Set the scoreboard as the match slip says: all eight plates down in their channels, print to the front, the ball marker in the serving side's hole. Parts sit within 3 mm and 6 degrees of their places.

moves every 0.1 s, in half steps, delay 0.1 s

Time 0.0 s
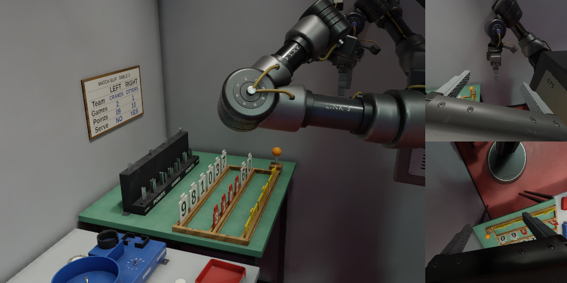C520 R610566557500600500453500412110e649492608 L587527509542529586583526451110e515540418

hold
R500496500 L500496500
R500486500e500486500 L500486500e500486500
R500472500e500472500 L500472500e500472500
R500458500e500458500 L502460500e500458500
R502448500e502452498 L502450498e500450500
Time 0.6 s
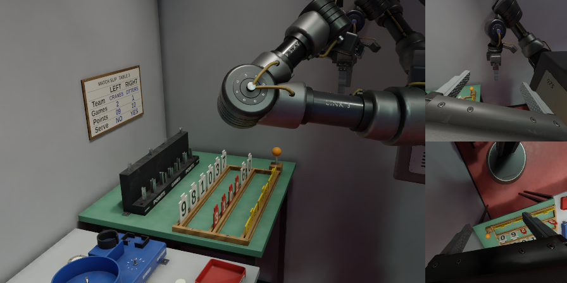C520 R610563558500600500453500412110e649488608 L587524509542529586583526450110e515535418

R502442500e504448498 L500442498e502444500
R500442500e502448498 L500440500e502444500
R500450500e500452498 L500448500e500450502
R500456500e498454500 L500454500e500454500
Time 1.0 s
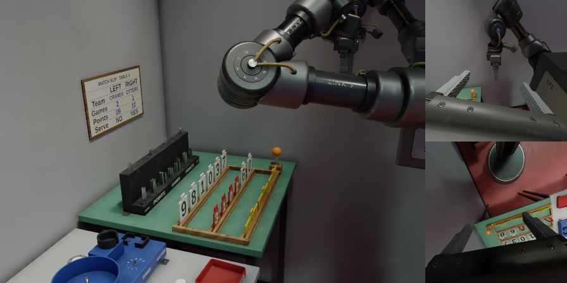C520 R610552558500600500453500412110e650478608 L587513509542529586583526450110e516524418

R500456500e498454500 L500456500e500456500
R500454500e498454500 L500456500e500454500
R500454498e500454500 L500456500e500456500
R500456498e500454500 L500454500e500454500
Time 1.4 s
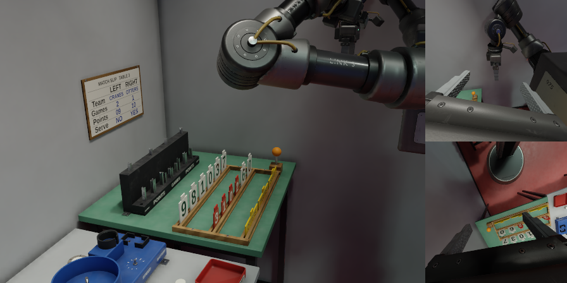C520 R610544558500600500453500412110e650471608 L587505509542529586583526450110e516518418

R500454500e500454500 L500454500e500454500
R500452500e500454500 L500452500e500452500
R500454500e500454500 L500454500e500454500
R500456500e500454500 L500454500e500454500
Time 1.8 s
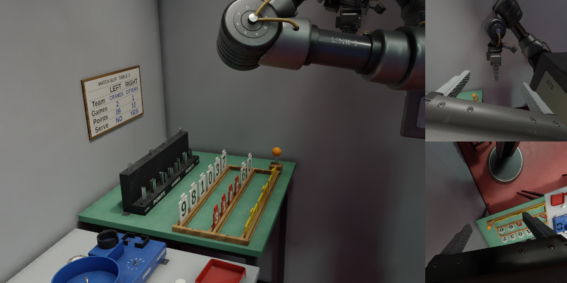C520 R610534557500600500453500412110e650460608 L587495509542529586583526450110e516507418

R502464500e498458502 L502464500e498462500
R502474500e496466504 L500474500e498472500
R500488500 L500488500
hold
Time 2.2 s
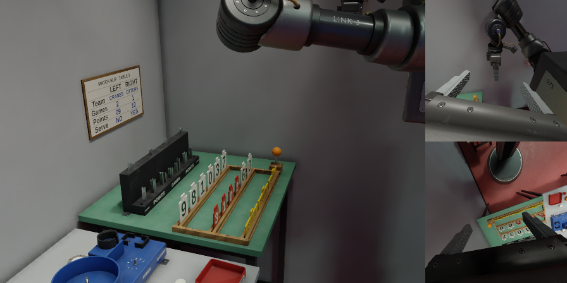C520 R610528557500600500453500412110e649454608 L587489509542529586583526451110e515501418

hold
R500498500
hold
hold
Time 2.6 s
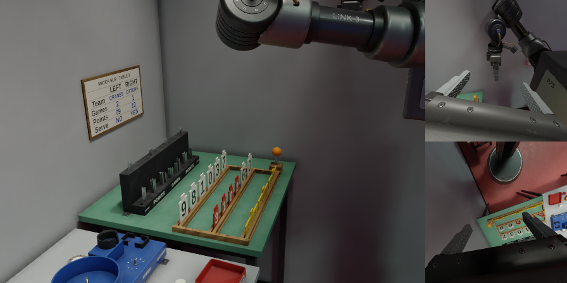C520 R610528558500600500453500412110e649453608 L587489509542529586583526451110e515501418

B500500503
B501500511
B502500523
B503500534
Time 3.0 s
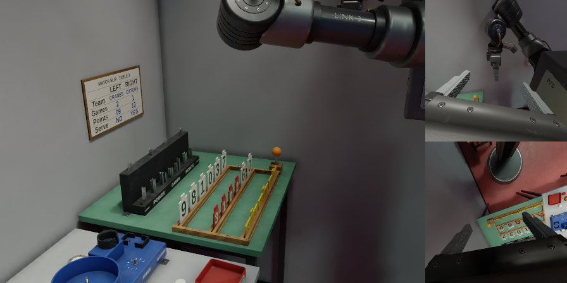C520 R609528557500600500455500411110e644453608 L586489508540529587584526452110e517501414

L496500496 B504500545
R496498496 L497500494 B504500554
B505500562
B506500568
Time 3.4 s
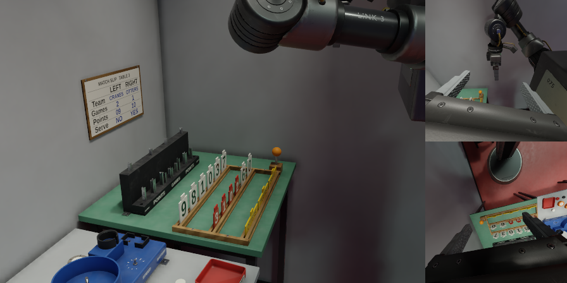C520 R597528551500600500466500406110e629453607 L581489500530529591589526462110e523501400

R500500498 B506500573
B506500579
B507501581
B507501581
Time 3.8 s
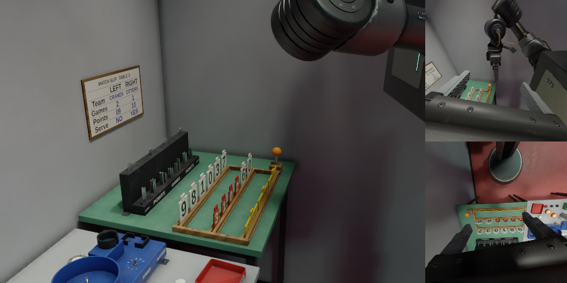C520 R577528536500600500490500401110e590453595 L573489482507529595595526485110e544501368

B507500579
B506500576
B506500572
B506500565
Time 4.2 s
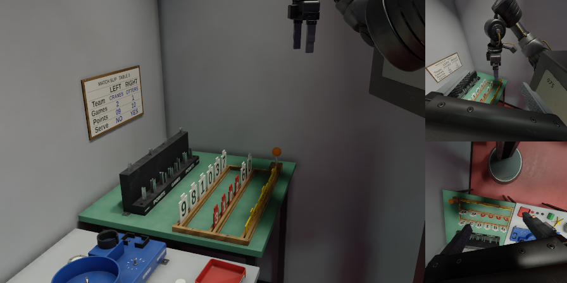C520 R562528517500600500513500401110e561453579 L570489464485529594596526507110e568501346

B505500559
B504500549
B504500541
B503500529
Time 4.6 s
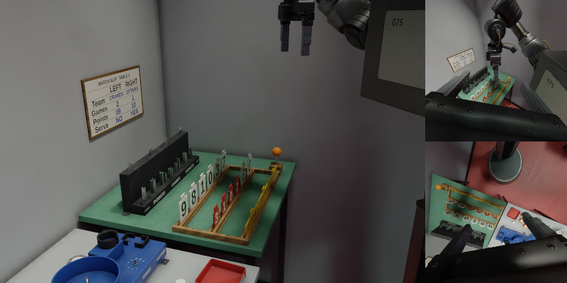C520 R554528501500600500529500404110e544453564 L571489451470529591594526523110e586501335

B501500518
R501500506 L499500506
hold
hold
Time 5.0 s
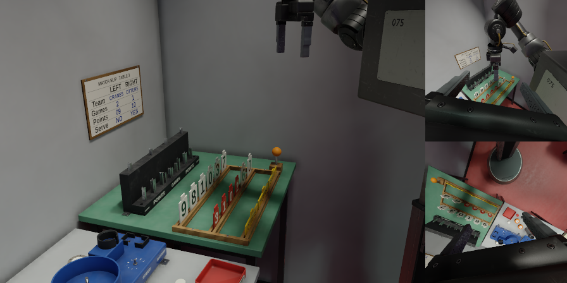C520 R552528497500600500533500406110e541453560 L572489447465529589593526527110e590501333

hold
L500500498
hold
hold
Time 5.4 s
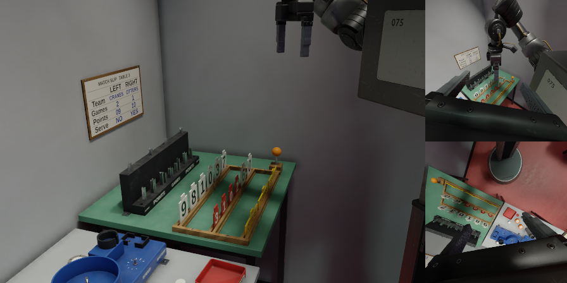C520 R552528498500600500533500406110e541453561 L572489448466529589593526527110e590501333

hold
hold
hold
hold
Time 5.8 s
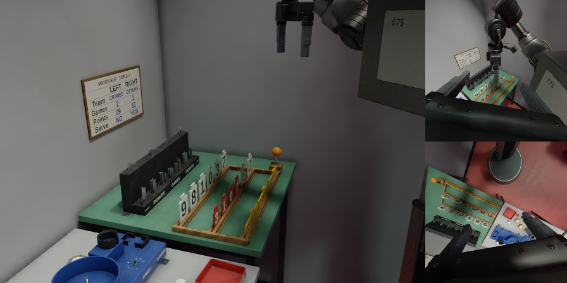C520 R552528498500600500533500406110e541453561 L572489448466529589593526527110e590501333

hold
R500502498500502500500
R496504500498508500500
R492508499496514500500
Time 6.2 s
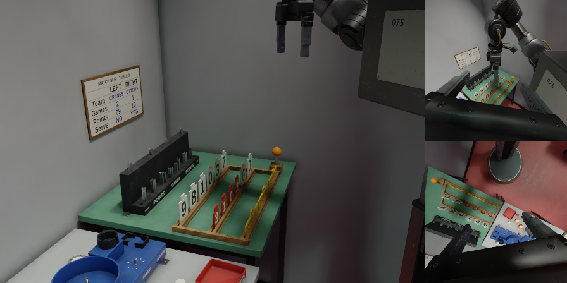C520 R552528498500600499531499405110e541454561 L572489448466529589593526527110e590501333

R486514498494522497500
R480520496492530497500
R474526495492540497500
R472532495491548495500
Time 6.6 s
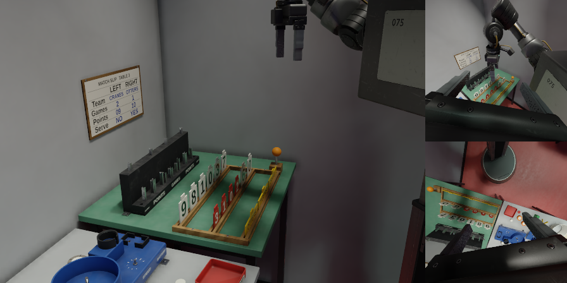C520 R548532497501600495513495401110e538458563 L572489448466529589593526527110e590501333

R468538496491556493500
R464544500489564493500
R459550503489572493500
R459556507489578491500
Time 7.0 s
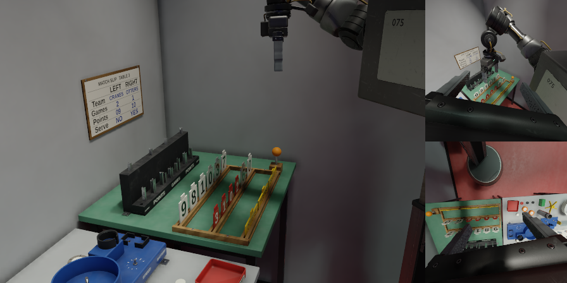C520 R542540497502599487471488405110e534468568 L572489448466529589593526527110e590501333

R456564511489586489500
R454572517491592487500
R455580525493598487500
R456584533494602485500
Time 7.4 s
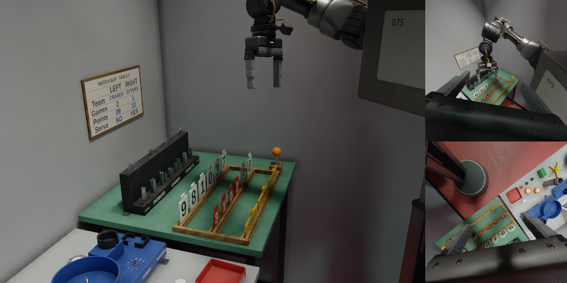C520 R534551499502598481427488433110e532477573 L572489448466529589593526527110e590501333

R461590542496606485500
R464596552498610486500
R470602565500614486500
R477606576502616486500
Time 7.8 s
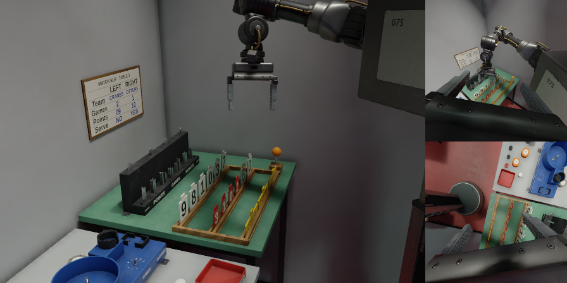C520 R525572509496598479400498509110e532496583 L572489448466529589593526527110e590501333

R486608587503618488500
R497608598505620491500
R506604607507618493500
R517600617511616495500
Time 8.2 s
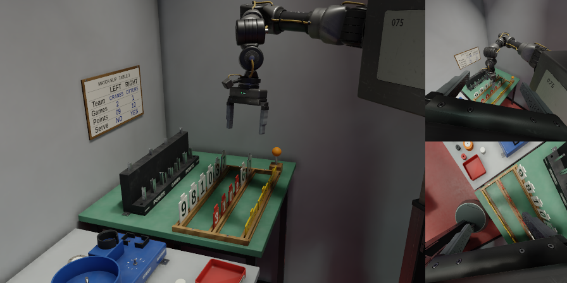C520 R524593527490599487436503577110e539509593 L572489448466529589593526527110e590501333

R528596624512614497500
R538588627514610502500
R547576630515604506500
R555566631519600510500
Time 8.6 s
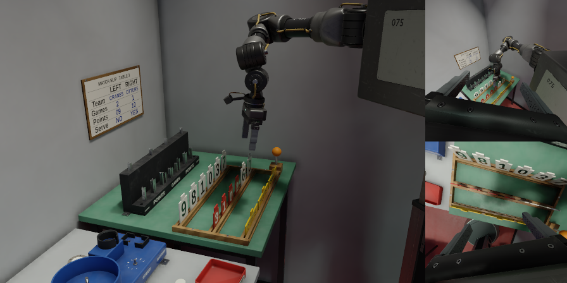C520 R531610552487599505506496600110e549517602 L572489448466529589593526527110e590501333

R561554630521594512500
R566544626520588516500
R568534625520580518500
R567524617520574518500
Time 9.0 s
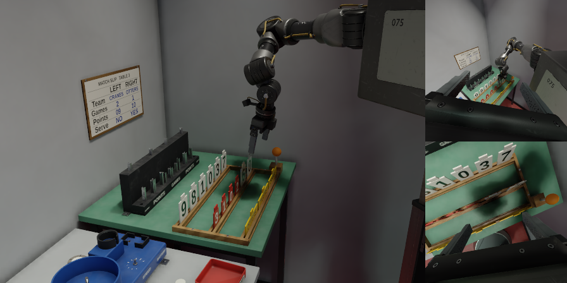C520 R543620576487596526562488578110e559520609 L572489448466529589593526527110e590501333

R568516611520566520500
R565508600520558520500
R562500592520552520500
R555496579518544518500
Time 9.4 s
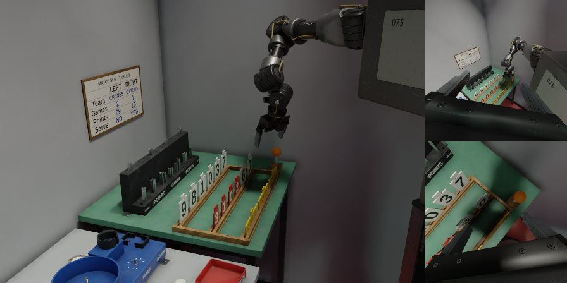C520 R555622596488590543589490545110e568520614 L572489448466529589593526527110e590501333

R550492570516538518500
R541492559514530516500
R537490549513524514500
R528492537509518509500
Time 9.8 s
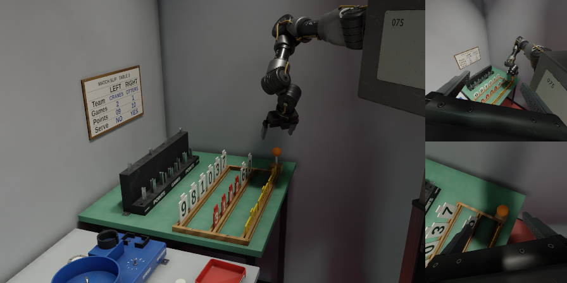C520 R564620608489584554597497523110e573519616 L572489448466529589593526527110e590501333

R519494524505512507500
R509496513504506504500
R504498504
hold
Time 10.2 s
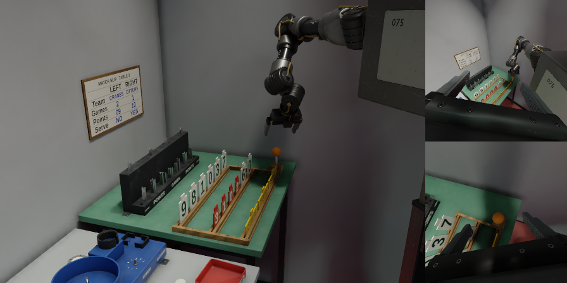C520 R567619612489582556598500518110e575518617 L572489448466529589593526527110e590501333

hold
R502516502500500500460
R501536506500500500460
R501562512500500500460
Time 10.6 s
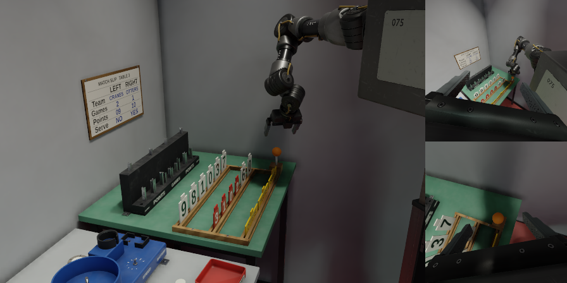C520 R567621612490582557598500518110e575519617 L572489448466529589593526527110e590501333

R500578518500500500460
R497580522500500500471
R497570524498500500500
R495554522e497522494
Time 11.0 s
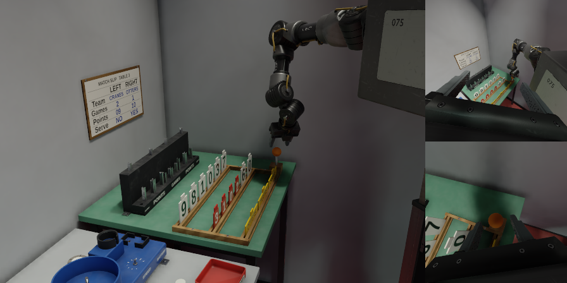C520 R566637616490582557598500517060e568525614 L572489448466529589593526527110e590501333

R498540518
R501524510
R497514506
hold
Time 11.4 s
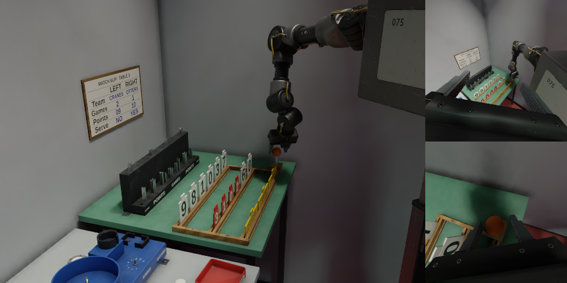C520 R566643619490582556598500518060e568527613 L572489448466529589593526527110e590501333

R500502502
R502500500
hold
hold
R498500496
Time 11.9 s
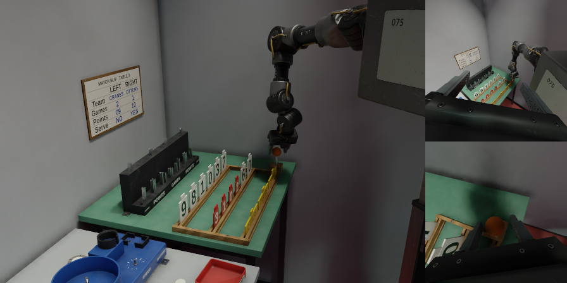C520 R566644619490582556598500518060e568528613 L572489448466529589593526527110e590501333

R496502496
R496502496
hold
hold
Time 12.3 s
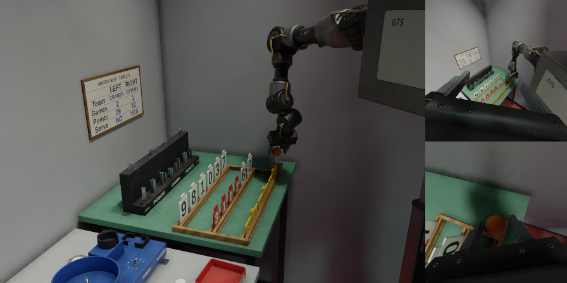C520 R566644619490582556598500518060e567528613 L572489448466529589593526527110e590501333

hold
R502500500500500500460
R500500500500500500460
R500500500500500500460
R500500500500500500460
R500500500500500500460
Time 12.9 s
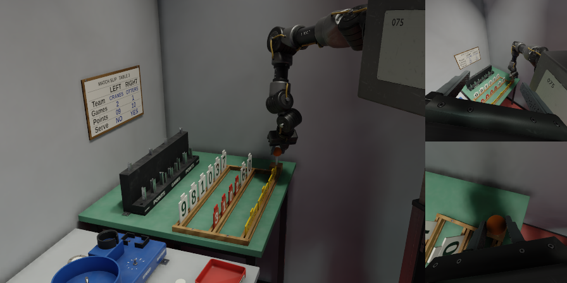C520 R566644619490582556598500518039e567528613 L572489448466529589593526527110e590501333

hold
R500494500
R500482500
R502470500
R502460500
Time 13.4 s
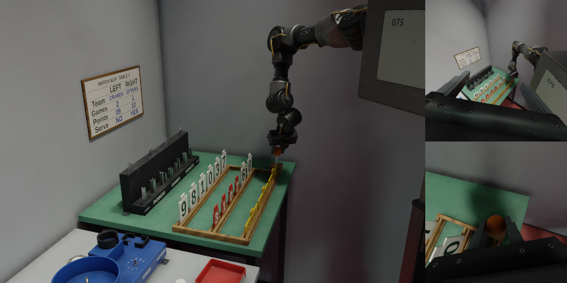C520 R566643619490582556598500518038e568527613 L572489448466529589593526527110e590501333

R500456498
R500454500
R494456503
R481460506
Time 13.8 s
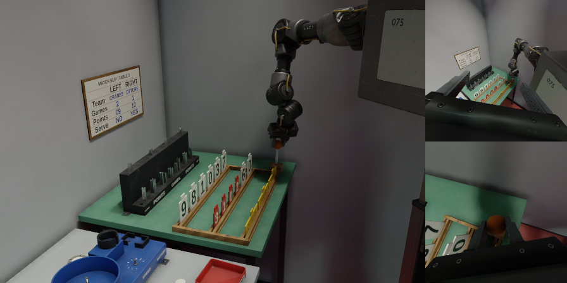C520 R566633619490582556598500518038e574520617 L572489448466529589593526527110e590501333

R464468512500496500500
R441474519500492500500
R427480524502486500500
R419486525500480500500
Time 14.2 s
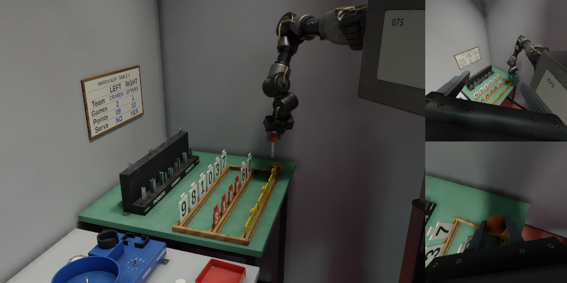C520 R558627622488582556598500521038e577516618 L572489448466529589593526527110e590501333

R419492525500476500500
R417494525500472500500
R417498523500470502500
R415498522500468502500
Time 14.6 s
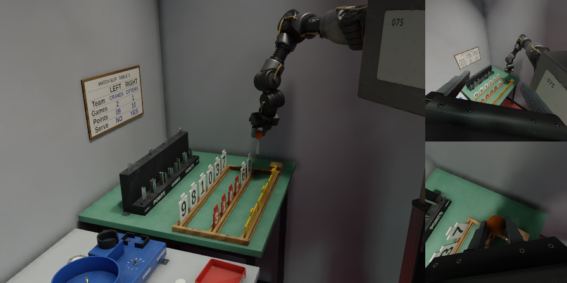C520 R542626626480582553593499537038e578514618 L572489448466529589593526527110e590501333

R417500523500464502500
R415502522500462502500
R417504521500462502500
R417506521500460500500
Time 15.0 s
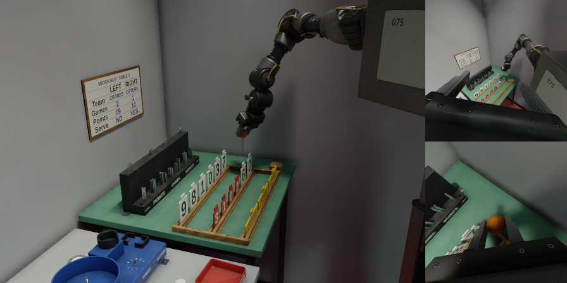C520 R525626631467582547582500557038e578515618 L572489448466529589593526527110e590501333

R417506521500460500500
R417506521500462500500
R417508521500462502500
R419510523500464502500
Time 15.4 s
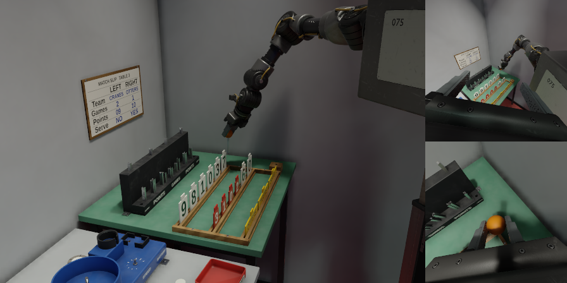C520 R509628635457582537565500576038e574518617 L572489448466529589593526527110e590501333

R421510521500466500500
R419510521500470500500
R421512521500474500500
R421514523500476500500
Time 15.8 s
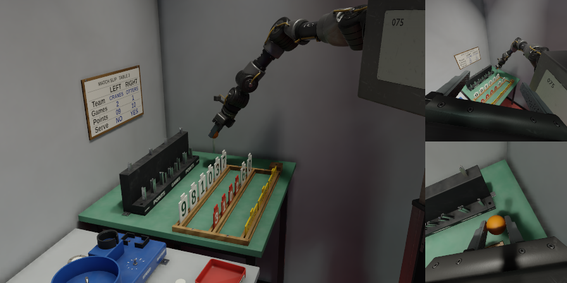C520 R493630639449582526546500589038e566524613 L572489448466529589593526527110e590501333

R425514523500482500500
R433514522500486502500
R446512518502492502500
R458508513
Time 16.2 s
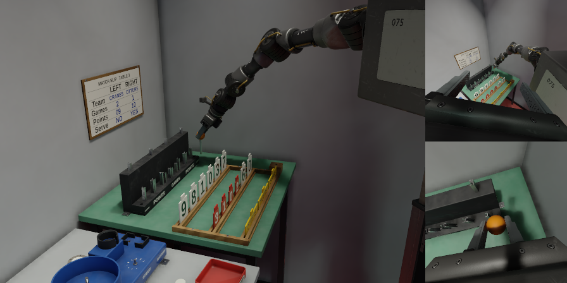C520 R479633644446582520535501594038e557535605 L572489448466529589593526527110e590501333

R471504509
R483502506500500500500
R492502503
R496504502
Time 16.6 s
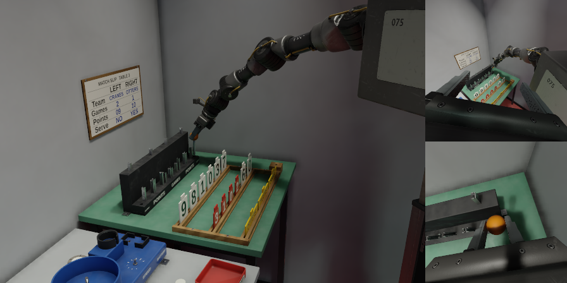C520 R474634645446582520534500594038e554539602 L572489448466529589593526527110e590501333

hold
hold
hold
hold
R500502500
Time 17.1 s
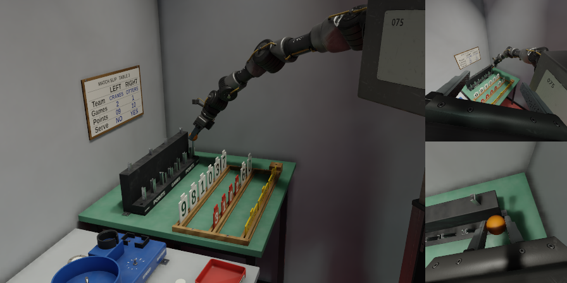C520 R474634646446582520534500594038e553540601 L572489448466529589593526527110e590501333

R498506500
R498510500
R498510500
R500512502
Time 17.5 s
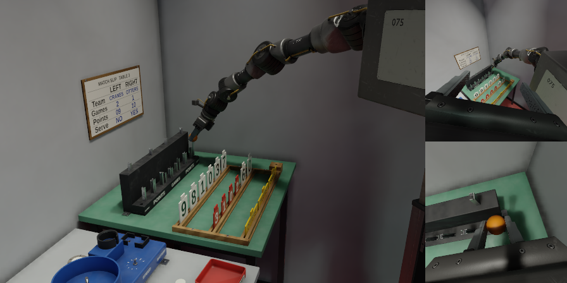C520 R473636646446582519534500594038e552542600 L572489448466529589593526527110e590501333

R502512502
R502512500
R500512500
R500512500
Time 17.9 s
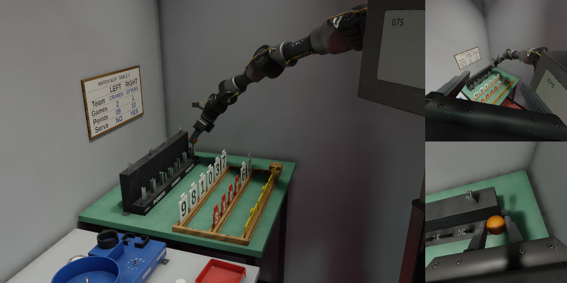C520 R473638646446582519534500594038e552546597 L572489448466529589593526527110e590501333

R500514498
R500512500
R500512500
R500510500
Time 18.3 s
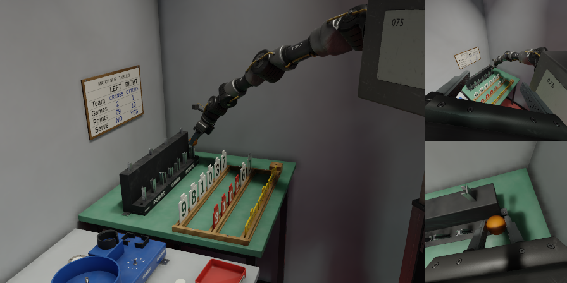C520 R473641646446582520534500594038e551549595 L572489448466529589593526527110e590501333

R500506500
hold
hold
R500500498500500500510
hold
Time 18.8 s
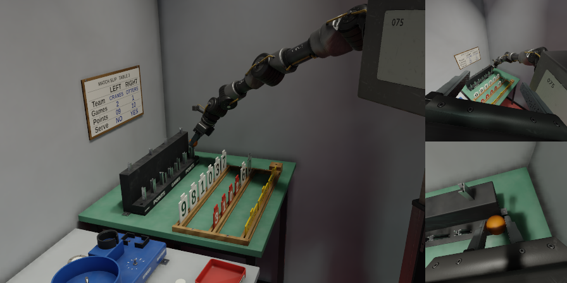C520 R473642646446582519534500594038e551552594 L572489448466529589593526527110e590501333

hold
hold
hold
R506492499
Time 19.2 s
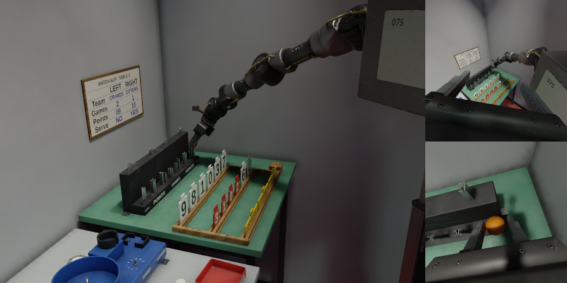C520 R473642646446582519534500594048e551551594 L572489448466529589593526527110e590501333

R517480494
R534466488
R549456478498500498496e540400569
R566454465e555400567
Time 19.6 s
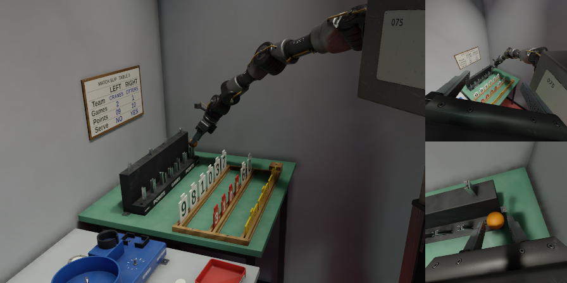C520 R478637644446582520534500594048e556537604 L571489448466529589593526527110e590501333

R582456453e569406562
R593466444498500498500
R595476441498500496500
R596488437499498494500
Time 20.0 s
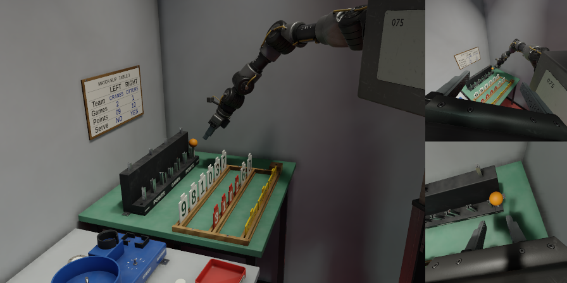C520 R495629634447583520535500594044e570521615 L572489448466529589593526527110e590501333

R596496435497498494500
R594504432
R594510432496500496500
R595514430497500494500
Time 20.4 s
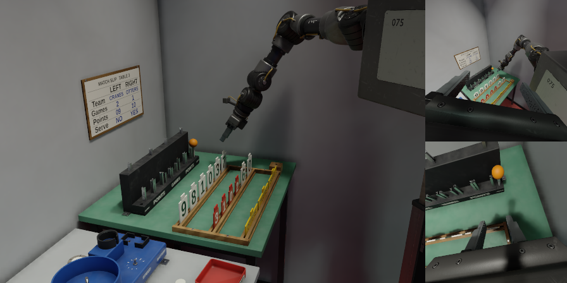C520 R513630621450585518534500594044e578515618 L572489448466529589593526527110e590501333

R594516432
R593520430498500496500
R592524432498500496500
R590526432499500494500
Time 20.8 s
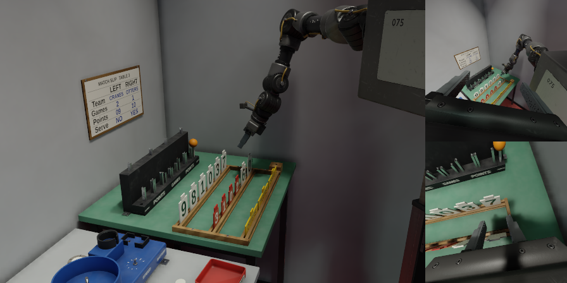C520 R531633608453586518534500594044e580514619 L572489448466529589593526527110e590501333

R590528432
R588528432498498496500
R588532432
R582532439498500498500
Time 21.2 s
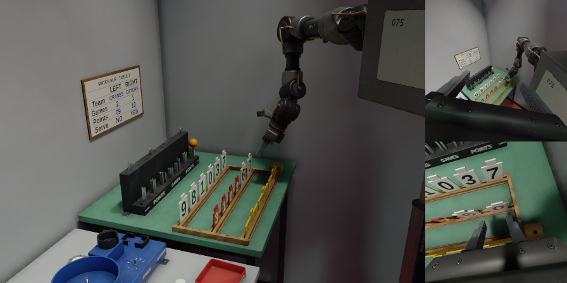C520 R549638594455588516534500594044e576521617 L572489448466529589593526527110e590501333

R571530448
R551526462e490564485
R535524476e501552490
R518518486
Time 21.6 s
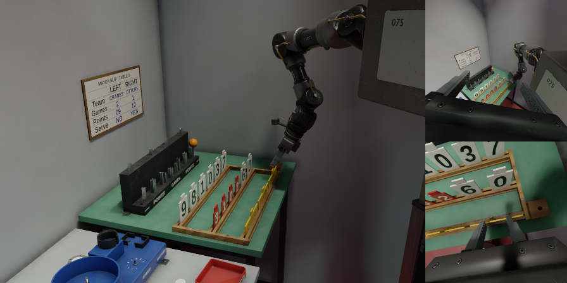C520 R559644586456588516534500594044e573533614 L572489448466529589593526527110e590501333

R507512493
R500506498
hold
hold
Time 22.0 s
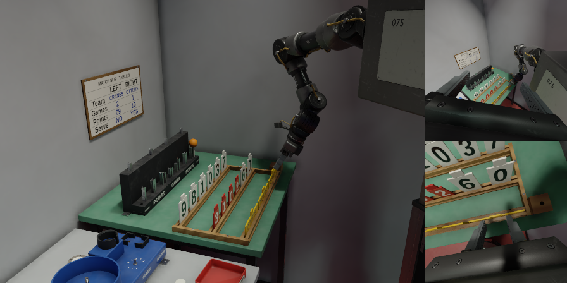C520 R560645586456588516534500594044e573536614 L572489448466529589593526527110e590501333

hold
R485518504
R473536507
R471536507
R481524506
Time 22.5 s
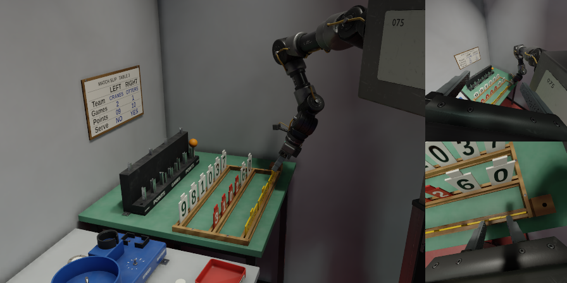C520 R557650586455588516534500594044e572537612 L572489448466529589593526527110e590501333

hold
hold
hold
R500498500500500500460
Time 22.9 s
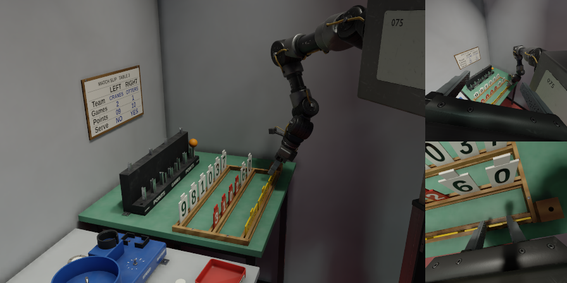C520 R556652587456588516534500594044e571538612 L572489448466529589593526527110e590501333

R500500500500500498460
R500500500500500498460
R500500500500500500460
hold
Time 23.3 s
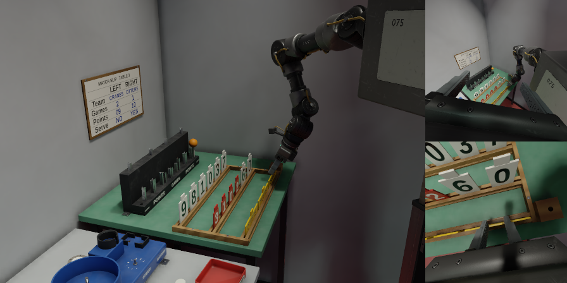C520 R556652587456588516534499594027e571537612 L572489448466529589593526527110e590501333

hold
R500498500
R500486500
R498472500
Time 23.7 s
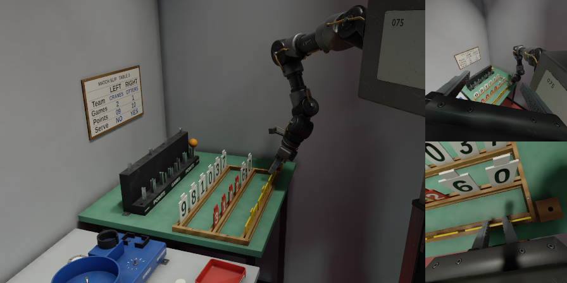C520 R556652587456588516534500594027e571537613 L572489448466529589593526527110e590501333

R494452497
R487436494
R465422488
R440416479
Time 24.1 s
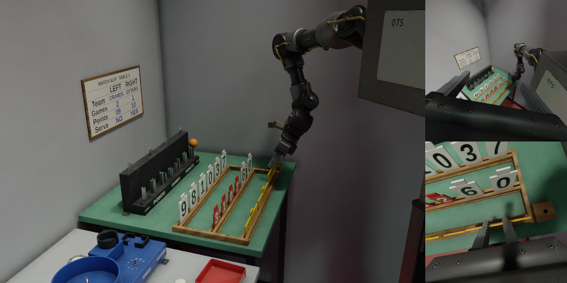C520 R554642586456588516534500594027e574527616 L572489448466529589593526527110e590501333

R419422470498500500500
R407432465
R399442464
R395448466
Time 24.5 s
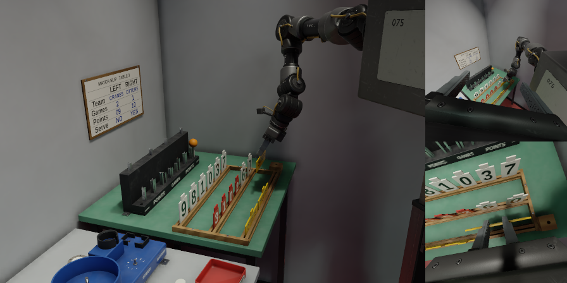C520 R538627580455588515534501594027e575517617 L572489448466529589593526527110e590501333

R393454467
R391458467
R391464467
R389466467
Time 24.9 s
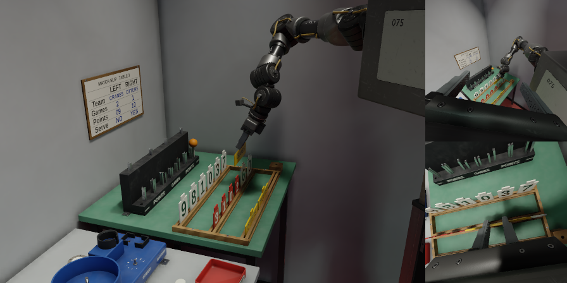C520 R517618574456588515534501594027e567521613 L572489448465529589593526527110e590501333

R389470467e430524458
R387472467
R385472468
R387474471
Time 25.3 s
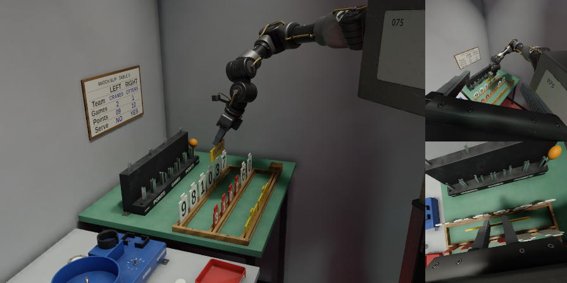C520 R495613568456588515534501594027e553526605 L572489448465529589593526527110e590501333

R384476472
R384480474
R382482478
R383484482
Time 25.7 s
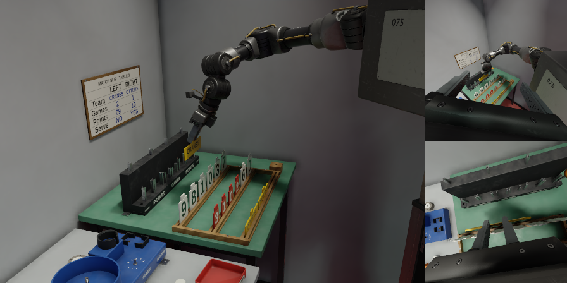C520 R476609563456589515534500594027e544528597 L572489448465529589593526527110e590501333

R381486484
R383488488
R390494495
R403498501
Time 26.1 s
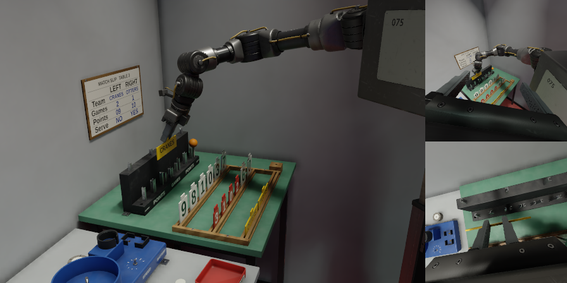C520 R450606560457589515534501594027e529530579 L572489448465529589593526527110e590501333

R419502507
R435502508
R450502510
R467504510
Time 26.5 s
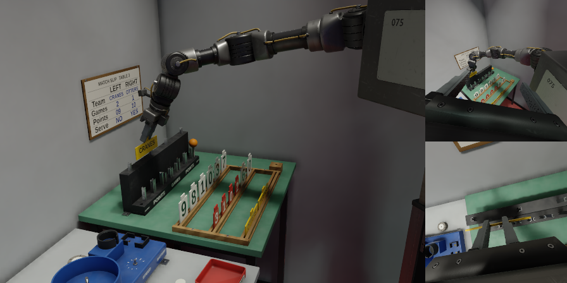C520 R435606561457589515534501594027e522530565 L572489448465529589593526527110e590501333

R479502508
R489502507
R494502503
hold
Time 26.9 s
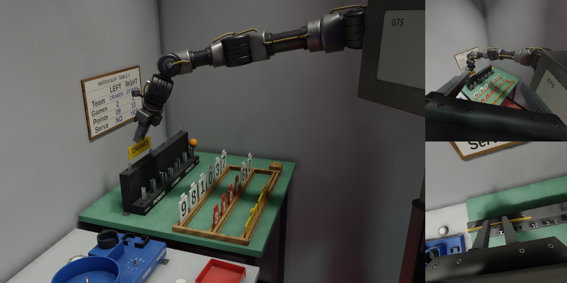C520 R431607562456588516534500594027e520530561 L572489448466529589593526527110e590501333

R500502500
hold
hold
hold
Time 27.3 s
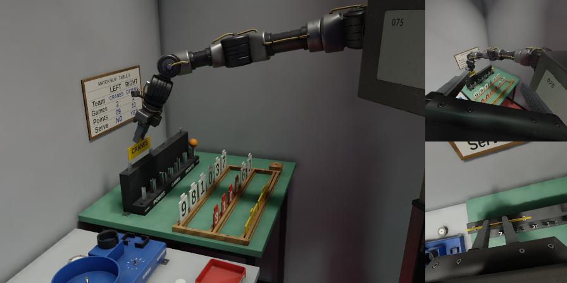C520 R431607562456588516534500594027e520531561 L572489448466529589593526527110e590501333

R502502500
R502506500
R502512500
R500518500
R500522500
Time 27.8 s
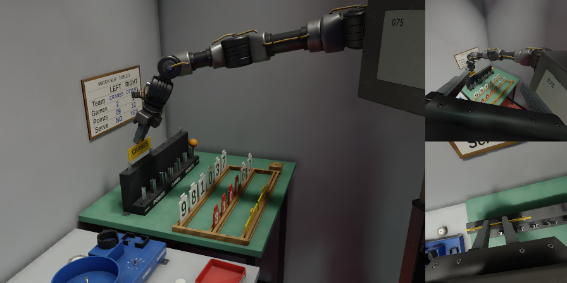C520 R431609562456588516534500594027e520532560 L572489448466529589593526527110e590501333

R500522500
R502522500
R502522500
R502518502
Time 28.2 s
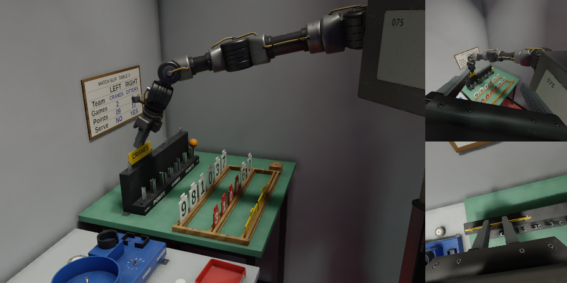C520 R431613562456588516534500594027e520534559 L572489448466529589593526527110e590501333

R500512502502500500510
R500508502
hold
hold
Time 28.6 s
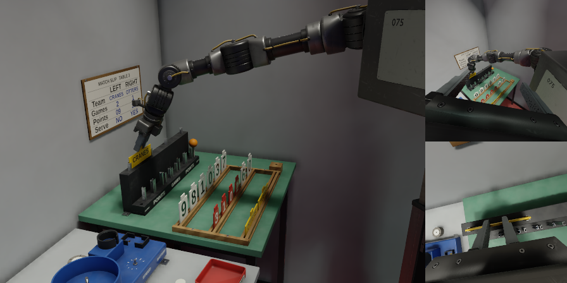C520 R431616562456588516534500594034e520535557 L572489448466529589593526527110e590501333

R504498498500500500507
R515492492
R530486485
R553488476
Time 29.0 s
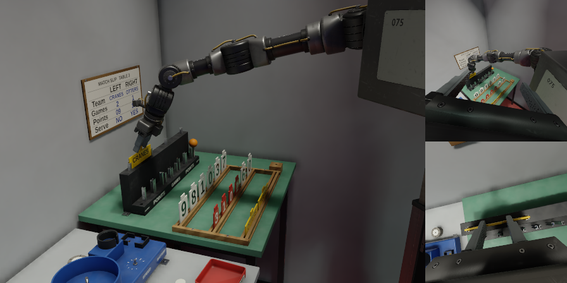C520 R432615561456588516534500594044e522535562 L572489448466529589593526527110e590501333

R572494466e532492574
R592504456
R603512448
R609520444
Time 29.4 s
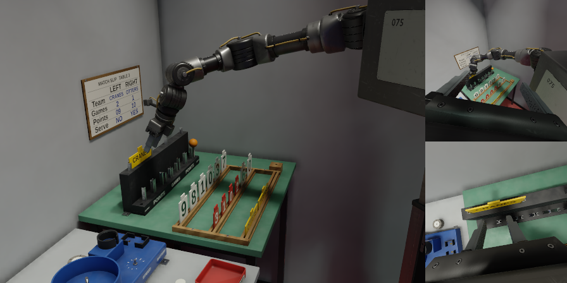C520 R447614555455588517534500594044e528534576 L572489448466529589593526527110e590501333

R607526442
R607532442
R605536442
R605538442
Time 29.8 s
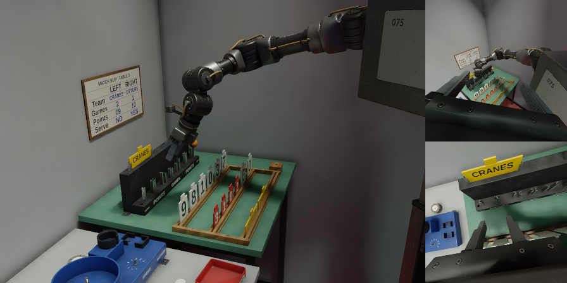C520 R467619544455588516534500594044e532538580 L572489448466529589593526527110e590501333

R603540442
R601540441
R604542440e492536467
R601542441e479524451
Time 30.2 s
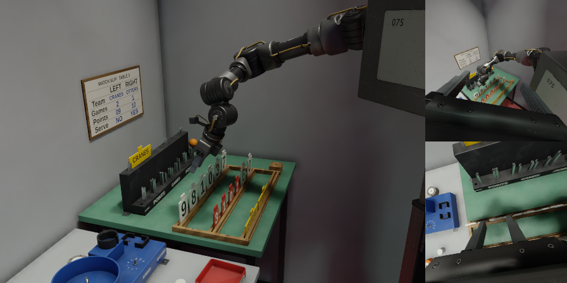C520 R487626532455588516534500594044e533545577 L572489448466529589593526527110e590501333

R603544442e467512436
R599542441e459508417
R599542441e458512396
R601542441e458516374
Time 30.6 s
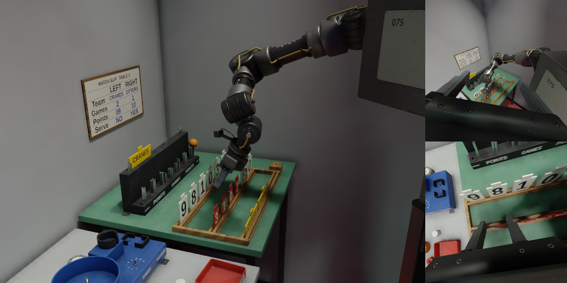C520 R507635521455588516534500594044e526548562 L572489448466529589593526527110e590501333

R599542443e463516355
R588536450e472508346
R573530458e481502353
R554522470e492500382
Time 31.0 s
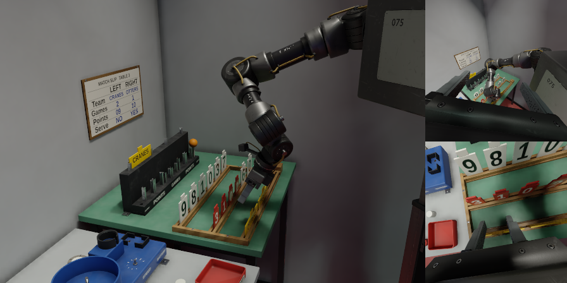C520 R525642511455588515534500594044e520550534 L572489448466529589593526527110e590501333

R535516480e498498415
R519510490e500494446
R509506495e498492468
Re498494486
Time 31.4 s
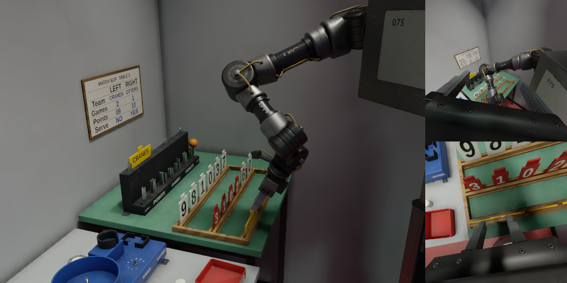C520 R531645507456588516534500594044e520549521 L572489448466529589593526527110e590501333

hold
hold
R489518505
R477536509
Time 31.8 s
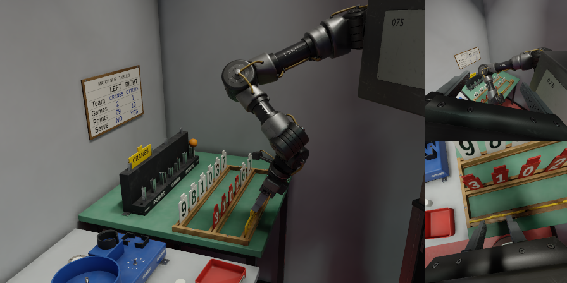C520 R532646507456588516534500594044e520549522 L572489448466529589593526527110e590501333

R475536511
R481524508
R492510503
hold
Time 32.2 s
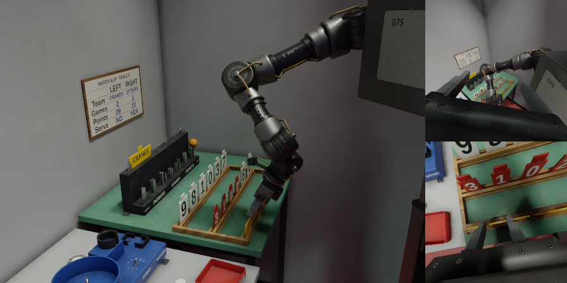C520 R527652509456588516534500594044e520550527 L571489448466529589593526527110e590501333

hold
R500498498500500500460
R500500500500500500460
R500500500500500500460
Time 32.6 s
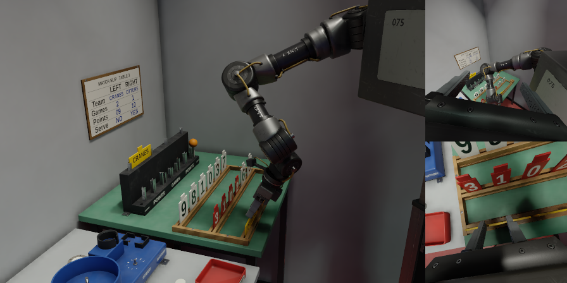C520 R527652508456588516534500594039e520550527 L572489448466529589593526527110e590501333

R500500502500500500469
R500500500
hold
R500498500
R502486500
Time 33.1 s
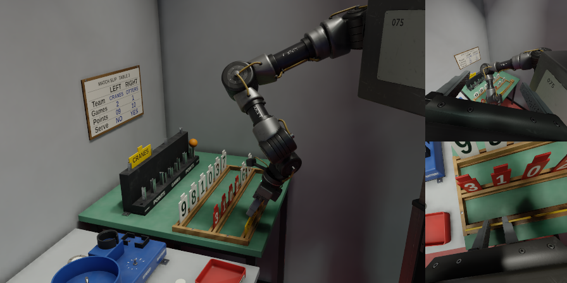C520 R527652508456588516534500594027e520550527 L572489448466529589593526527110e590501333

R500472502
R494458513
R486448531
R475442560
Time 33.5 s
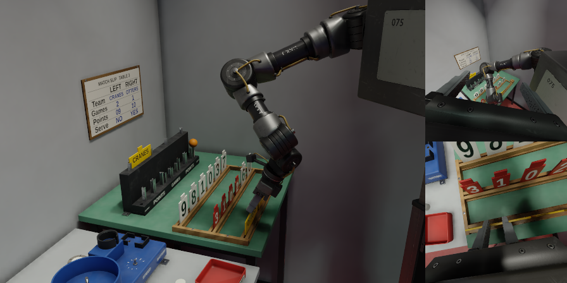C520 R527647509456588516534500594027e519548528 L572489448466529589593526527110e590501333

R464442582e488430607
R459446596e503434647
R458448598e531454681
R458452600e556462692
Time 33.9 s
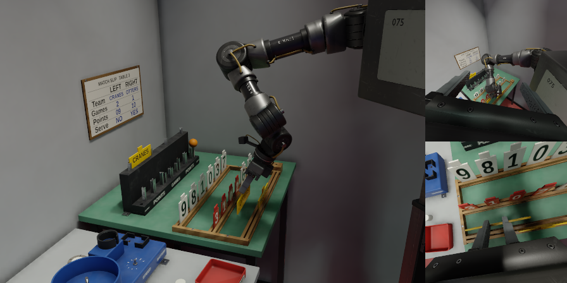C520 R520635525456588516534499594027e519534556 L572489448466529589593526527110e590501333

R456452602
R454454599
R454454599
R454456599
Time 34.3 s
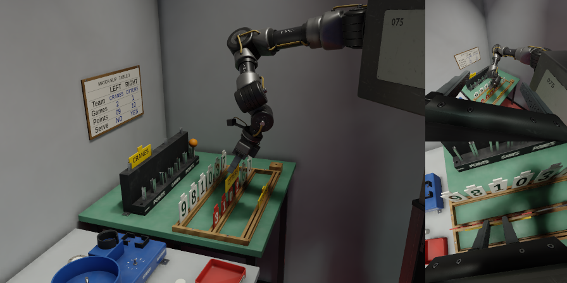C520 R511626545456588517534500594027e534525586 L572489448466529589593526527110e590501333

R452458601
R452460599
R452462601
R448462601
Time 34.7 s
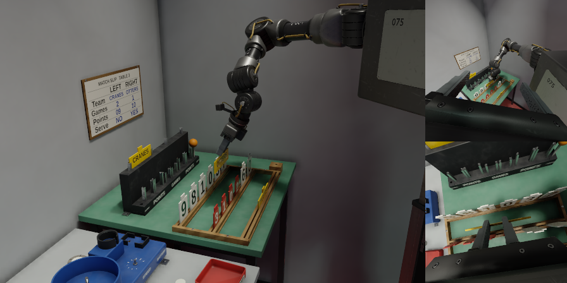C520 R502618564456588516534500594027e551519604 L572489448466529589593526527110e590501333

R446464598
R444466598
R444468598
R442470598
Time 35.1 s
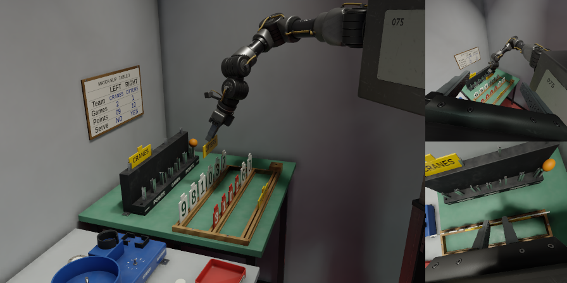C520 R492612584456588516534500594027e561517611 L572489448466529589593526527110e590501333

R438472598
R437476595
R433478595
R429484592e464496482
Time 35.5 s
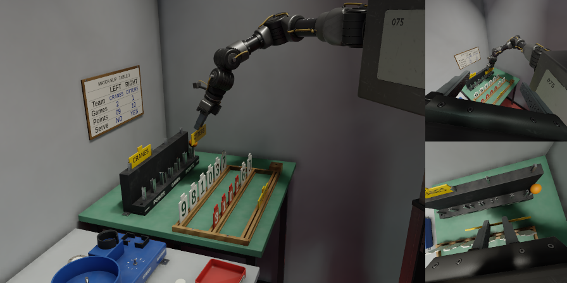C520 R480607603456588516534500594027e561516611 L572489448466529589593526527110e590501333

R425488588e449498470
R426492580e438500463
R430498566
R438504551
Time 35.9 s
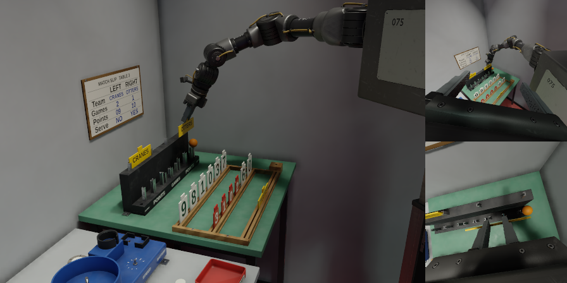C520 R466605619456589516534500594027e551516604 L572489448465529589593526527110e590501333

R449508538
R461508524
R472508515
R481506506500500500500
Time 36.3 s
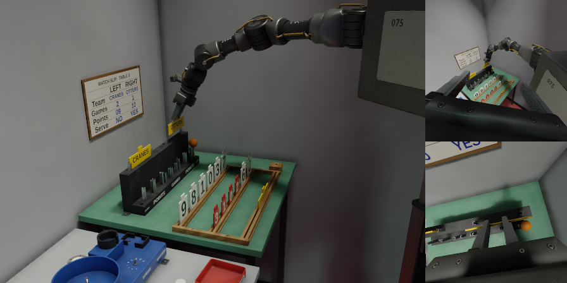C520 R456606626456588516534500594027e541520595 L572489448466529589593526527110e590501333

R490504503
R496502502
R500504502
R500502500
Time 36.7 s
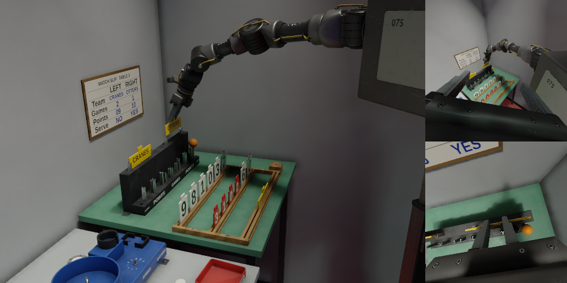C520 R454607627456588516534500594027e539522593 L572489448466529589593526527110e590501333

hold
hold
hold
R502502498
R502504498
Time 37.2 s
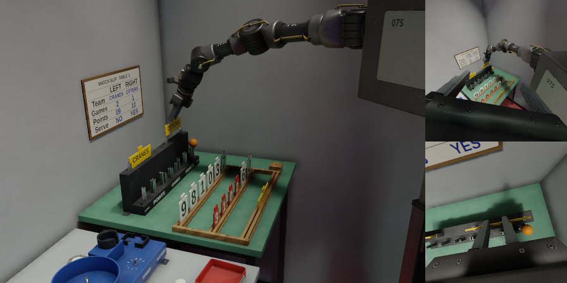C520 R454607627456588516534500594027e539522593 L572489448466529589593526527110e590501333

R502512500
R500518500
R500522500
R500522498
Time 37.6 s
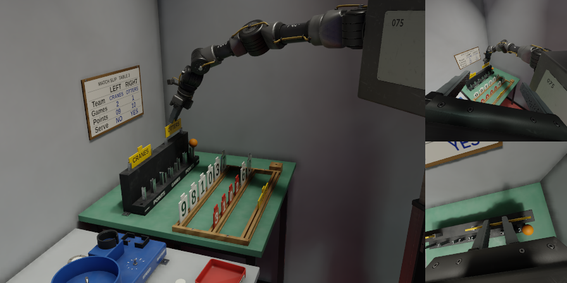C520 R454610627456588516534500594027e538524592 L572489448466529589593526527110e590501333

R502522500
R502522500
R500518500
R500514500500500500510
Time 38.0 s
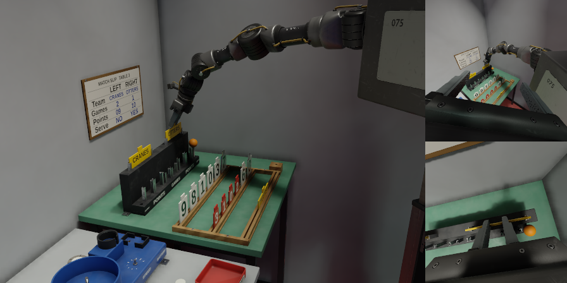C520 R454614627456588516534500594027e537527590 L572489448466529589593526527110e590501333

hold
hold
hold
R502498498500500500507
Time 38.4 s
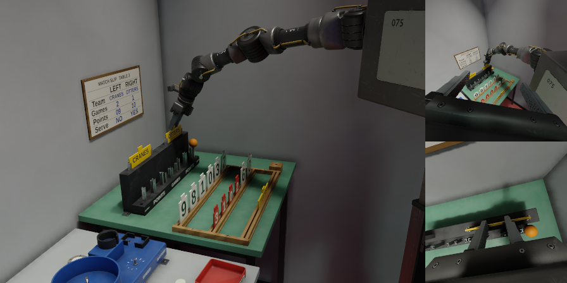C520 R454616627456588516534500594037e537528590 L572489448466529589593526527110e590501333

R513490493
R526484483
R544486465502502502500
R561494447502500504500
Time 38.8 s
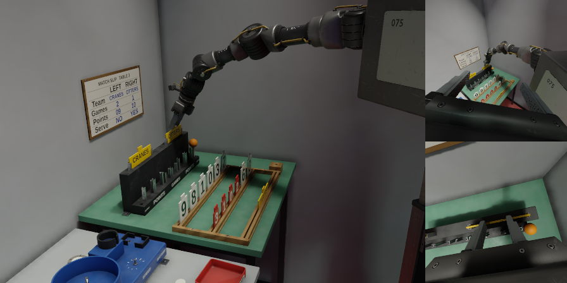C520 R457614625456588516534500594044e543523597 L571489448466529589593526527110e590501333

R573508428501500508500
R576520416503498510500
R577534406505500513500
R573540406504500515500
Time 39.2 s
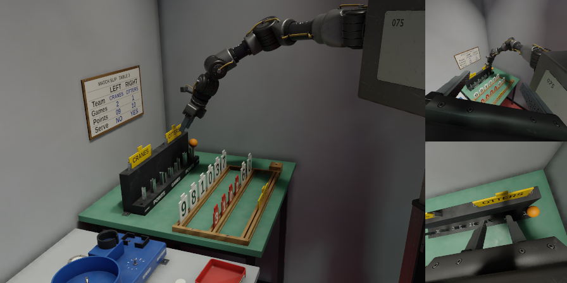C520 R471616611451585518534500594044e556520608 L572489448466529589593526527110e590501333

R571546406504500515500
R569548407504498515500e498512498
R569550407505498513500e483516488
R567548409503500512500e482530484
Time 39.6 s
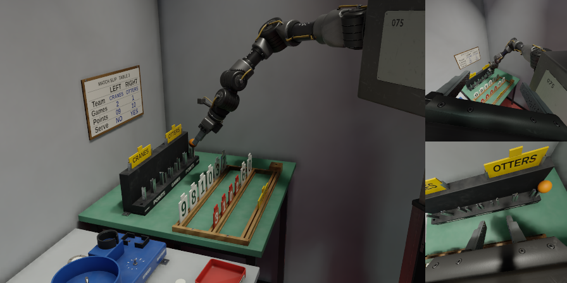C520 R485625593443579521534500594044e557523608 L572489448466529589593526527110e590501333

R560544418503500508500e484538484
R550538431501500506500e482536482
R536528450
R526520467
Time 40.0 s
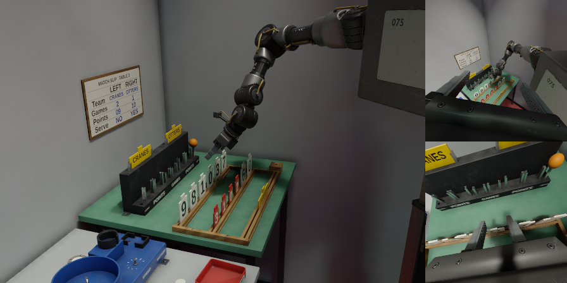C520 R496633578439576522534500594044e554529604 L572489448466529589593526527110e590501333

R514512482
R507508491
hold
hold
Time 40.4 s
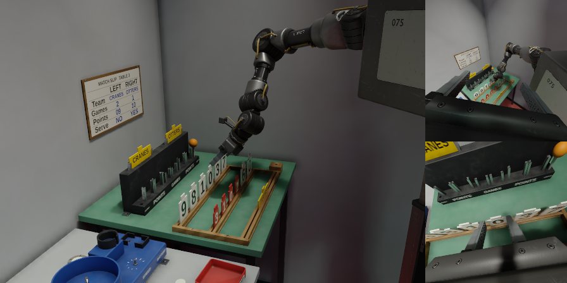C520 R498635574438576522534500594044e553531603 L572489448466529589593526527110e590501333

hold
R485518504
R473534509
R473536509
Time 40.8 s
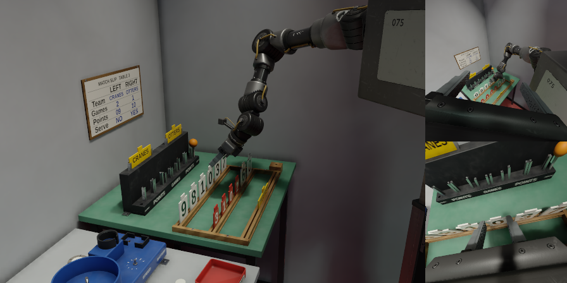C520 R496638575438576522534500594044e551533602 L572489448466529589593526527110e590501333

R483524506
R492512503
hold
hold
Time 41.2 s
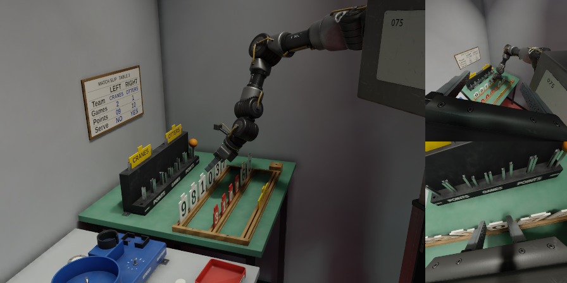C520 R493642576438576522534500594044e549535600 L572489448466529589593526527110e590501333

R502498498500500500460
R500500498500500500460
R500500500500500500460
hold
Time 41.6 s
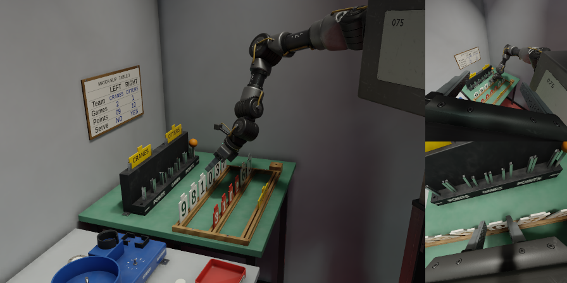C520 R493642576438576522534500594028e549535600 L572489448466529589593526527110e590501333

R500498500500500500472
hold
R500496500
R500486500
R498472500
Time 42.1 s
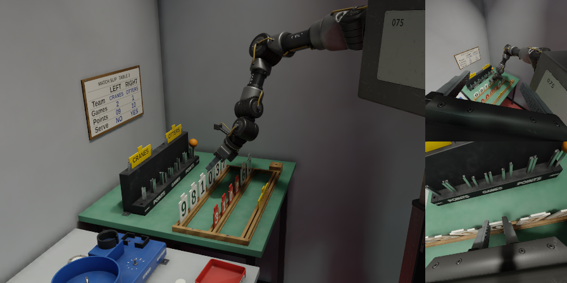C520 R494641576438576522534500594027e549534600 L572489448466529589593526527110e590501333

R491454493
R476444483
R452440466
R427442449
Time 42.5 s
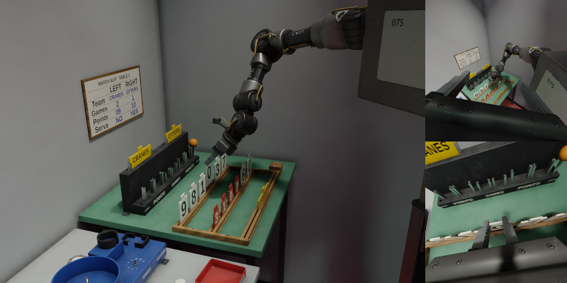C520 R491632574438576522534500594027e550530602 L572489448466529589593526527110e590501333

R409448437e441490451
R403456436e433490440
R401464436
R400468438
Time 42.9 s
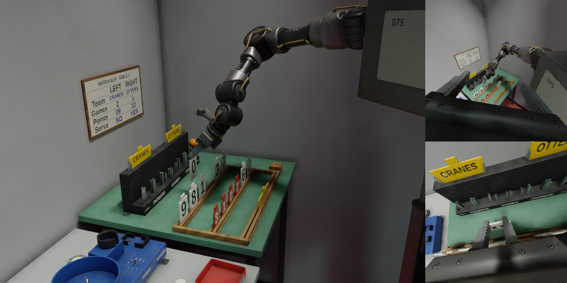C520 R473623563438576522534500594027e539528591 L572489448465529589593526527110e590501333

R398474442
R396478446
R401486454
R409490465
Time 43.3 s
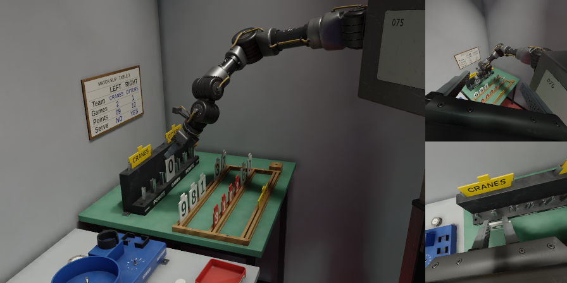C520 R454618552439576522534500594027e528529577 L572489448465529589593526527110e590501333

R426496479
R445502492
R466506500
R481506504
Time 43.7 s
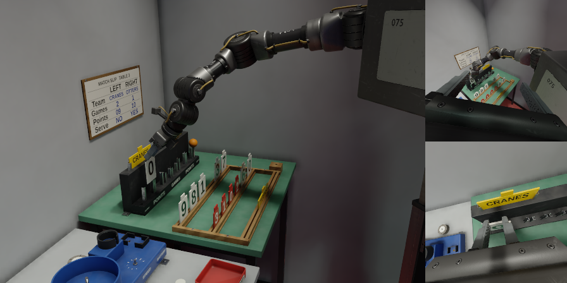C520 R440618548439576522534500594027e523532568 L571489448466529589593526527110e590501333

R492504503
R498504502
hold
hold
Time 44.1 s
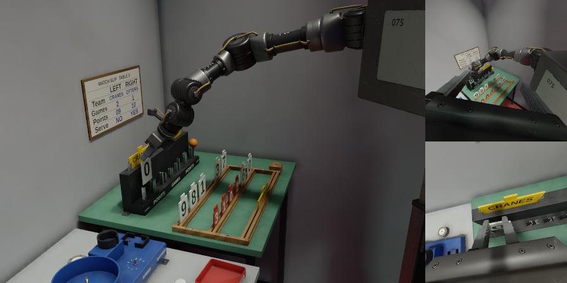C520 R438619548438576522534500594027e523532567 L572489448466529589593526527110e590501333

hold
R502502500
R502506500
R502514500
R502520500
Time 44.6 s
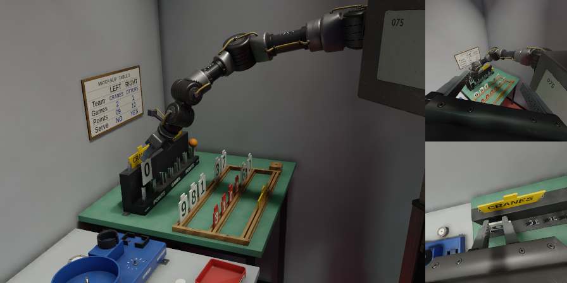C520 R438620548438576522534500594027e523533567 L572489448466529589593526527110e590501333

R500522500
R500522500
R500522500502500500500
R502522500
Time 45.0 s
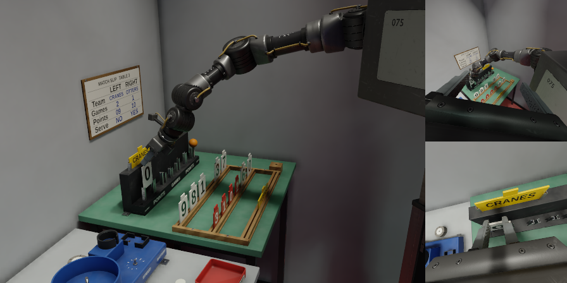C520 R438624548438576522534500594027e523536565 L572489448466529589593526527110e590501333

R502522500e497510488
R500524500e498510486
R500530500
R502534500
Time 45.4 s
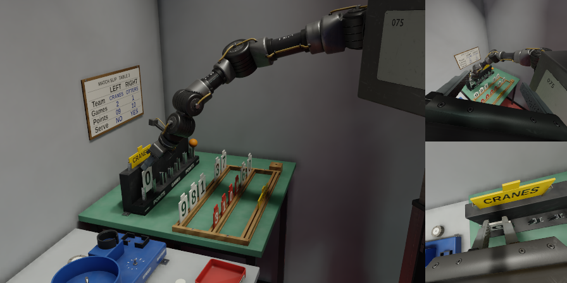C520 R438629548438575522534500594027e523538562 L572489448466529589593526527110e590501333

R502526500
R500516502500500500510
hold
hold
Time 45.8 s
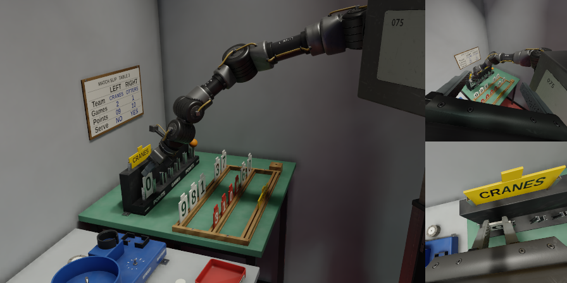C520 R438634549438575522534500594035e523541560 L572489448466529589593526527110e590501333

hold
R502498498500500500507
R511490493
R521482488
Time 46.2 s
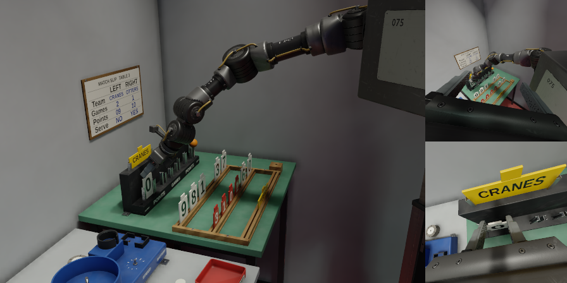C520 R439634548438576522534500594044e523541561 L572489448466529589593526527110e590501333

R539476476
R555478464
R569484448
R576494438
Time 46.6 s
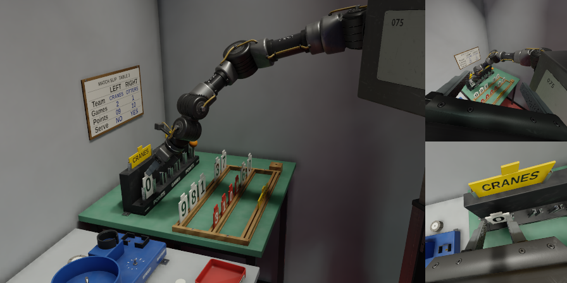C520 R445630544438575522534500594044e524538565 L572489448466529589593526527110e590501333

R581506431
R579512429e495516475
R577516426
R575518428
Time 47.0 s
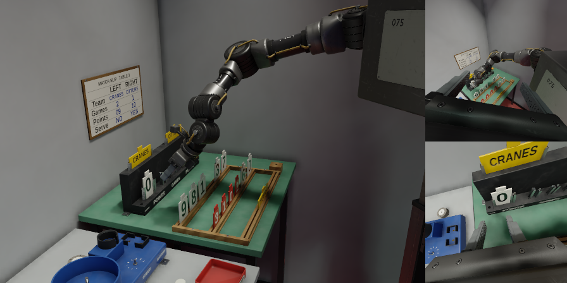C520 R462630530438575522534500594044e524540563 L572489448466529589593526527110e590501333

R568520435
R557516446
R541512460
R527510475
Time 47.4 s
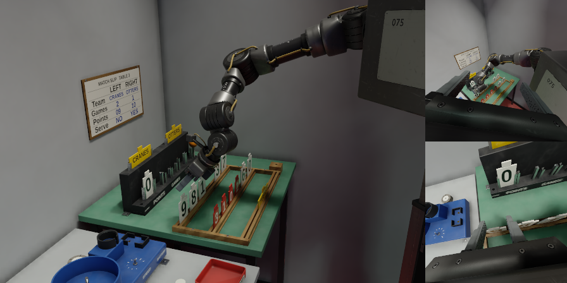C520 R473633519438575522534500594044e523545558 L572489448466529589593526527110e590501333

R514508487
R507508495
hold
hold
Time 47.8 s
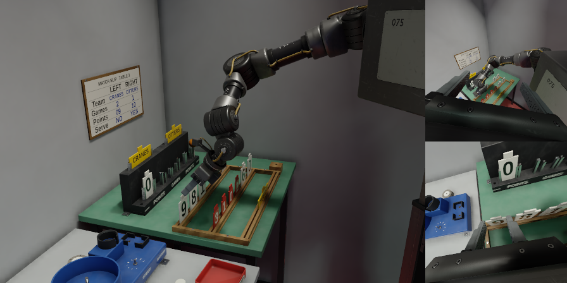C520 R477635516438575522534500594044e523548555 L572489448466529589593526527110e590501333

hold
R487518505
R475534509
R475536509
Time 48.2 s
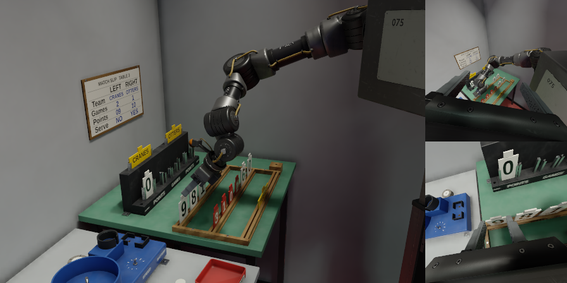C520 R475637516438575522534500594044e524548555 L572489448466529589593526527110e590501333

R481522506
R492510503
hold
hold
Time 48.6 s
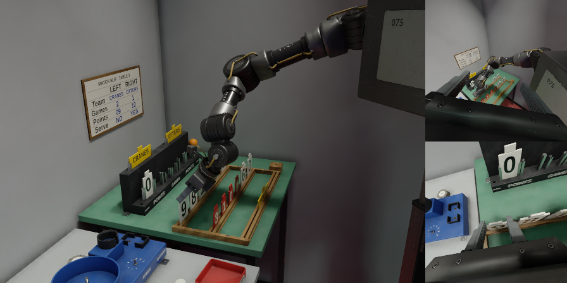C520 R472641517438576522534500594044e524549554 L571489448466529589593526527110e590501333

R500498500500500500460
R500500500500500500460
R500500500500500500460
R500500500500500500470
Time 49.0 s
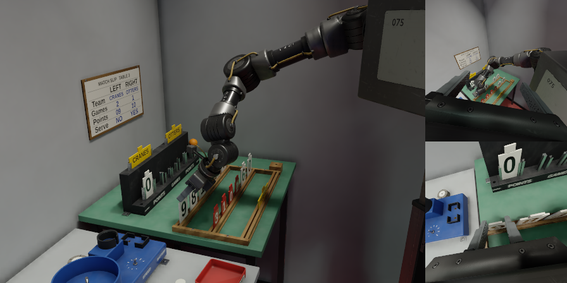C520 R472641517438576522534500594030e524549554 L572489448466529589593526527110e590501333

R500498500
R500486500
R500472502
R497456510
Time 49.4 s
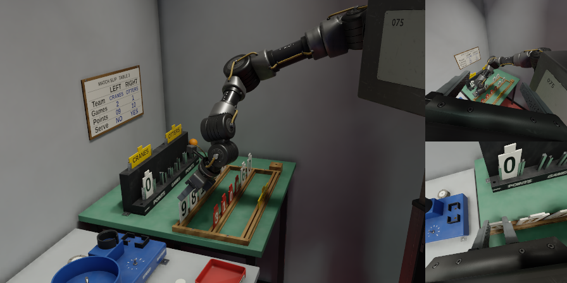C520 R472640517438576522534500594027e523548555 L572489448466529589593526527110e590501333

R491446521
R481440546e499454544
R470440571
R464448588
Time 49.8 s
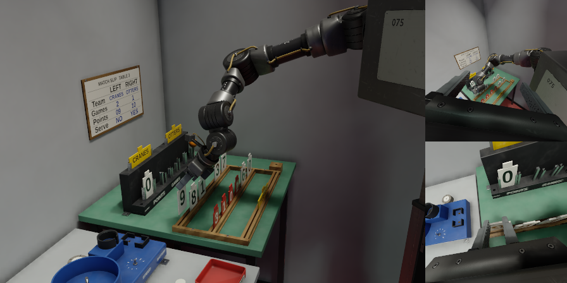C520 R470629523438575522534500594027e524540563 L572489448466529589593526527110e590501333

R461456594
R459464596
R454468597
R451474595
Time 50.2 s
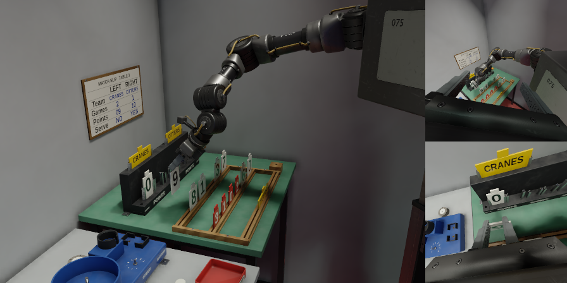C520 R463622539439576522534500594027e527534574 L572489448466529589593526527110e590501333

R447478592
R446484584e513480526
R447492572
R452498551
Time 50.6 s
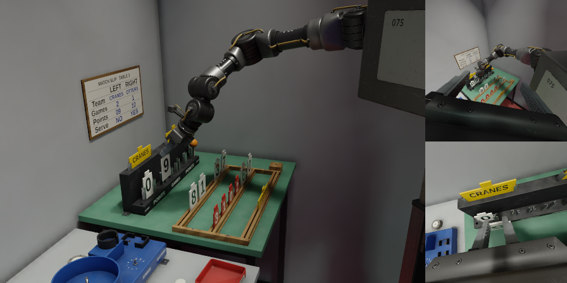C520 R453618557439576522534500594027e531530582 L572489448466529589593526527110e590501333

R462504534
R474504517
R485504508
R494504503
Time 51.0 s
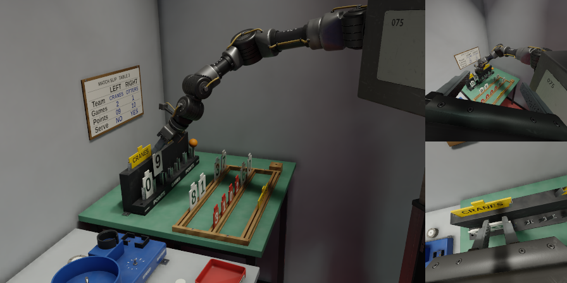C520 R445618565439576522534500594027e530530581 L572489448466529589593526527110e590501333

R500504502
hold
hold
hold
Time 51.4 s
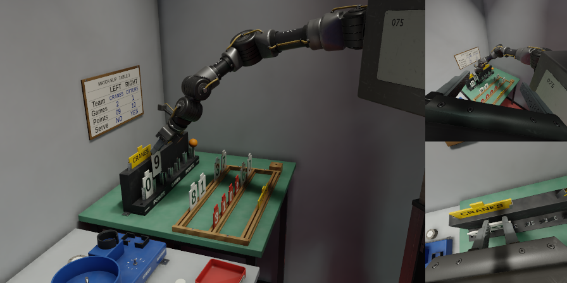C520 R444619565438576522534500594027e530530580 L572489448466529589593526527110e590501333

R500502500
R500506500
R502514498
R502518500
R500522500
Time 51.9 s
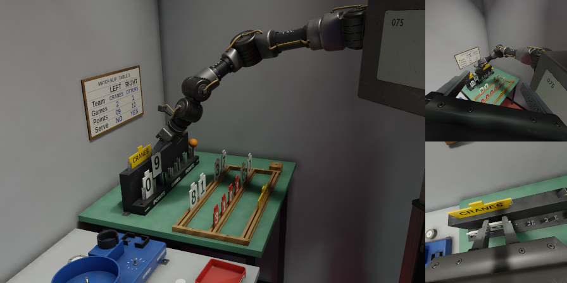C520 R444620565438576522534500594027e530531580 L572489448466529589593526527110e590501333

R500522500
R502524500
R500522500
R500524500
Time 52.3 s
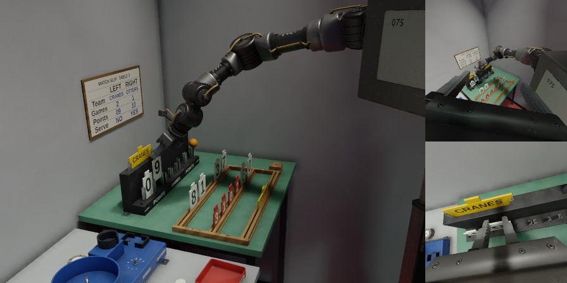C520 R444625565438576522534500594027e530534578 L572489448466529589593526527110e590501333

R502526500
R500530500
R502532500
R500526500
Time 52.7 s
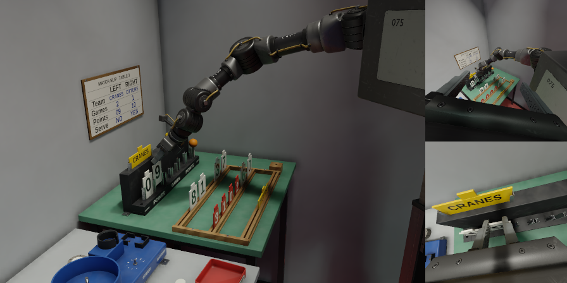C520 R444631565438576522534500594027e529538576 L572489448466529589593526527110e590501333

R500516500500500502510
R502508500
hold
hold
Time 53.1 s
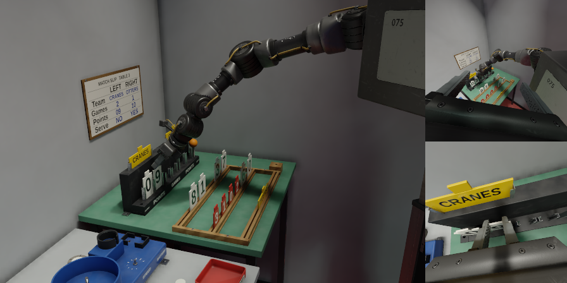C520 R445634565438575522534501594036e530540575 L572489448466529589593526527110e590501333

R502498498502500500507
R513490495
R527482493
R551478492498500498500
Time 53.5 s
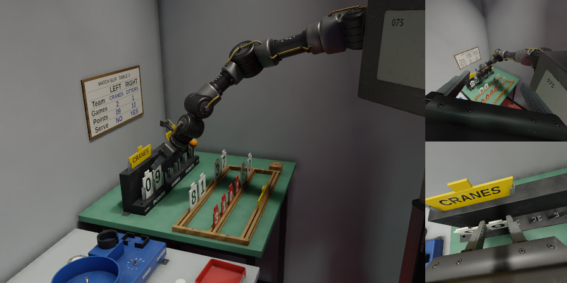C520 R446633565438575523534500594044e530538577 L571489448466529589593526527110e590501333

R574482490
R596490489e530476552
R610498489498500498500
R616506491498500496500
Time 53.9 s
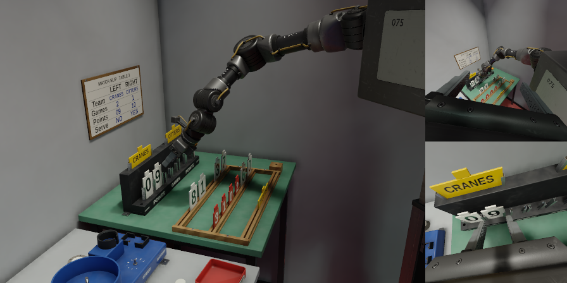C520 R461630563438576522534500594044e536534587 L572489448466529589593526527110e590501333

R618512494
R618516494498500496500
R620518494499500494500
R618520494
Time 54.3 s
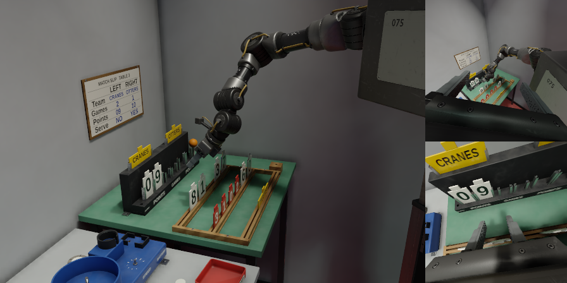C520 R484632561440577521534500594044e543534595 L572489448466529589593526527110e590501333

R615522495498500496500e526504521
R615524495498500496500
R613522497498500496500
R601522498
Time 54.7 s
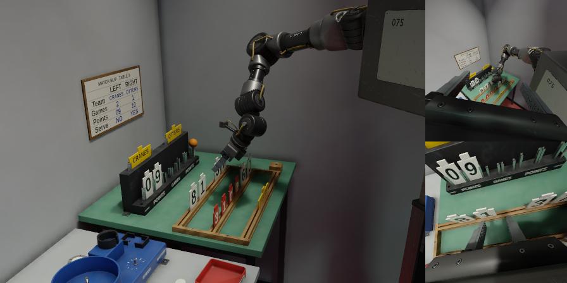C520 R503636560442579521534500594044e547534598 L572489448466529589593526527110e590501333

R587518498
R563514497
R540510499
R520508498e506512501
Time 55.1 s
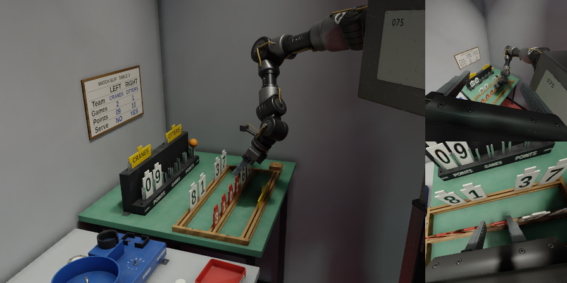C520 R521639560443580521534500594044e551538600 L572489448466529589593526527110e590501333

R508506499e510512503
hold
hold
hold
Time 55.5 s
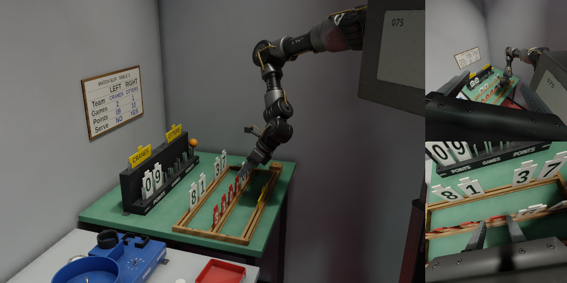C520 R523640560443580521534500594044e553540601 L572489448466529589593526527110e590501333

hold
R500500500
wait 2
R487518505
R475534509
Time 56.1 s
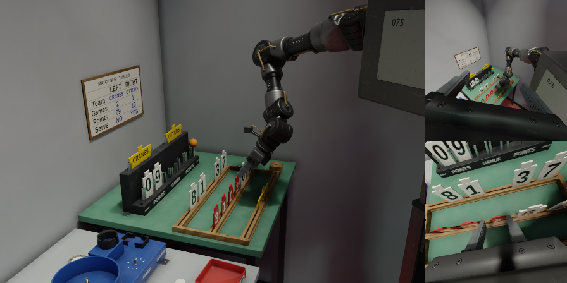C520 R523640560443580521534500594044e553540601 L572489448466529589593526527110e590501333

R473534509
R481522508
hold
hold
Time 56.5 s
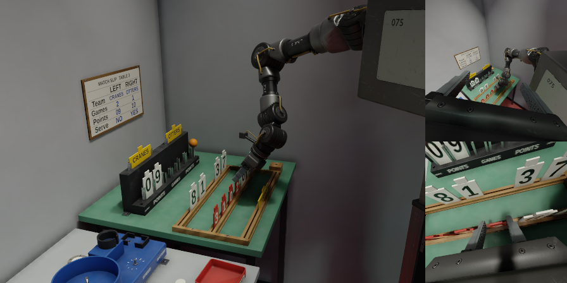C520 R519646562443580521534500594044e551542599 L571489448466529589593526527110e590501333

hold
R500500500500500500460
R498500500500500500460
R498500500500500500462
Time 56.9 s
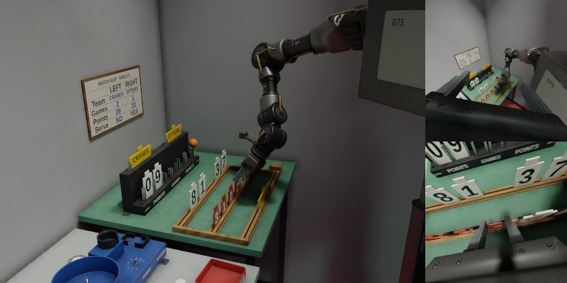C520 R519646562443580521534500594028e551542599 L572489448466529589593526527110e590501333

hold
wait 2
R500492500
R500480500
R498460500
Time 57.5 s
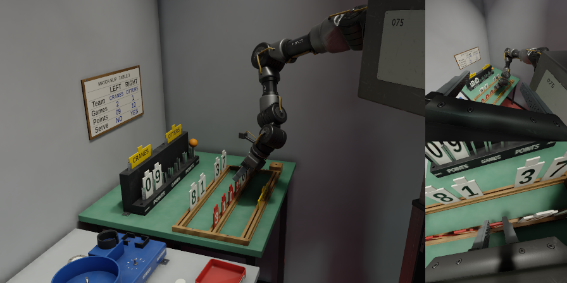C520 R518646562443580521534500594027e552541600 L572489448466529589593526527110e590501333

R492442503
R473430509
R446422516
R419422525
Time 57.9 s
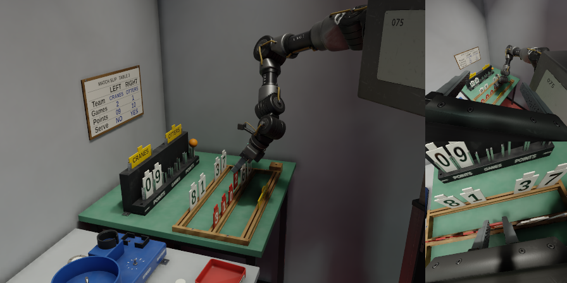C520 R515634562443580520534500594027e555533604 L572489448466529589593526527110e590501333

R404434533
R391448538
R387462537
R385474537e474486483
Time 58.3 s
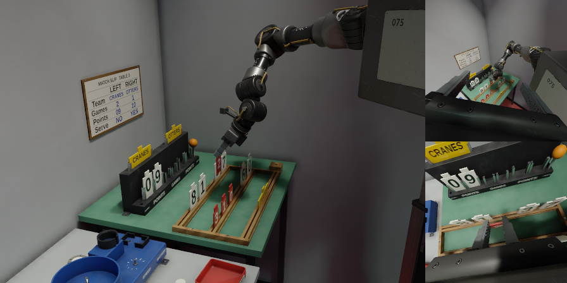C520 R499623568443580520534500594027e555527606 L572489448466529589593526527110e590501333

R383484537
R381492538500500500500
R383504537
R389514535
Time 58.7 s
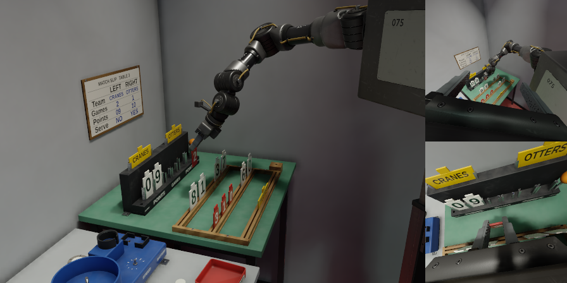C520 R476620575444580520534500594027e549526602 L572489448465529589593526527110e590501333

R402522533
R420526527
R441526519
R462522512
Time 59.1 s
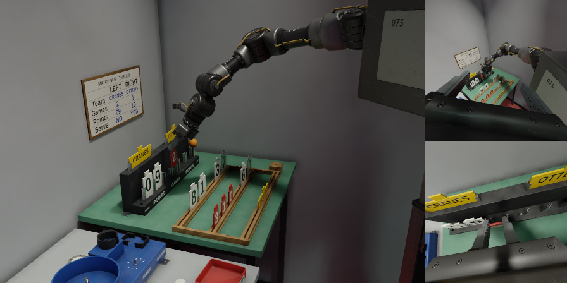C520 R455624582444580520534500594027e539531591 L572489448465529589593526527110e590501333

R477516507
R489510505
R496508502
hold
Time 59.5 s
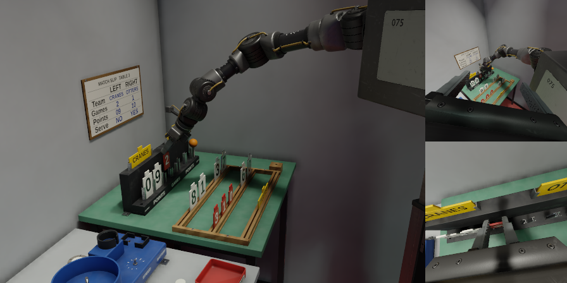C520 R451627583444580520534500594027e537533588 L572489448466529589593526527110e590501333

hold
hold
R502504500
R502508500
R500514500
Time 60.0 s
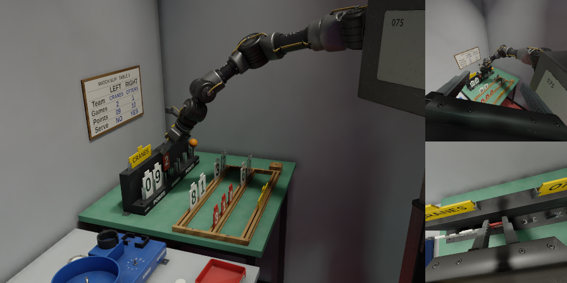C520 R451628584443580521534500594027e537534588 L572489448466529589593526527110e590501333

R500518500
R500522500
R500524500
R500524500
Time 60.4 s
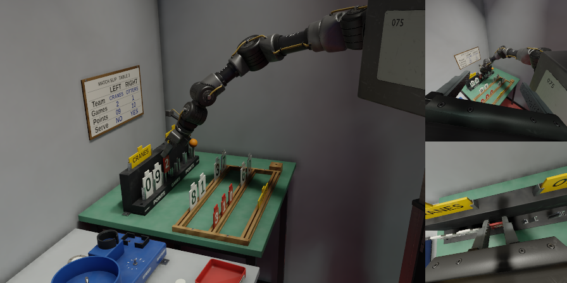C520 R451631583443580520534500594027e536537586 L572489448466529589593526527110e590501333

R502522500
R502524500
R500526500
R500522500
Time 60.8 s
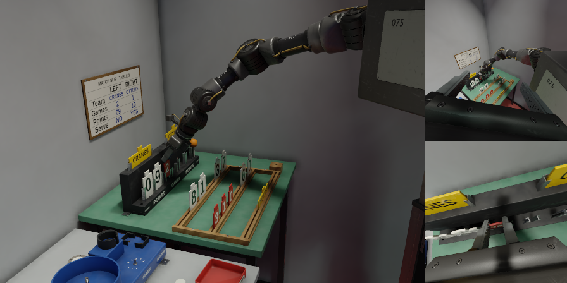C520 R451636584443580520534500594027e536540584 L572489448466529589593526527110e590501333

R500516500500500500510
hold
hold
hold
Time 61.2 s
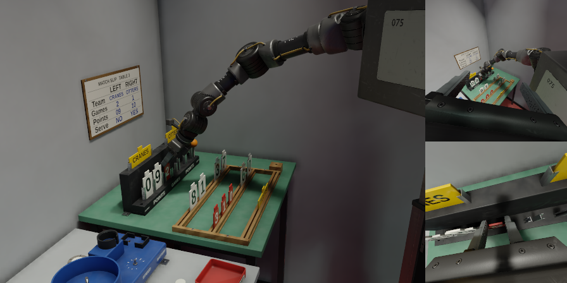C520 R451639584443580520534500594037e536541583 L572489448466529589593526527110e590501333

R502498498500500500507
R513490491
R526482483
R546476467e514468532
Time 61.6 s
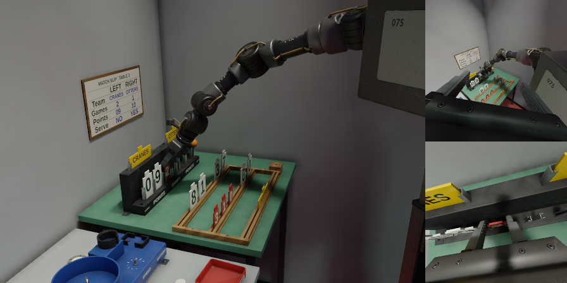C520 R452638583444580520534500594044e537540585 L572489448466529589593526527110e590501333

R562476451
R580482435500500498500
R588488422
R591494412498500496500
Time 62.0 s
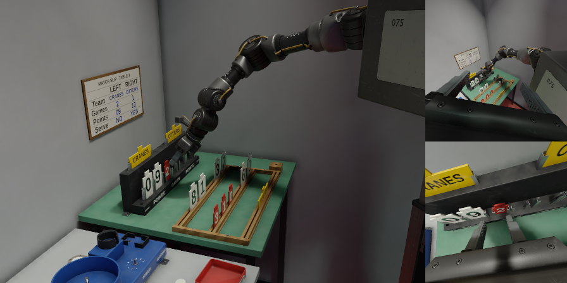C520 R465634573444580520534500594044e540535591 L572489448466529589593526527110e590501333

R589498410498500496500
R587502407499500494500
R588506405499500494500e479516471
R586508403e473524459
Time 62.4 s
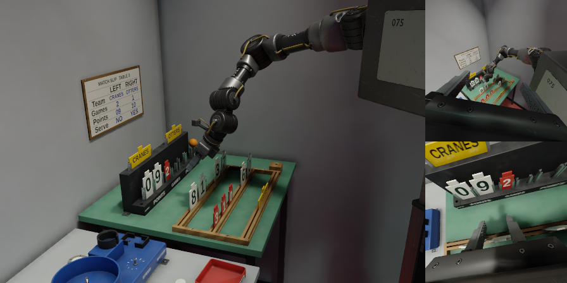C520 R482633555446582519534500594044e539537589 L572489448466529589593526527110e590501333

R586510403498500496500e468532446
R586512403e464542431
R583516407500500496500
R572518416
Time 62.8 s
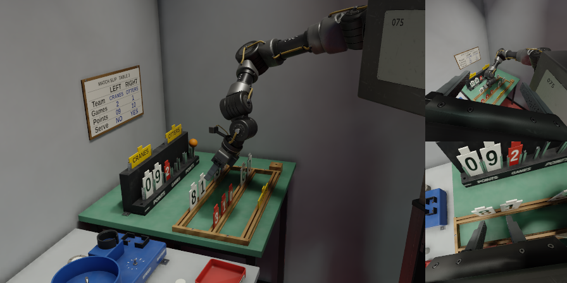C520 R498635537447583518534500594044e533544578 L572489448466529589593526527110e590501333

R559520428500502498500e465546405
R542520451500502498500e471526420
R528520469e475508439
R514516485e482500464
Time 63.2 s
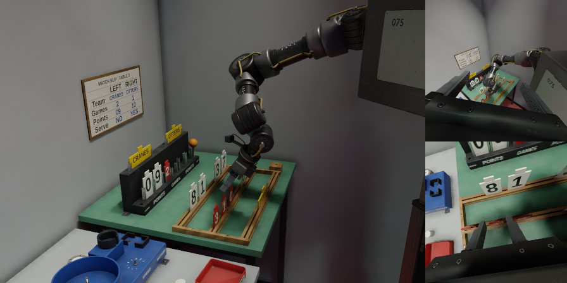C520 R509639524448584518534500594044e527550563 L572489448466529589593526527110e590501333

R507512495e488496479
Re495498491
hold
hold
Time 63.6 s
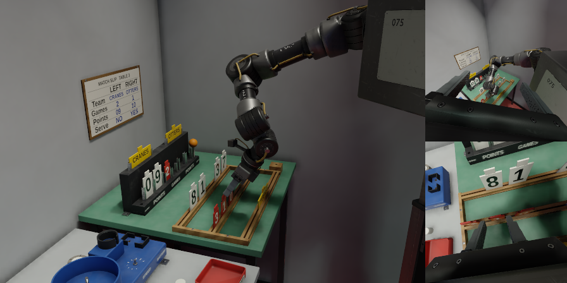C520 R510640523449584519534500594044e526549560 L572489448466529589593526527110e590501333

R487520505
R475536509
R472536513
R479522508
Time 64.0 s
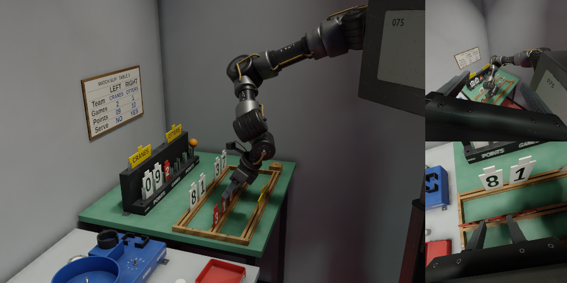C520 R508644524449584519534500594044e527550562 L572489448466529589593526527110e590501333

R490510503
hold
hold
R500498500500500500460
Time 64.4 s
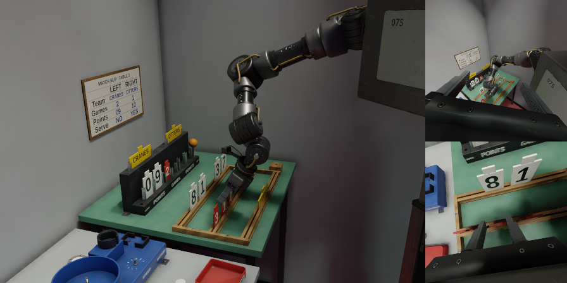C520 R505647525449584519534500594044e527550563 L572489448466529589593526527110e590501333

R500500502500500500460
R500500502500500500460
R500500500500500500467
hold
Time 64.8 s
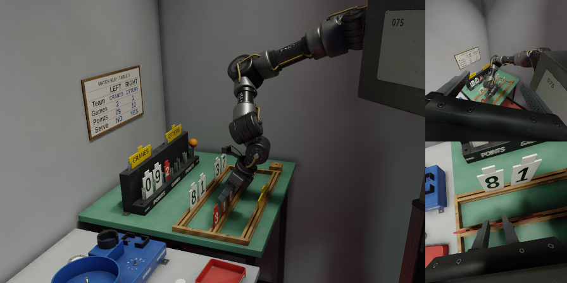C520 R505647525449584519534500594027e527550563 L572489448466529589593526527110e590501333

hold
R500498500
R502486500
R500472500
R500450502
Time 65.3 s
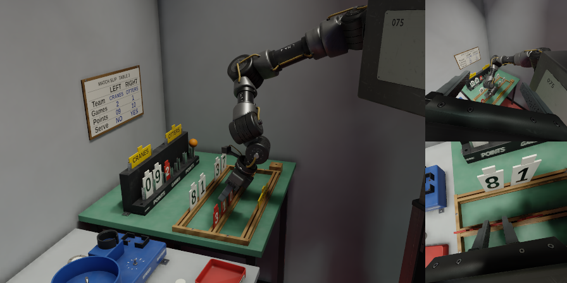C520 R505645525449584519534500594027e527549563 L572489448466529589593526527110e590501333

R497434508500500500500e489466509
R489414523e486440520
R477404542e491422539
R466410567
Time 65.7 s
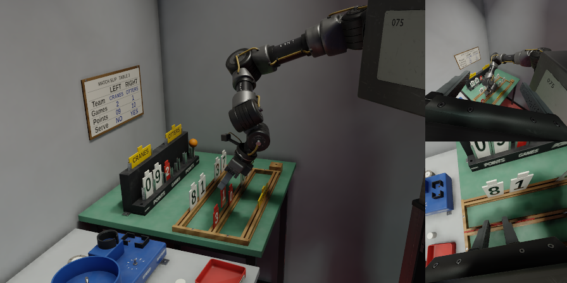C520 R505634526449584518534500594027e526543566 L572489448466529589593526527110e590501333

R458428586
R452448599
R448464605
R443476608
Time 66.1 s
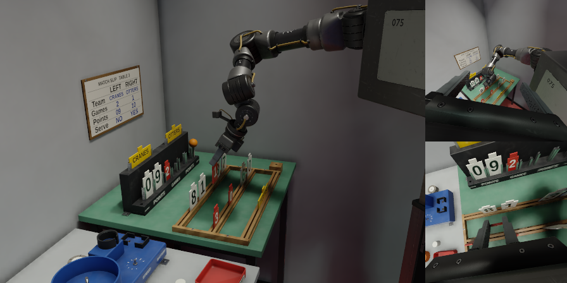C520 R497620541449584519534499594027e532530582 L572489448466529589593526527110e590501333

R441486606
R439496606
R437502605e545482544
R434510603
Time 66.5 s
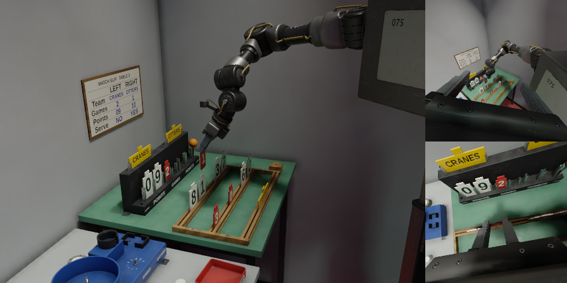C520 R485617564449584519534499594027e547524600 L572489448466529589593526527110e590501333

R430514601
R430522597
R427526592
R428530578
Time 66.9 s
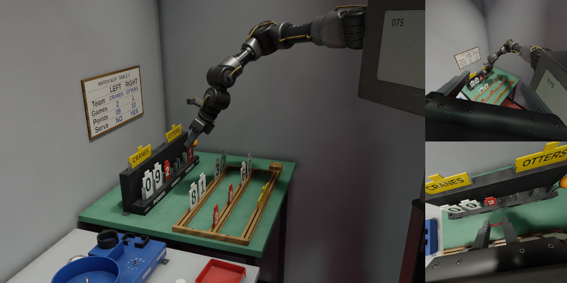C520 R471620584449584519534500594027e548525601 L572489448466529589593526527110e590501333

R432532565
R445528544
R456524529
R472516515
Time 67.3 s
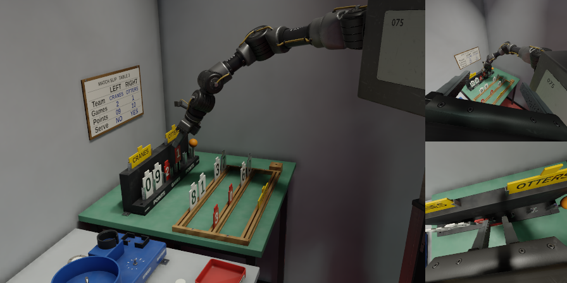C520 R459625596449584518534500594027e543529595 L572489448465529589593526527110e590501333

R483512506
R492506503
R498504500
R500502500
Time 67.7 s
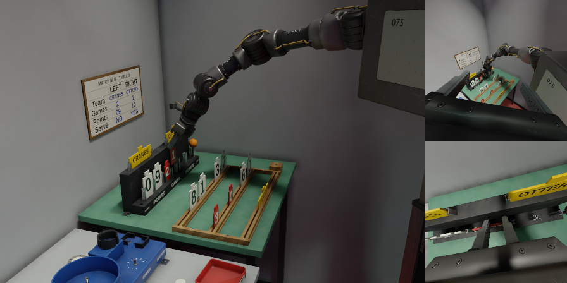C520 R456627597449584519534500594027e541531593 L572489448466529589593526527110e590501333

hold
hold
hold
R502502500
R502506500
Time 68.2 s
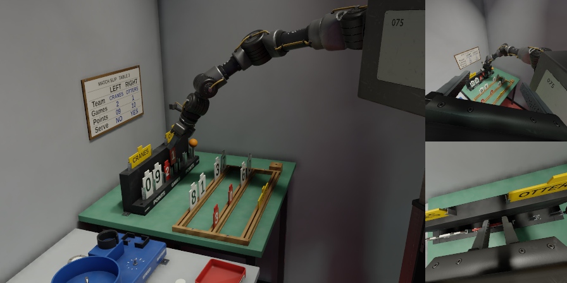C520 R455628597449584519534500594027e541531593 L572489448466529589593526527110e590501333

R500512500500500502500
R500518500
R500522500
R500522498
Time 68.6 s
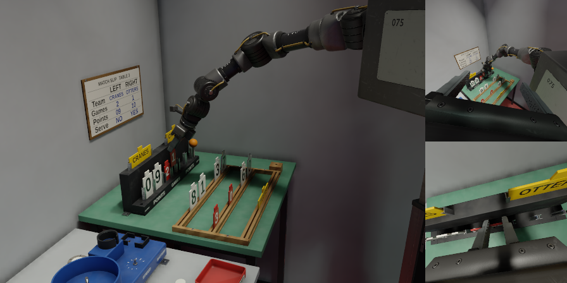C520 R456631597448583519534500594027e540533592 L572489448466529589593526527110e590501333

R500524498
R500524500
R500524500e490510485
R502526500e492512485
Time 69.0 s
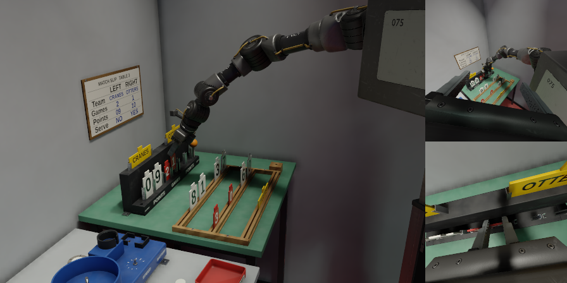C520 R456636597448584519534500594027e539536589 L572489448466529589593526527110e590501333

R500522500
R502516500500500500510
hold
hold
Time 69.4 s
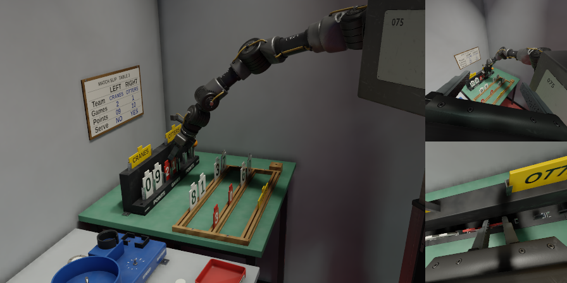C520 R456639597448583518534500594037e538538588 L572489448466529589593526527110e590501333

hold
R502498498500500500507
R511490493
R522480484
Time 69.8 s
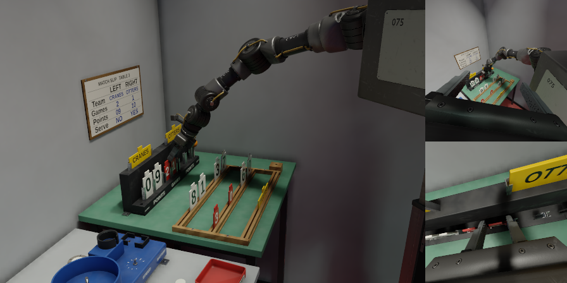C520 R456639597448583518534500594044e539538588 L572489448466529589593526527110e590501333

R538474470
R554474454502500502500
R566480435503500506500
R570486420503500508500
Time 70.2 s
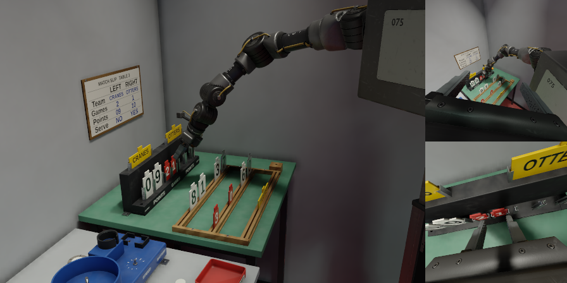C520 R465634589446582519534500594044e544532596 L572489448466529589593526527110e590501333

R573494410503500510500
R571498410503500510500
R571504408503500508500
R567506409503500508500e486514484
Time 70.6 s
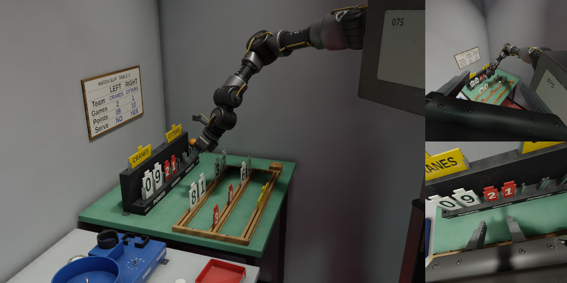C520 R479633571441578521534500594044e546533598 L572489448466529589593526527110e590501333

R560508418503500506500
R548508431
R536508450502500502500
R524508465
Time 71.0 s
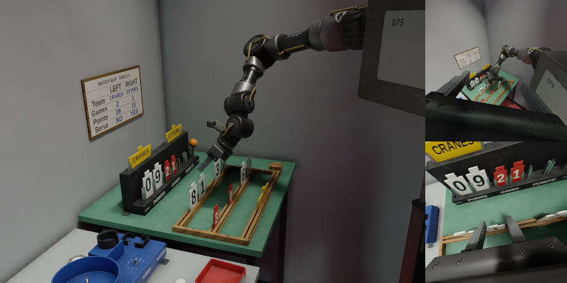C520 R489634557439576522534500594044e543537593 L572489448466529589593526527110e590501333

R514506484
R507506493
hold
hold
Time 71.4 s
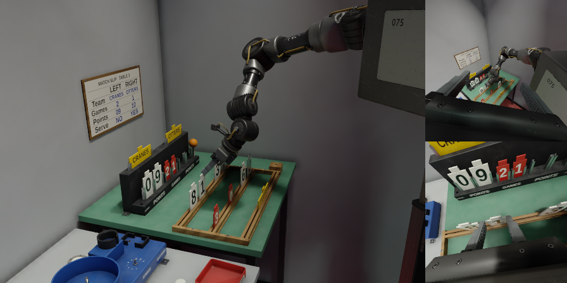C520 R491635555438575523534500594044e542538592 L572489448466529589593526527110e590501333

hold
R485516504
R473532509
R473536509
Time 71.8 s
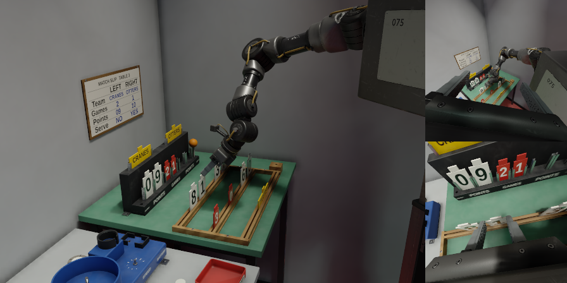C520 R489638556438575523534500594044e541540591 L572489448466529589593526527110e590501333

R481524506
R492510501
hold
hold
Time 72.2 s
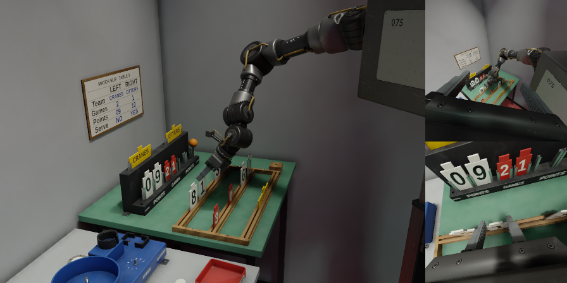C520 R486642556438576523534500594044e541541589 L571489448466529589593526527110e590501333

R500498500500500500460
R500500500500500500460
R500500500500500500460
R500500500500500500462
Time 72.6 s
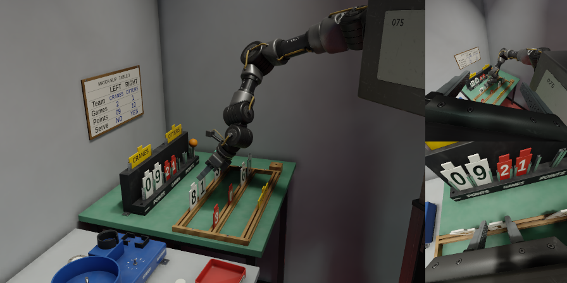C520 R486641556438575523534500594028e541541589 L572489448466529589593526527110e590501333

hold
hold
R500498500
R500486500
R500472502
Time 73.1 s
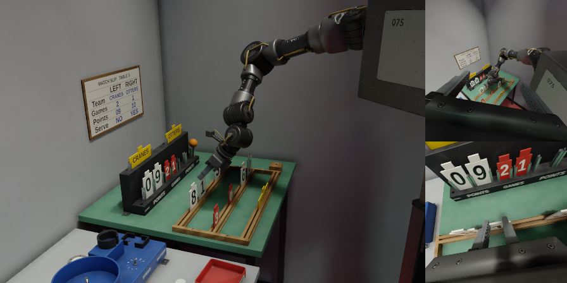C520 R486641556438576523534500594027e541541590 L572489448466529589593526527110e590501333

R496454514
R493442529
R485438561
R478442588
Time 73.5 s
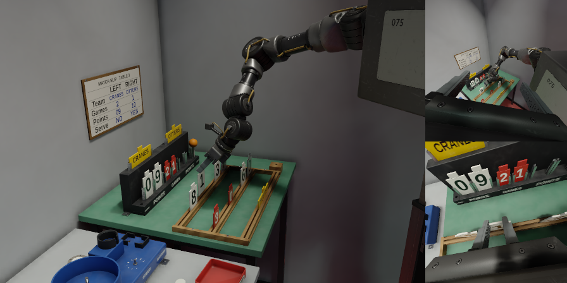C520 R486634559438575523534500594027e543536593 L572489448466529589593526527110e590501333

R473450608
R469458613
R466464615
R465468615
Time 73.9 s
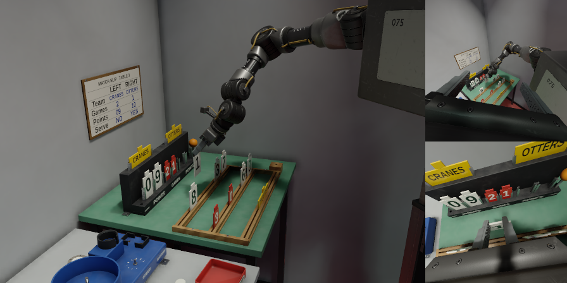C520 R480623580439576523534500594027e555526606 L572489448466529589593526527110e590501333

R461472614
R455478614
R452484603
R454492587e487498492
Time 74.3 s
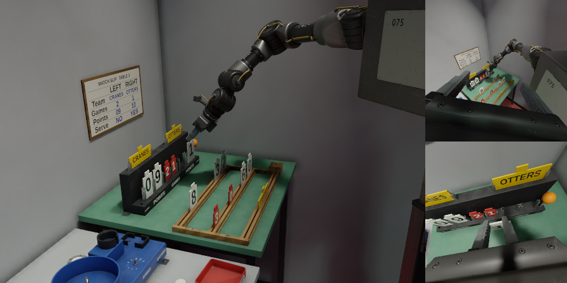C520 R472618602439576522534500594027e559524609 L572489448466529589593526527110e590501333

R456498563
R463502542
R475504523
R482504512
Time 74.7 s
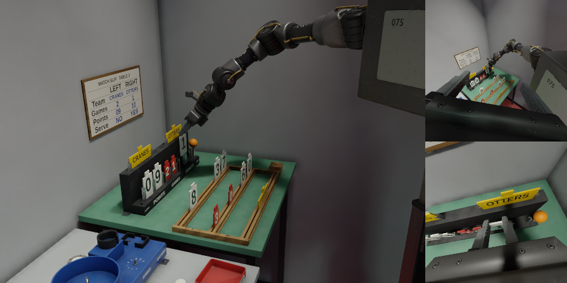C520 R465618614439576522534500594027e555524606 L572489448466529589593526527110e590501333

R493504505
R498504502
hold
hold
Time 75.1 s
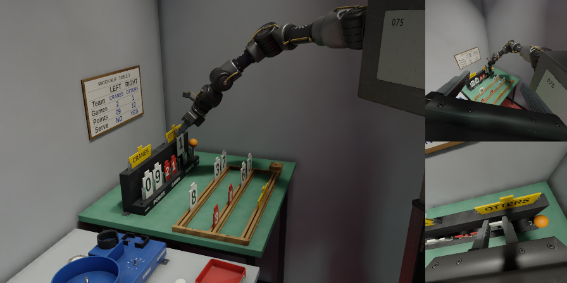C520 R462619615438575523534500594027e553526605 L572489448466529589593526527110e590501333

hold
R502504498
R502508498
R502514498
R500518500
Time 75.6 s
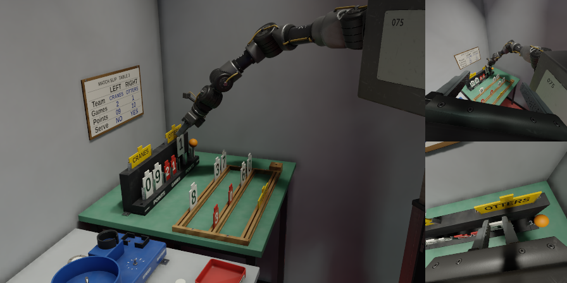C520 R463620615438576523534500594027e553526605 L572489448466529589593526527110e590501333

R500522500
R500522500
R502522500
R502522500
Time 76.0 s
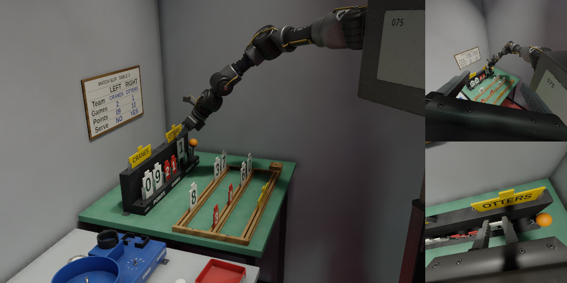C520 R462624615438576522534500594027e552529603 L572489448466529589593526527110e590501333

R502524500
R500524500
R500528500
R500532500
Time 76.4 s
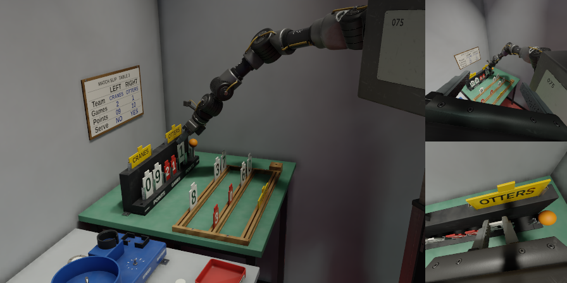C520 R463629615438576522534500594027e550532601 L572489448466529589593526527110e590501333

R502528500
R502518500500500500510
hold
hold
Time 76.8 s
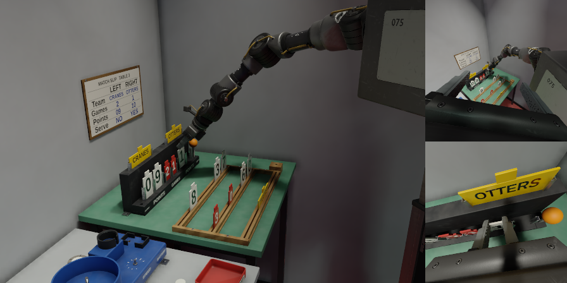C520 R463634615438576522534500594037e549535599 L572489448466529589593526527110e590501333

R500500498
R502498498500500500507
R511492495
R527482493
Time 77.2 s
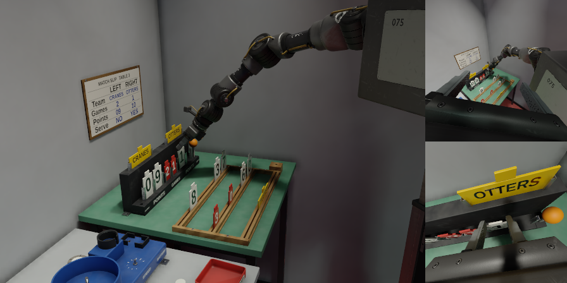C520 R463634615438576522534500594044e549534600 L572489448466529589593526527110e590501333

R550478488
R570478484
R591484482498500498500
R605490482
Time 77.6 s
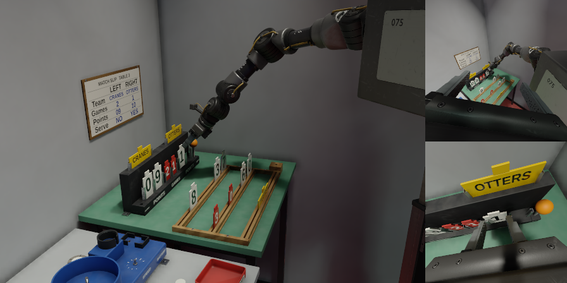C520 R473630613438576523534500594044e558528608 L572489448466529589593526527110e590501333

R611498481498500496500
R615504479
R613508481498500496500
R615510483498500496500
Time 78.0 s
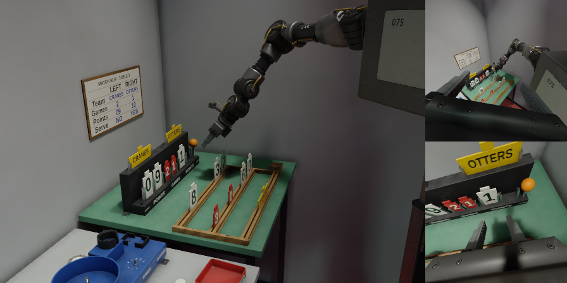C520 R495630609440577522534500594044e569522614 L572489448466529589593526527110e590501333

R615510483498500496500
R613512483498498496500
R612514485
R611514485498500498500
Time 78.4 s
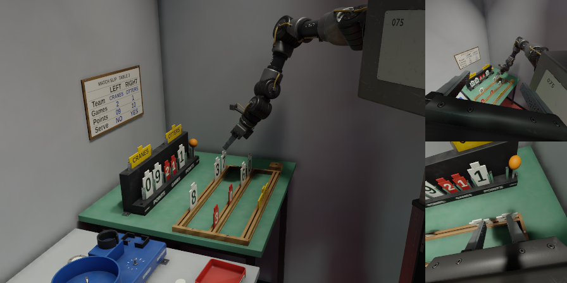C520 R517632605442579521534500594044e575519617 L572489448466529589593526527110e590501333

R600514487498500498500
R584512488498500498500
R559510491
R539510494
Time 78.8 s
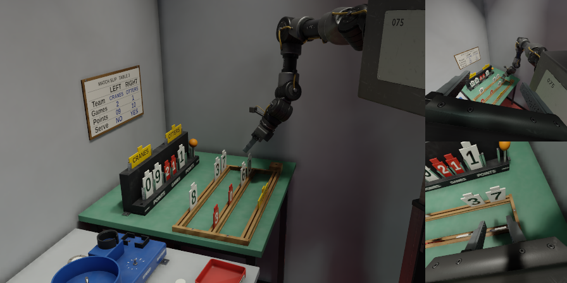C520 R535634603443580521534500594044e576520617 L572489448466529589593526527110e590501333

R520508498
R510506499
hold
hold
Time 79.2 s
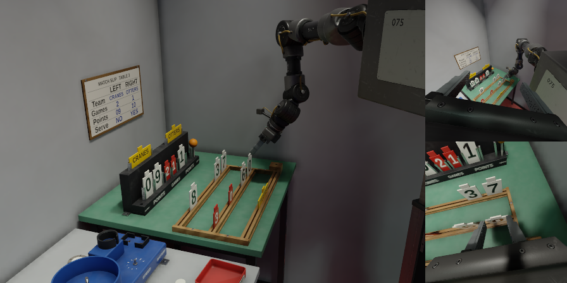C520 R539635603443580520534500594044e576521617 L572489448466529589593526527110e590501333

hold
R485518504
R473534507
R473536509
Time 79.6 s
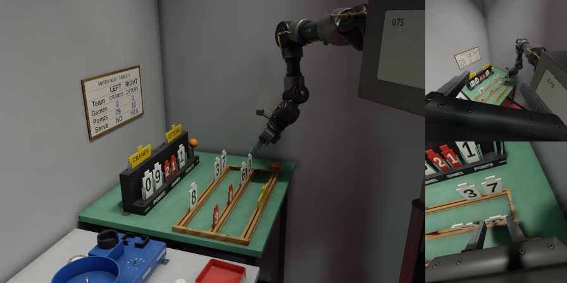C520 R537638603443580521534500594044e574524616 L572489448466529589593526527110e590501333

R481524506
hold
R498502500
hold
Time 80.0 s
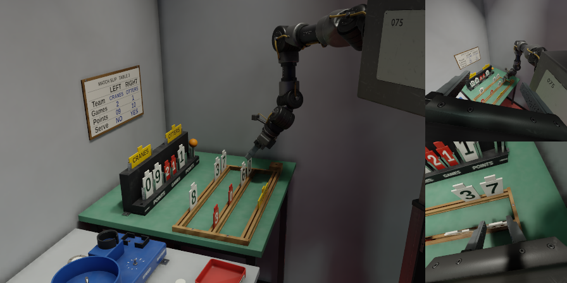C520 R534642604443580520534500594044e572526615 L572489448466529589593526527110e590501333

R500500500500500500460
R500500500500500500460
R498500500500500500460
R500500500500500500465
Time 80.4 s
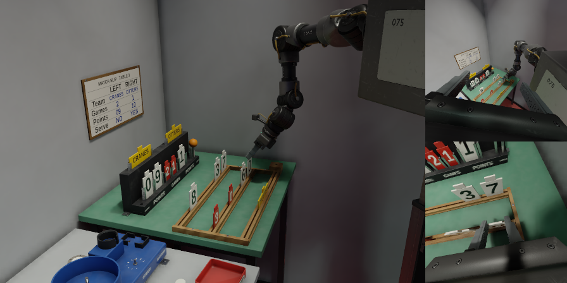C520 R534642604443580520534500594027e572526615 L572489448466529589593526527110e590501333

hold
hold
R500498498
R500486498
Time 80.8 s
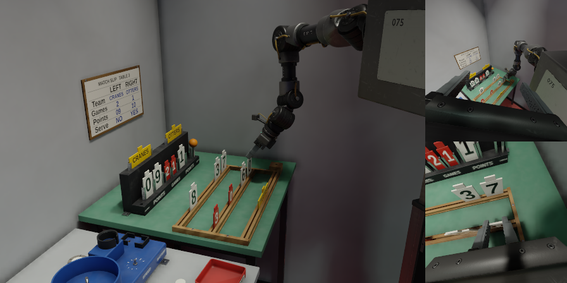C520 R534642604443580520534500594027e572526615 L572489448466529589593526527110e590501333

R500470500
R496452504
R489438507
R470424513
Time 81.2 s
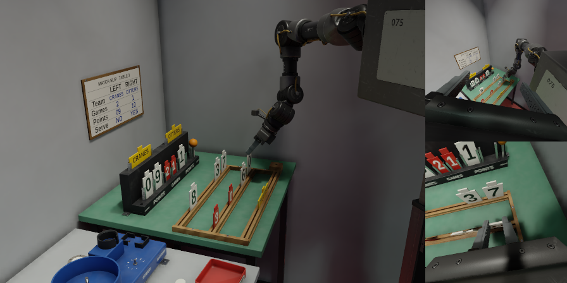C520 R533634605443580521534500594027e577519618 L572489448466529589593526527110e590501333

R449416522
R430420530
R419426537
R413438540
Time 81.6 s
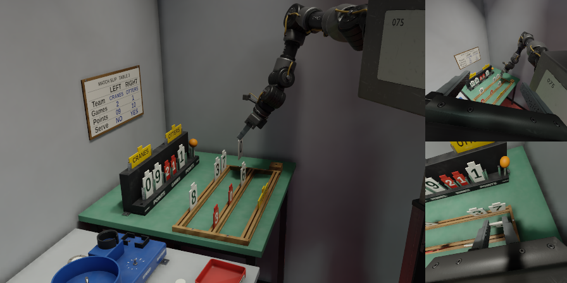C520 R521618610443580520534500594027e585507620 L572489448466529589593526527110e590501333

R407448541
R402458543
R400468543
R398480545
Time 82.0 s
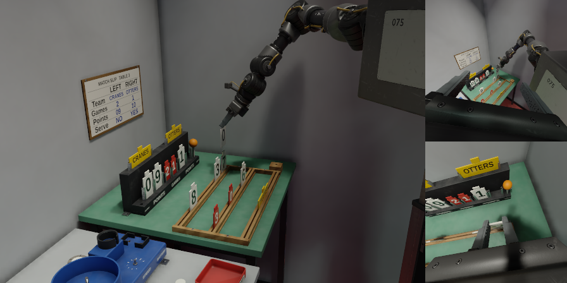C520 R503610618443580520534500594027e583507620 L572489448466529589593526527110e590501333

R396490542
R394504542
R399516541
R407530538
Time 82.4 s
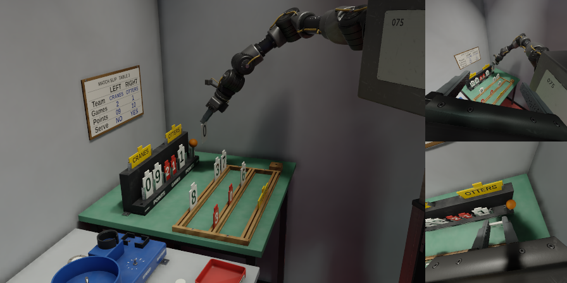C520 R483610627444580520534500594027e572516616 L572489448465529589593526527110e590501333

R422536531
R441536521
R460532513
R477522507
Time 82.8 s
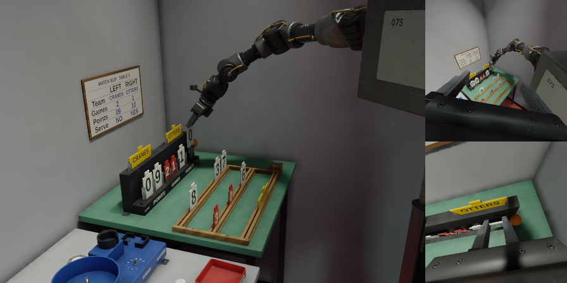C520 R470617631444580520534501594027e561526610 L571489448466529589593526527110e590501333

R489514505
R496508502
hold
R500502500
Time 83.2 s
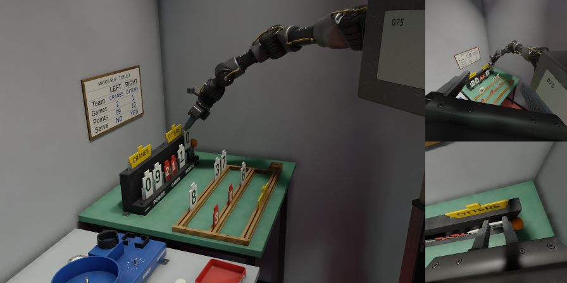C520 R469619632443580520534500594027e559528608 L572489448466529589593526527110e590501333

hold
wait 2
R502502500
R502506500
R502514500
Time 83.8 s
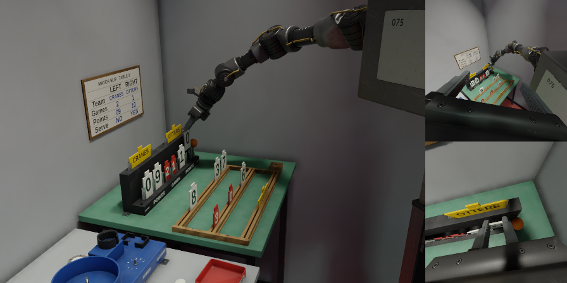C520 R469619632443580520534500594027e559528608 L572489448466529589593526527110e590501333

R502520500
R500522500
R500522498
R500522500
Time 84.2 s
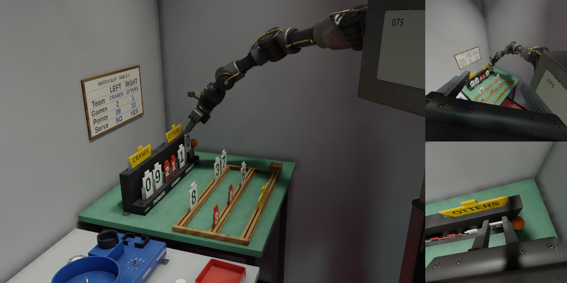C520 R469624632443580520534500594027e558531607 L572489448466529589593526527110e590501333

R502524500
R500524500
R500524500
R500528500
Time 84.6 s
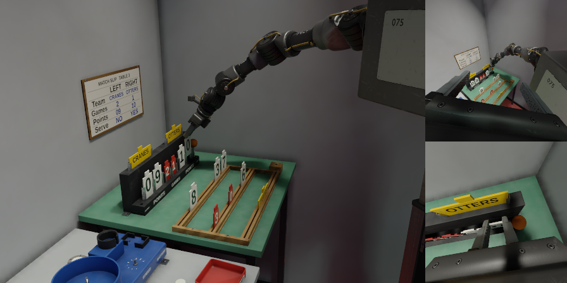C520 R469629632443580520534500594027e556534605 L572489448466529589593526527110e590501333

R500532500
R500526500
R502518500500500500510
hold
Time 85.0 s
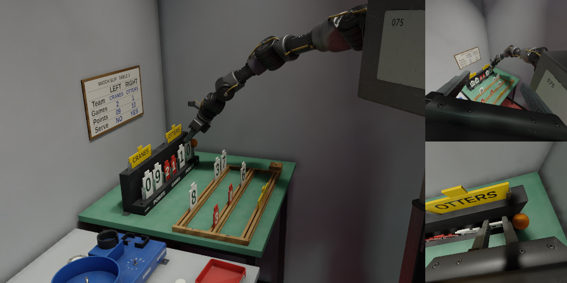C520 R469634632443580520534500594027e555538603 L572489448466529589593526527110e590501333

hold
hold
R502498498500500500507
R511488491
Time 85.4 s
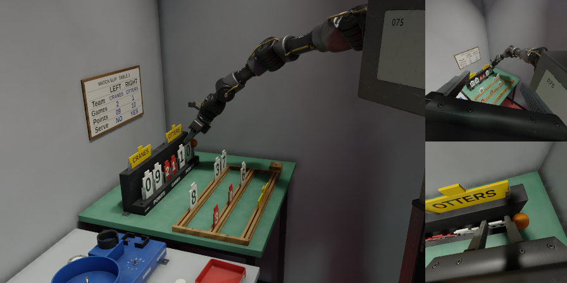C520 R469634632443580520534500594043e555539603 L572489448466529589593526527110e590501333

R520478484
R534466468502500502500
R544458449502500502536
R554452430501500506500
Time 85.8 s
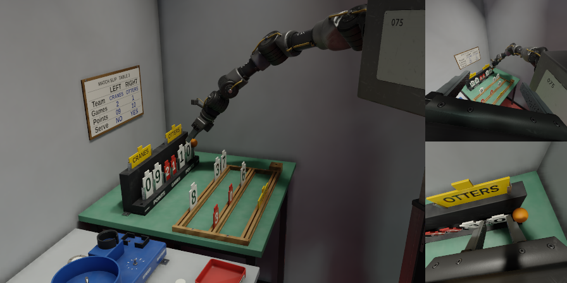C520 R475628627443579521534500594058e561530609 L572489448466529589593526527110e590501333

R556448416503500508500
R557448406503500508500
R554448404503500508500
R552450403503500508500
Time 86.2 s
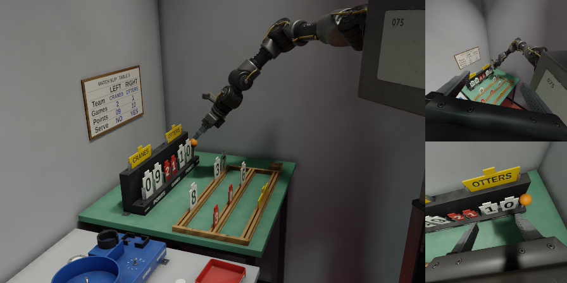C520 R484619612439576523534499594080e568522614 L572489448466529589593526527110e590501333

R549452405501500508500
R544458417501498506500
R536468432502498504500
R526482453
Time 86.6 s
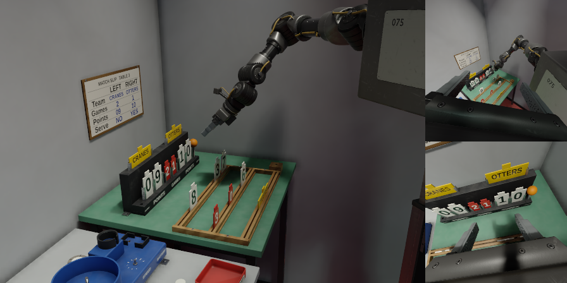C520 R493611595435572524534500594080e572517616 L572489448466529589593526527110e590501333

R516494468
R506500483
hold
R500500498
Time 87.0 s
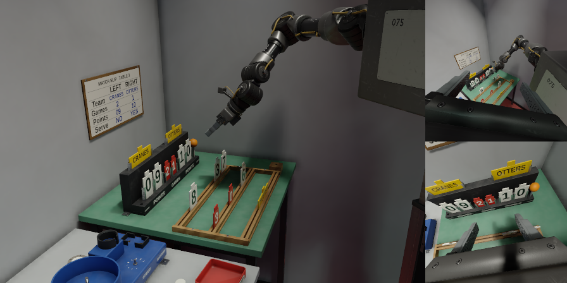C520 R496609589435572524534500594080e572517616 L572489448466529589593526527110e590501333

hold
hold
hold
hold
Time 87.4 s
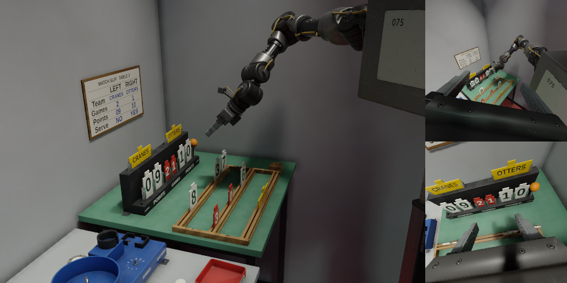C520 R496609589435572524534500594080e572517616 L572489448466529589593526527110e590501333

hold
hold
hold
hold
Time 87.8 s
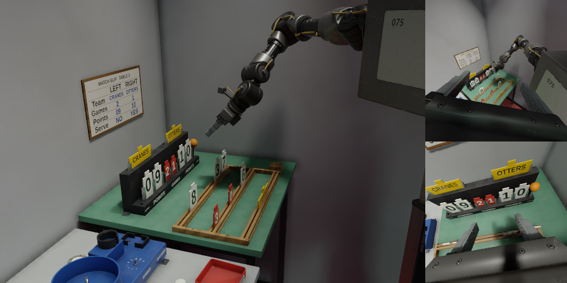C520 R496609589435572524534500594080e572517616 L572489448466529589593526527110e590501333

done
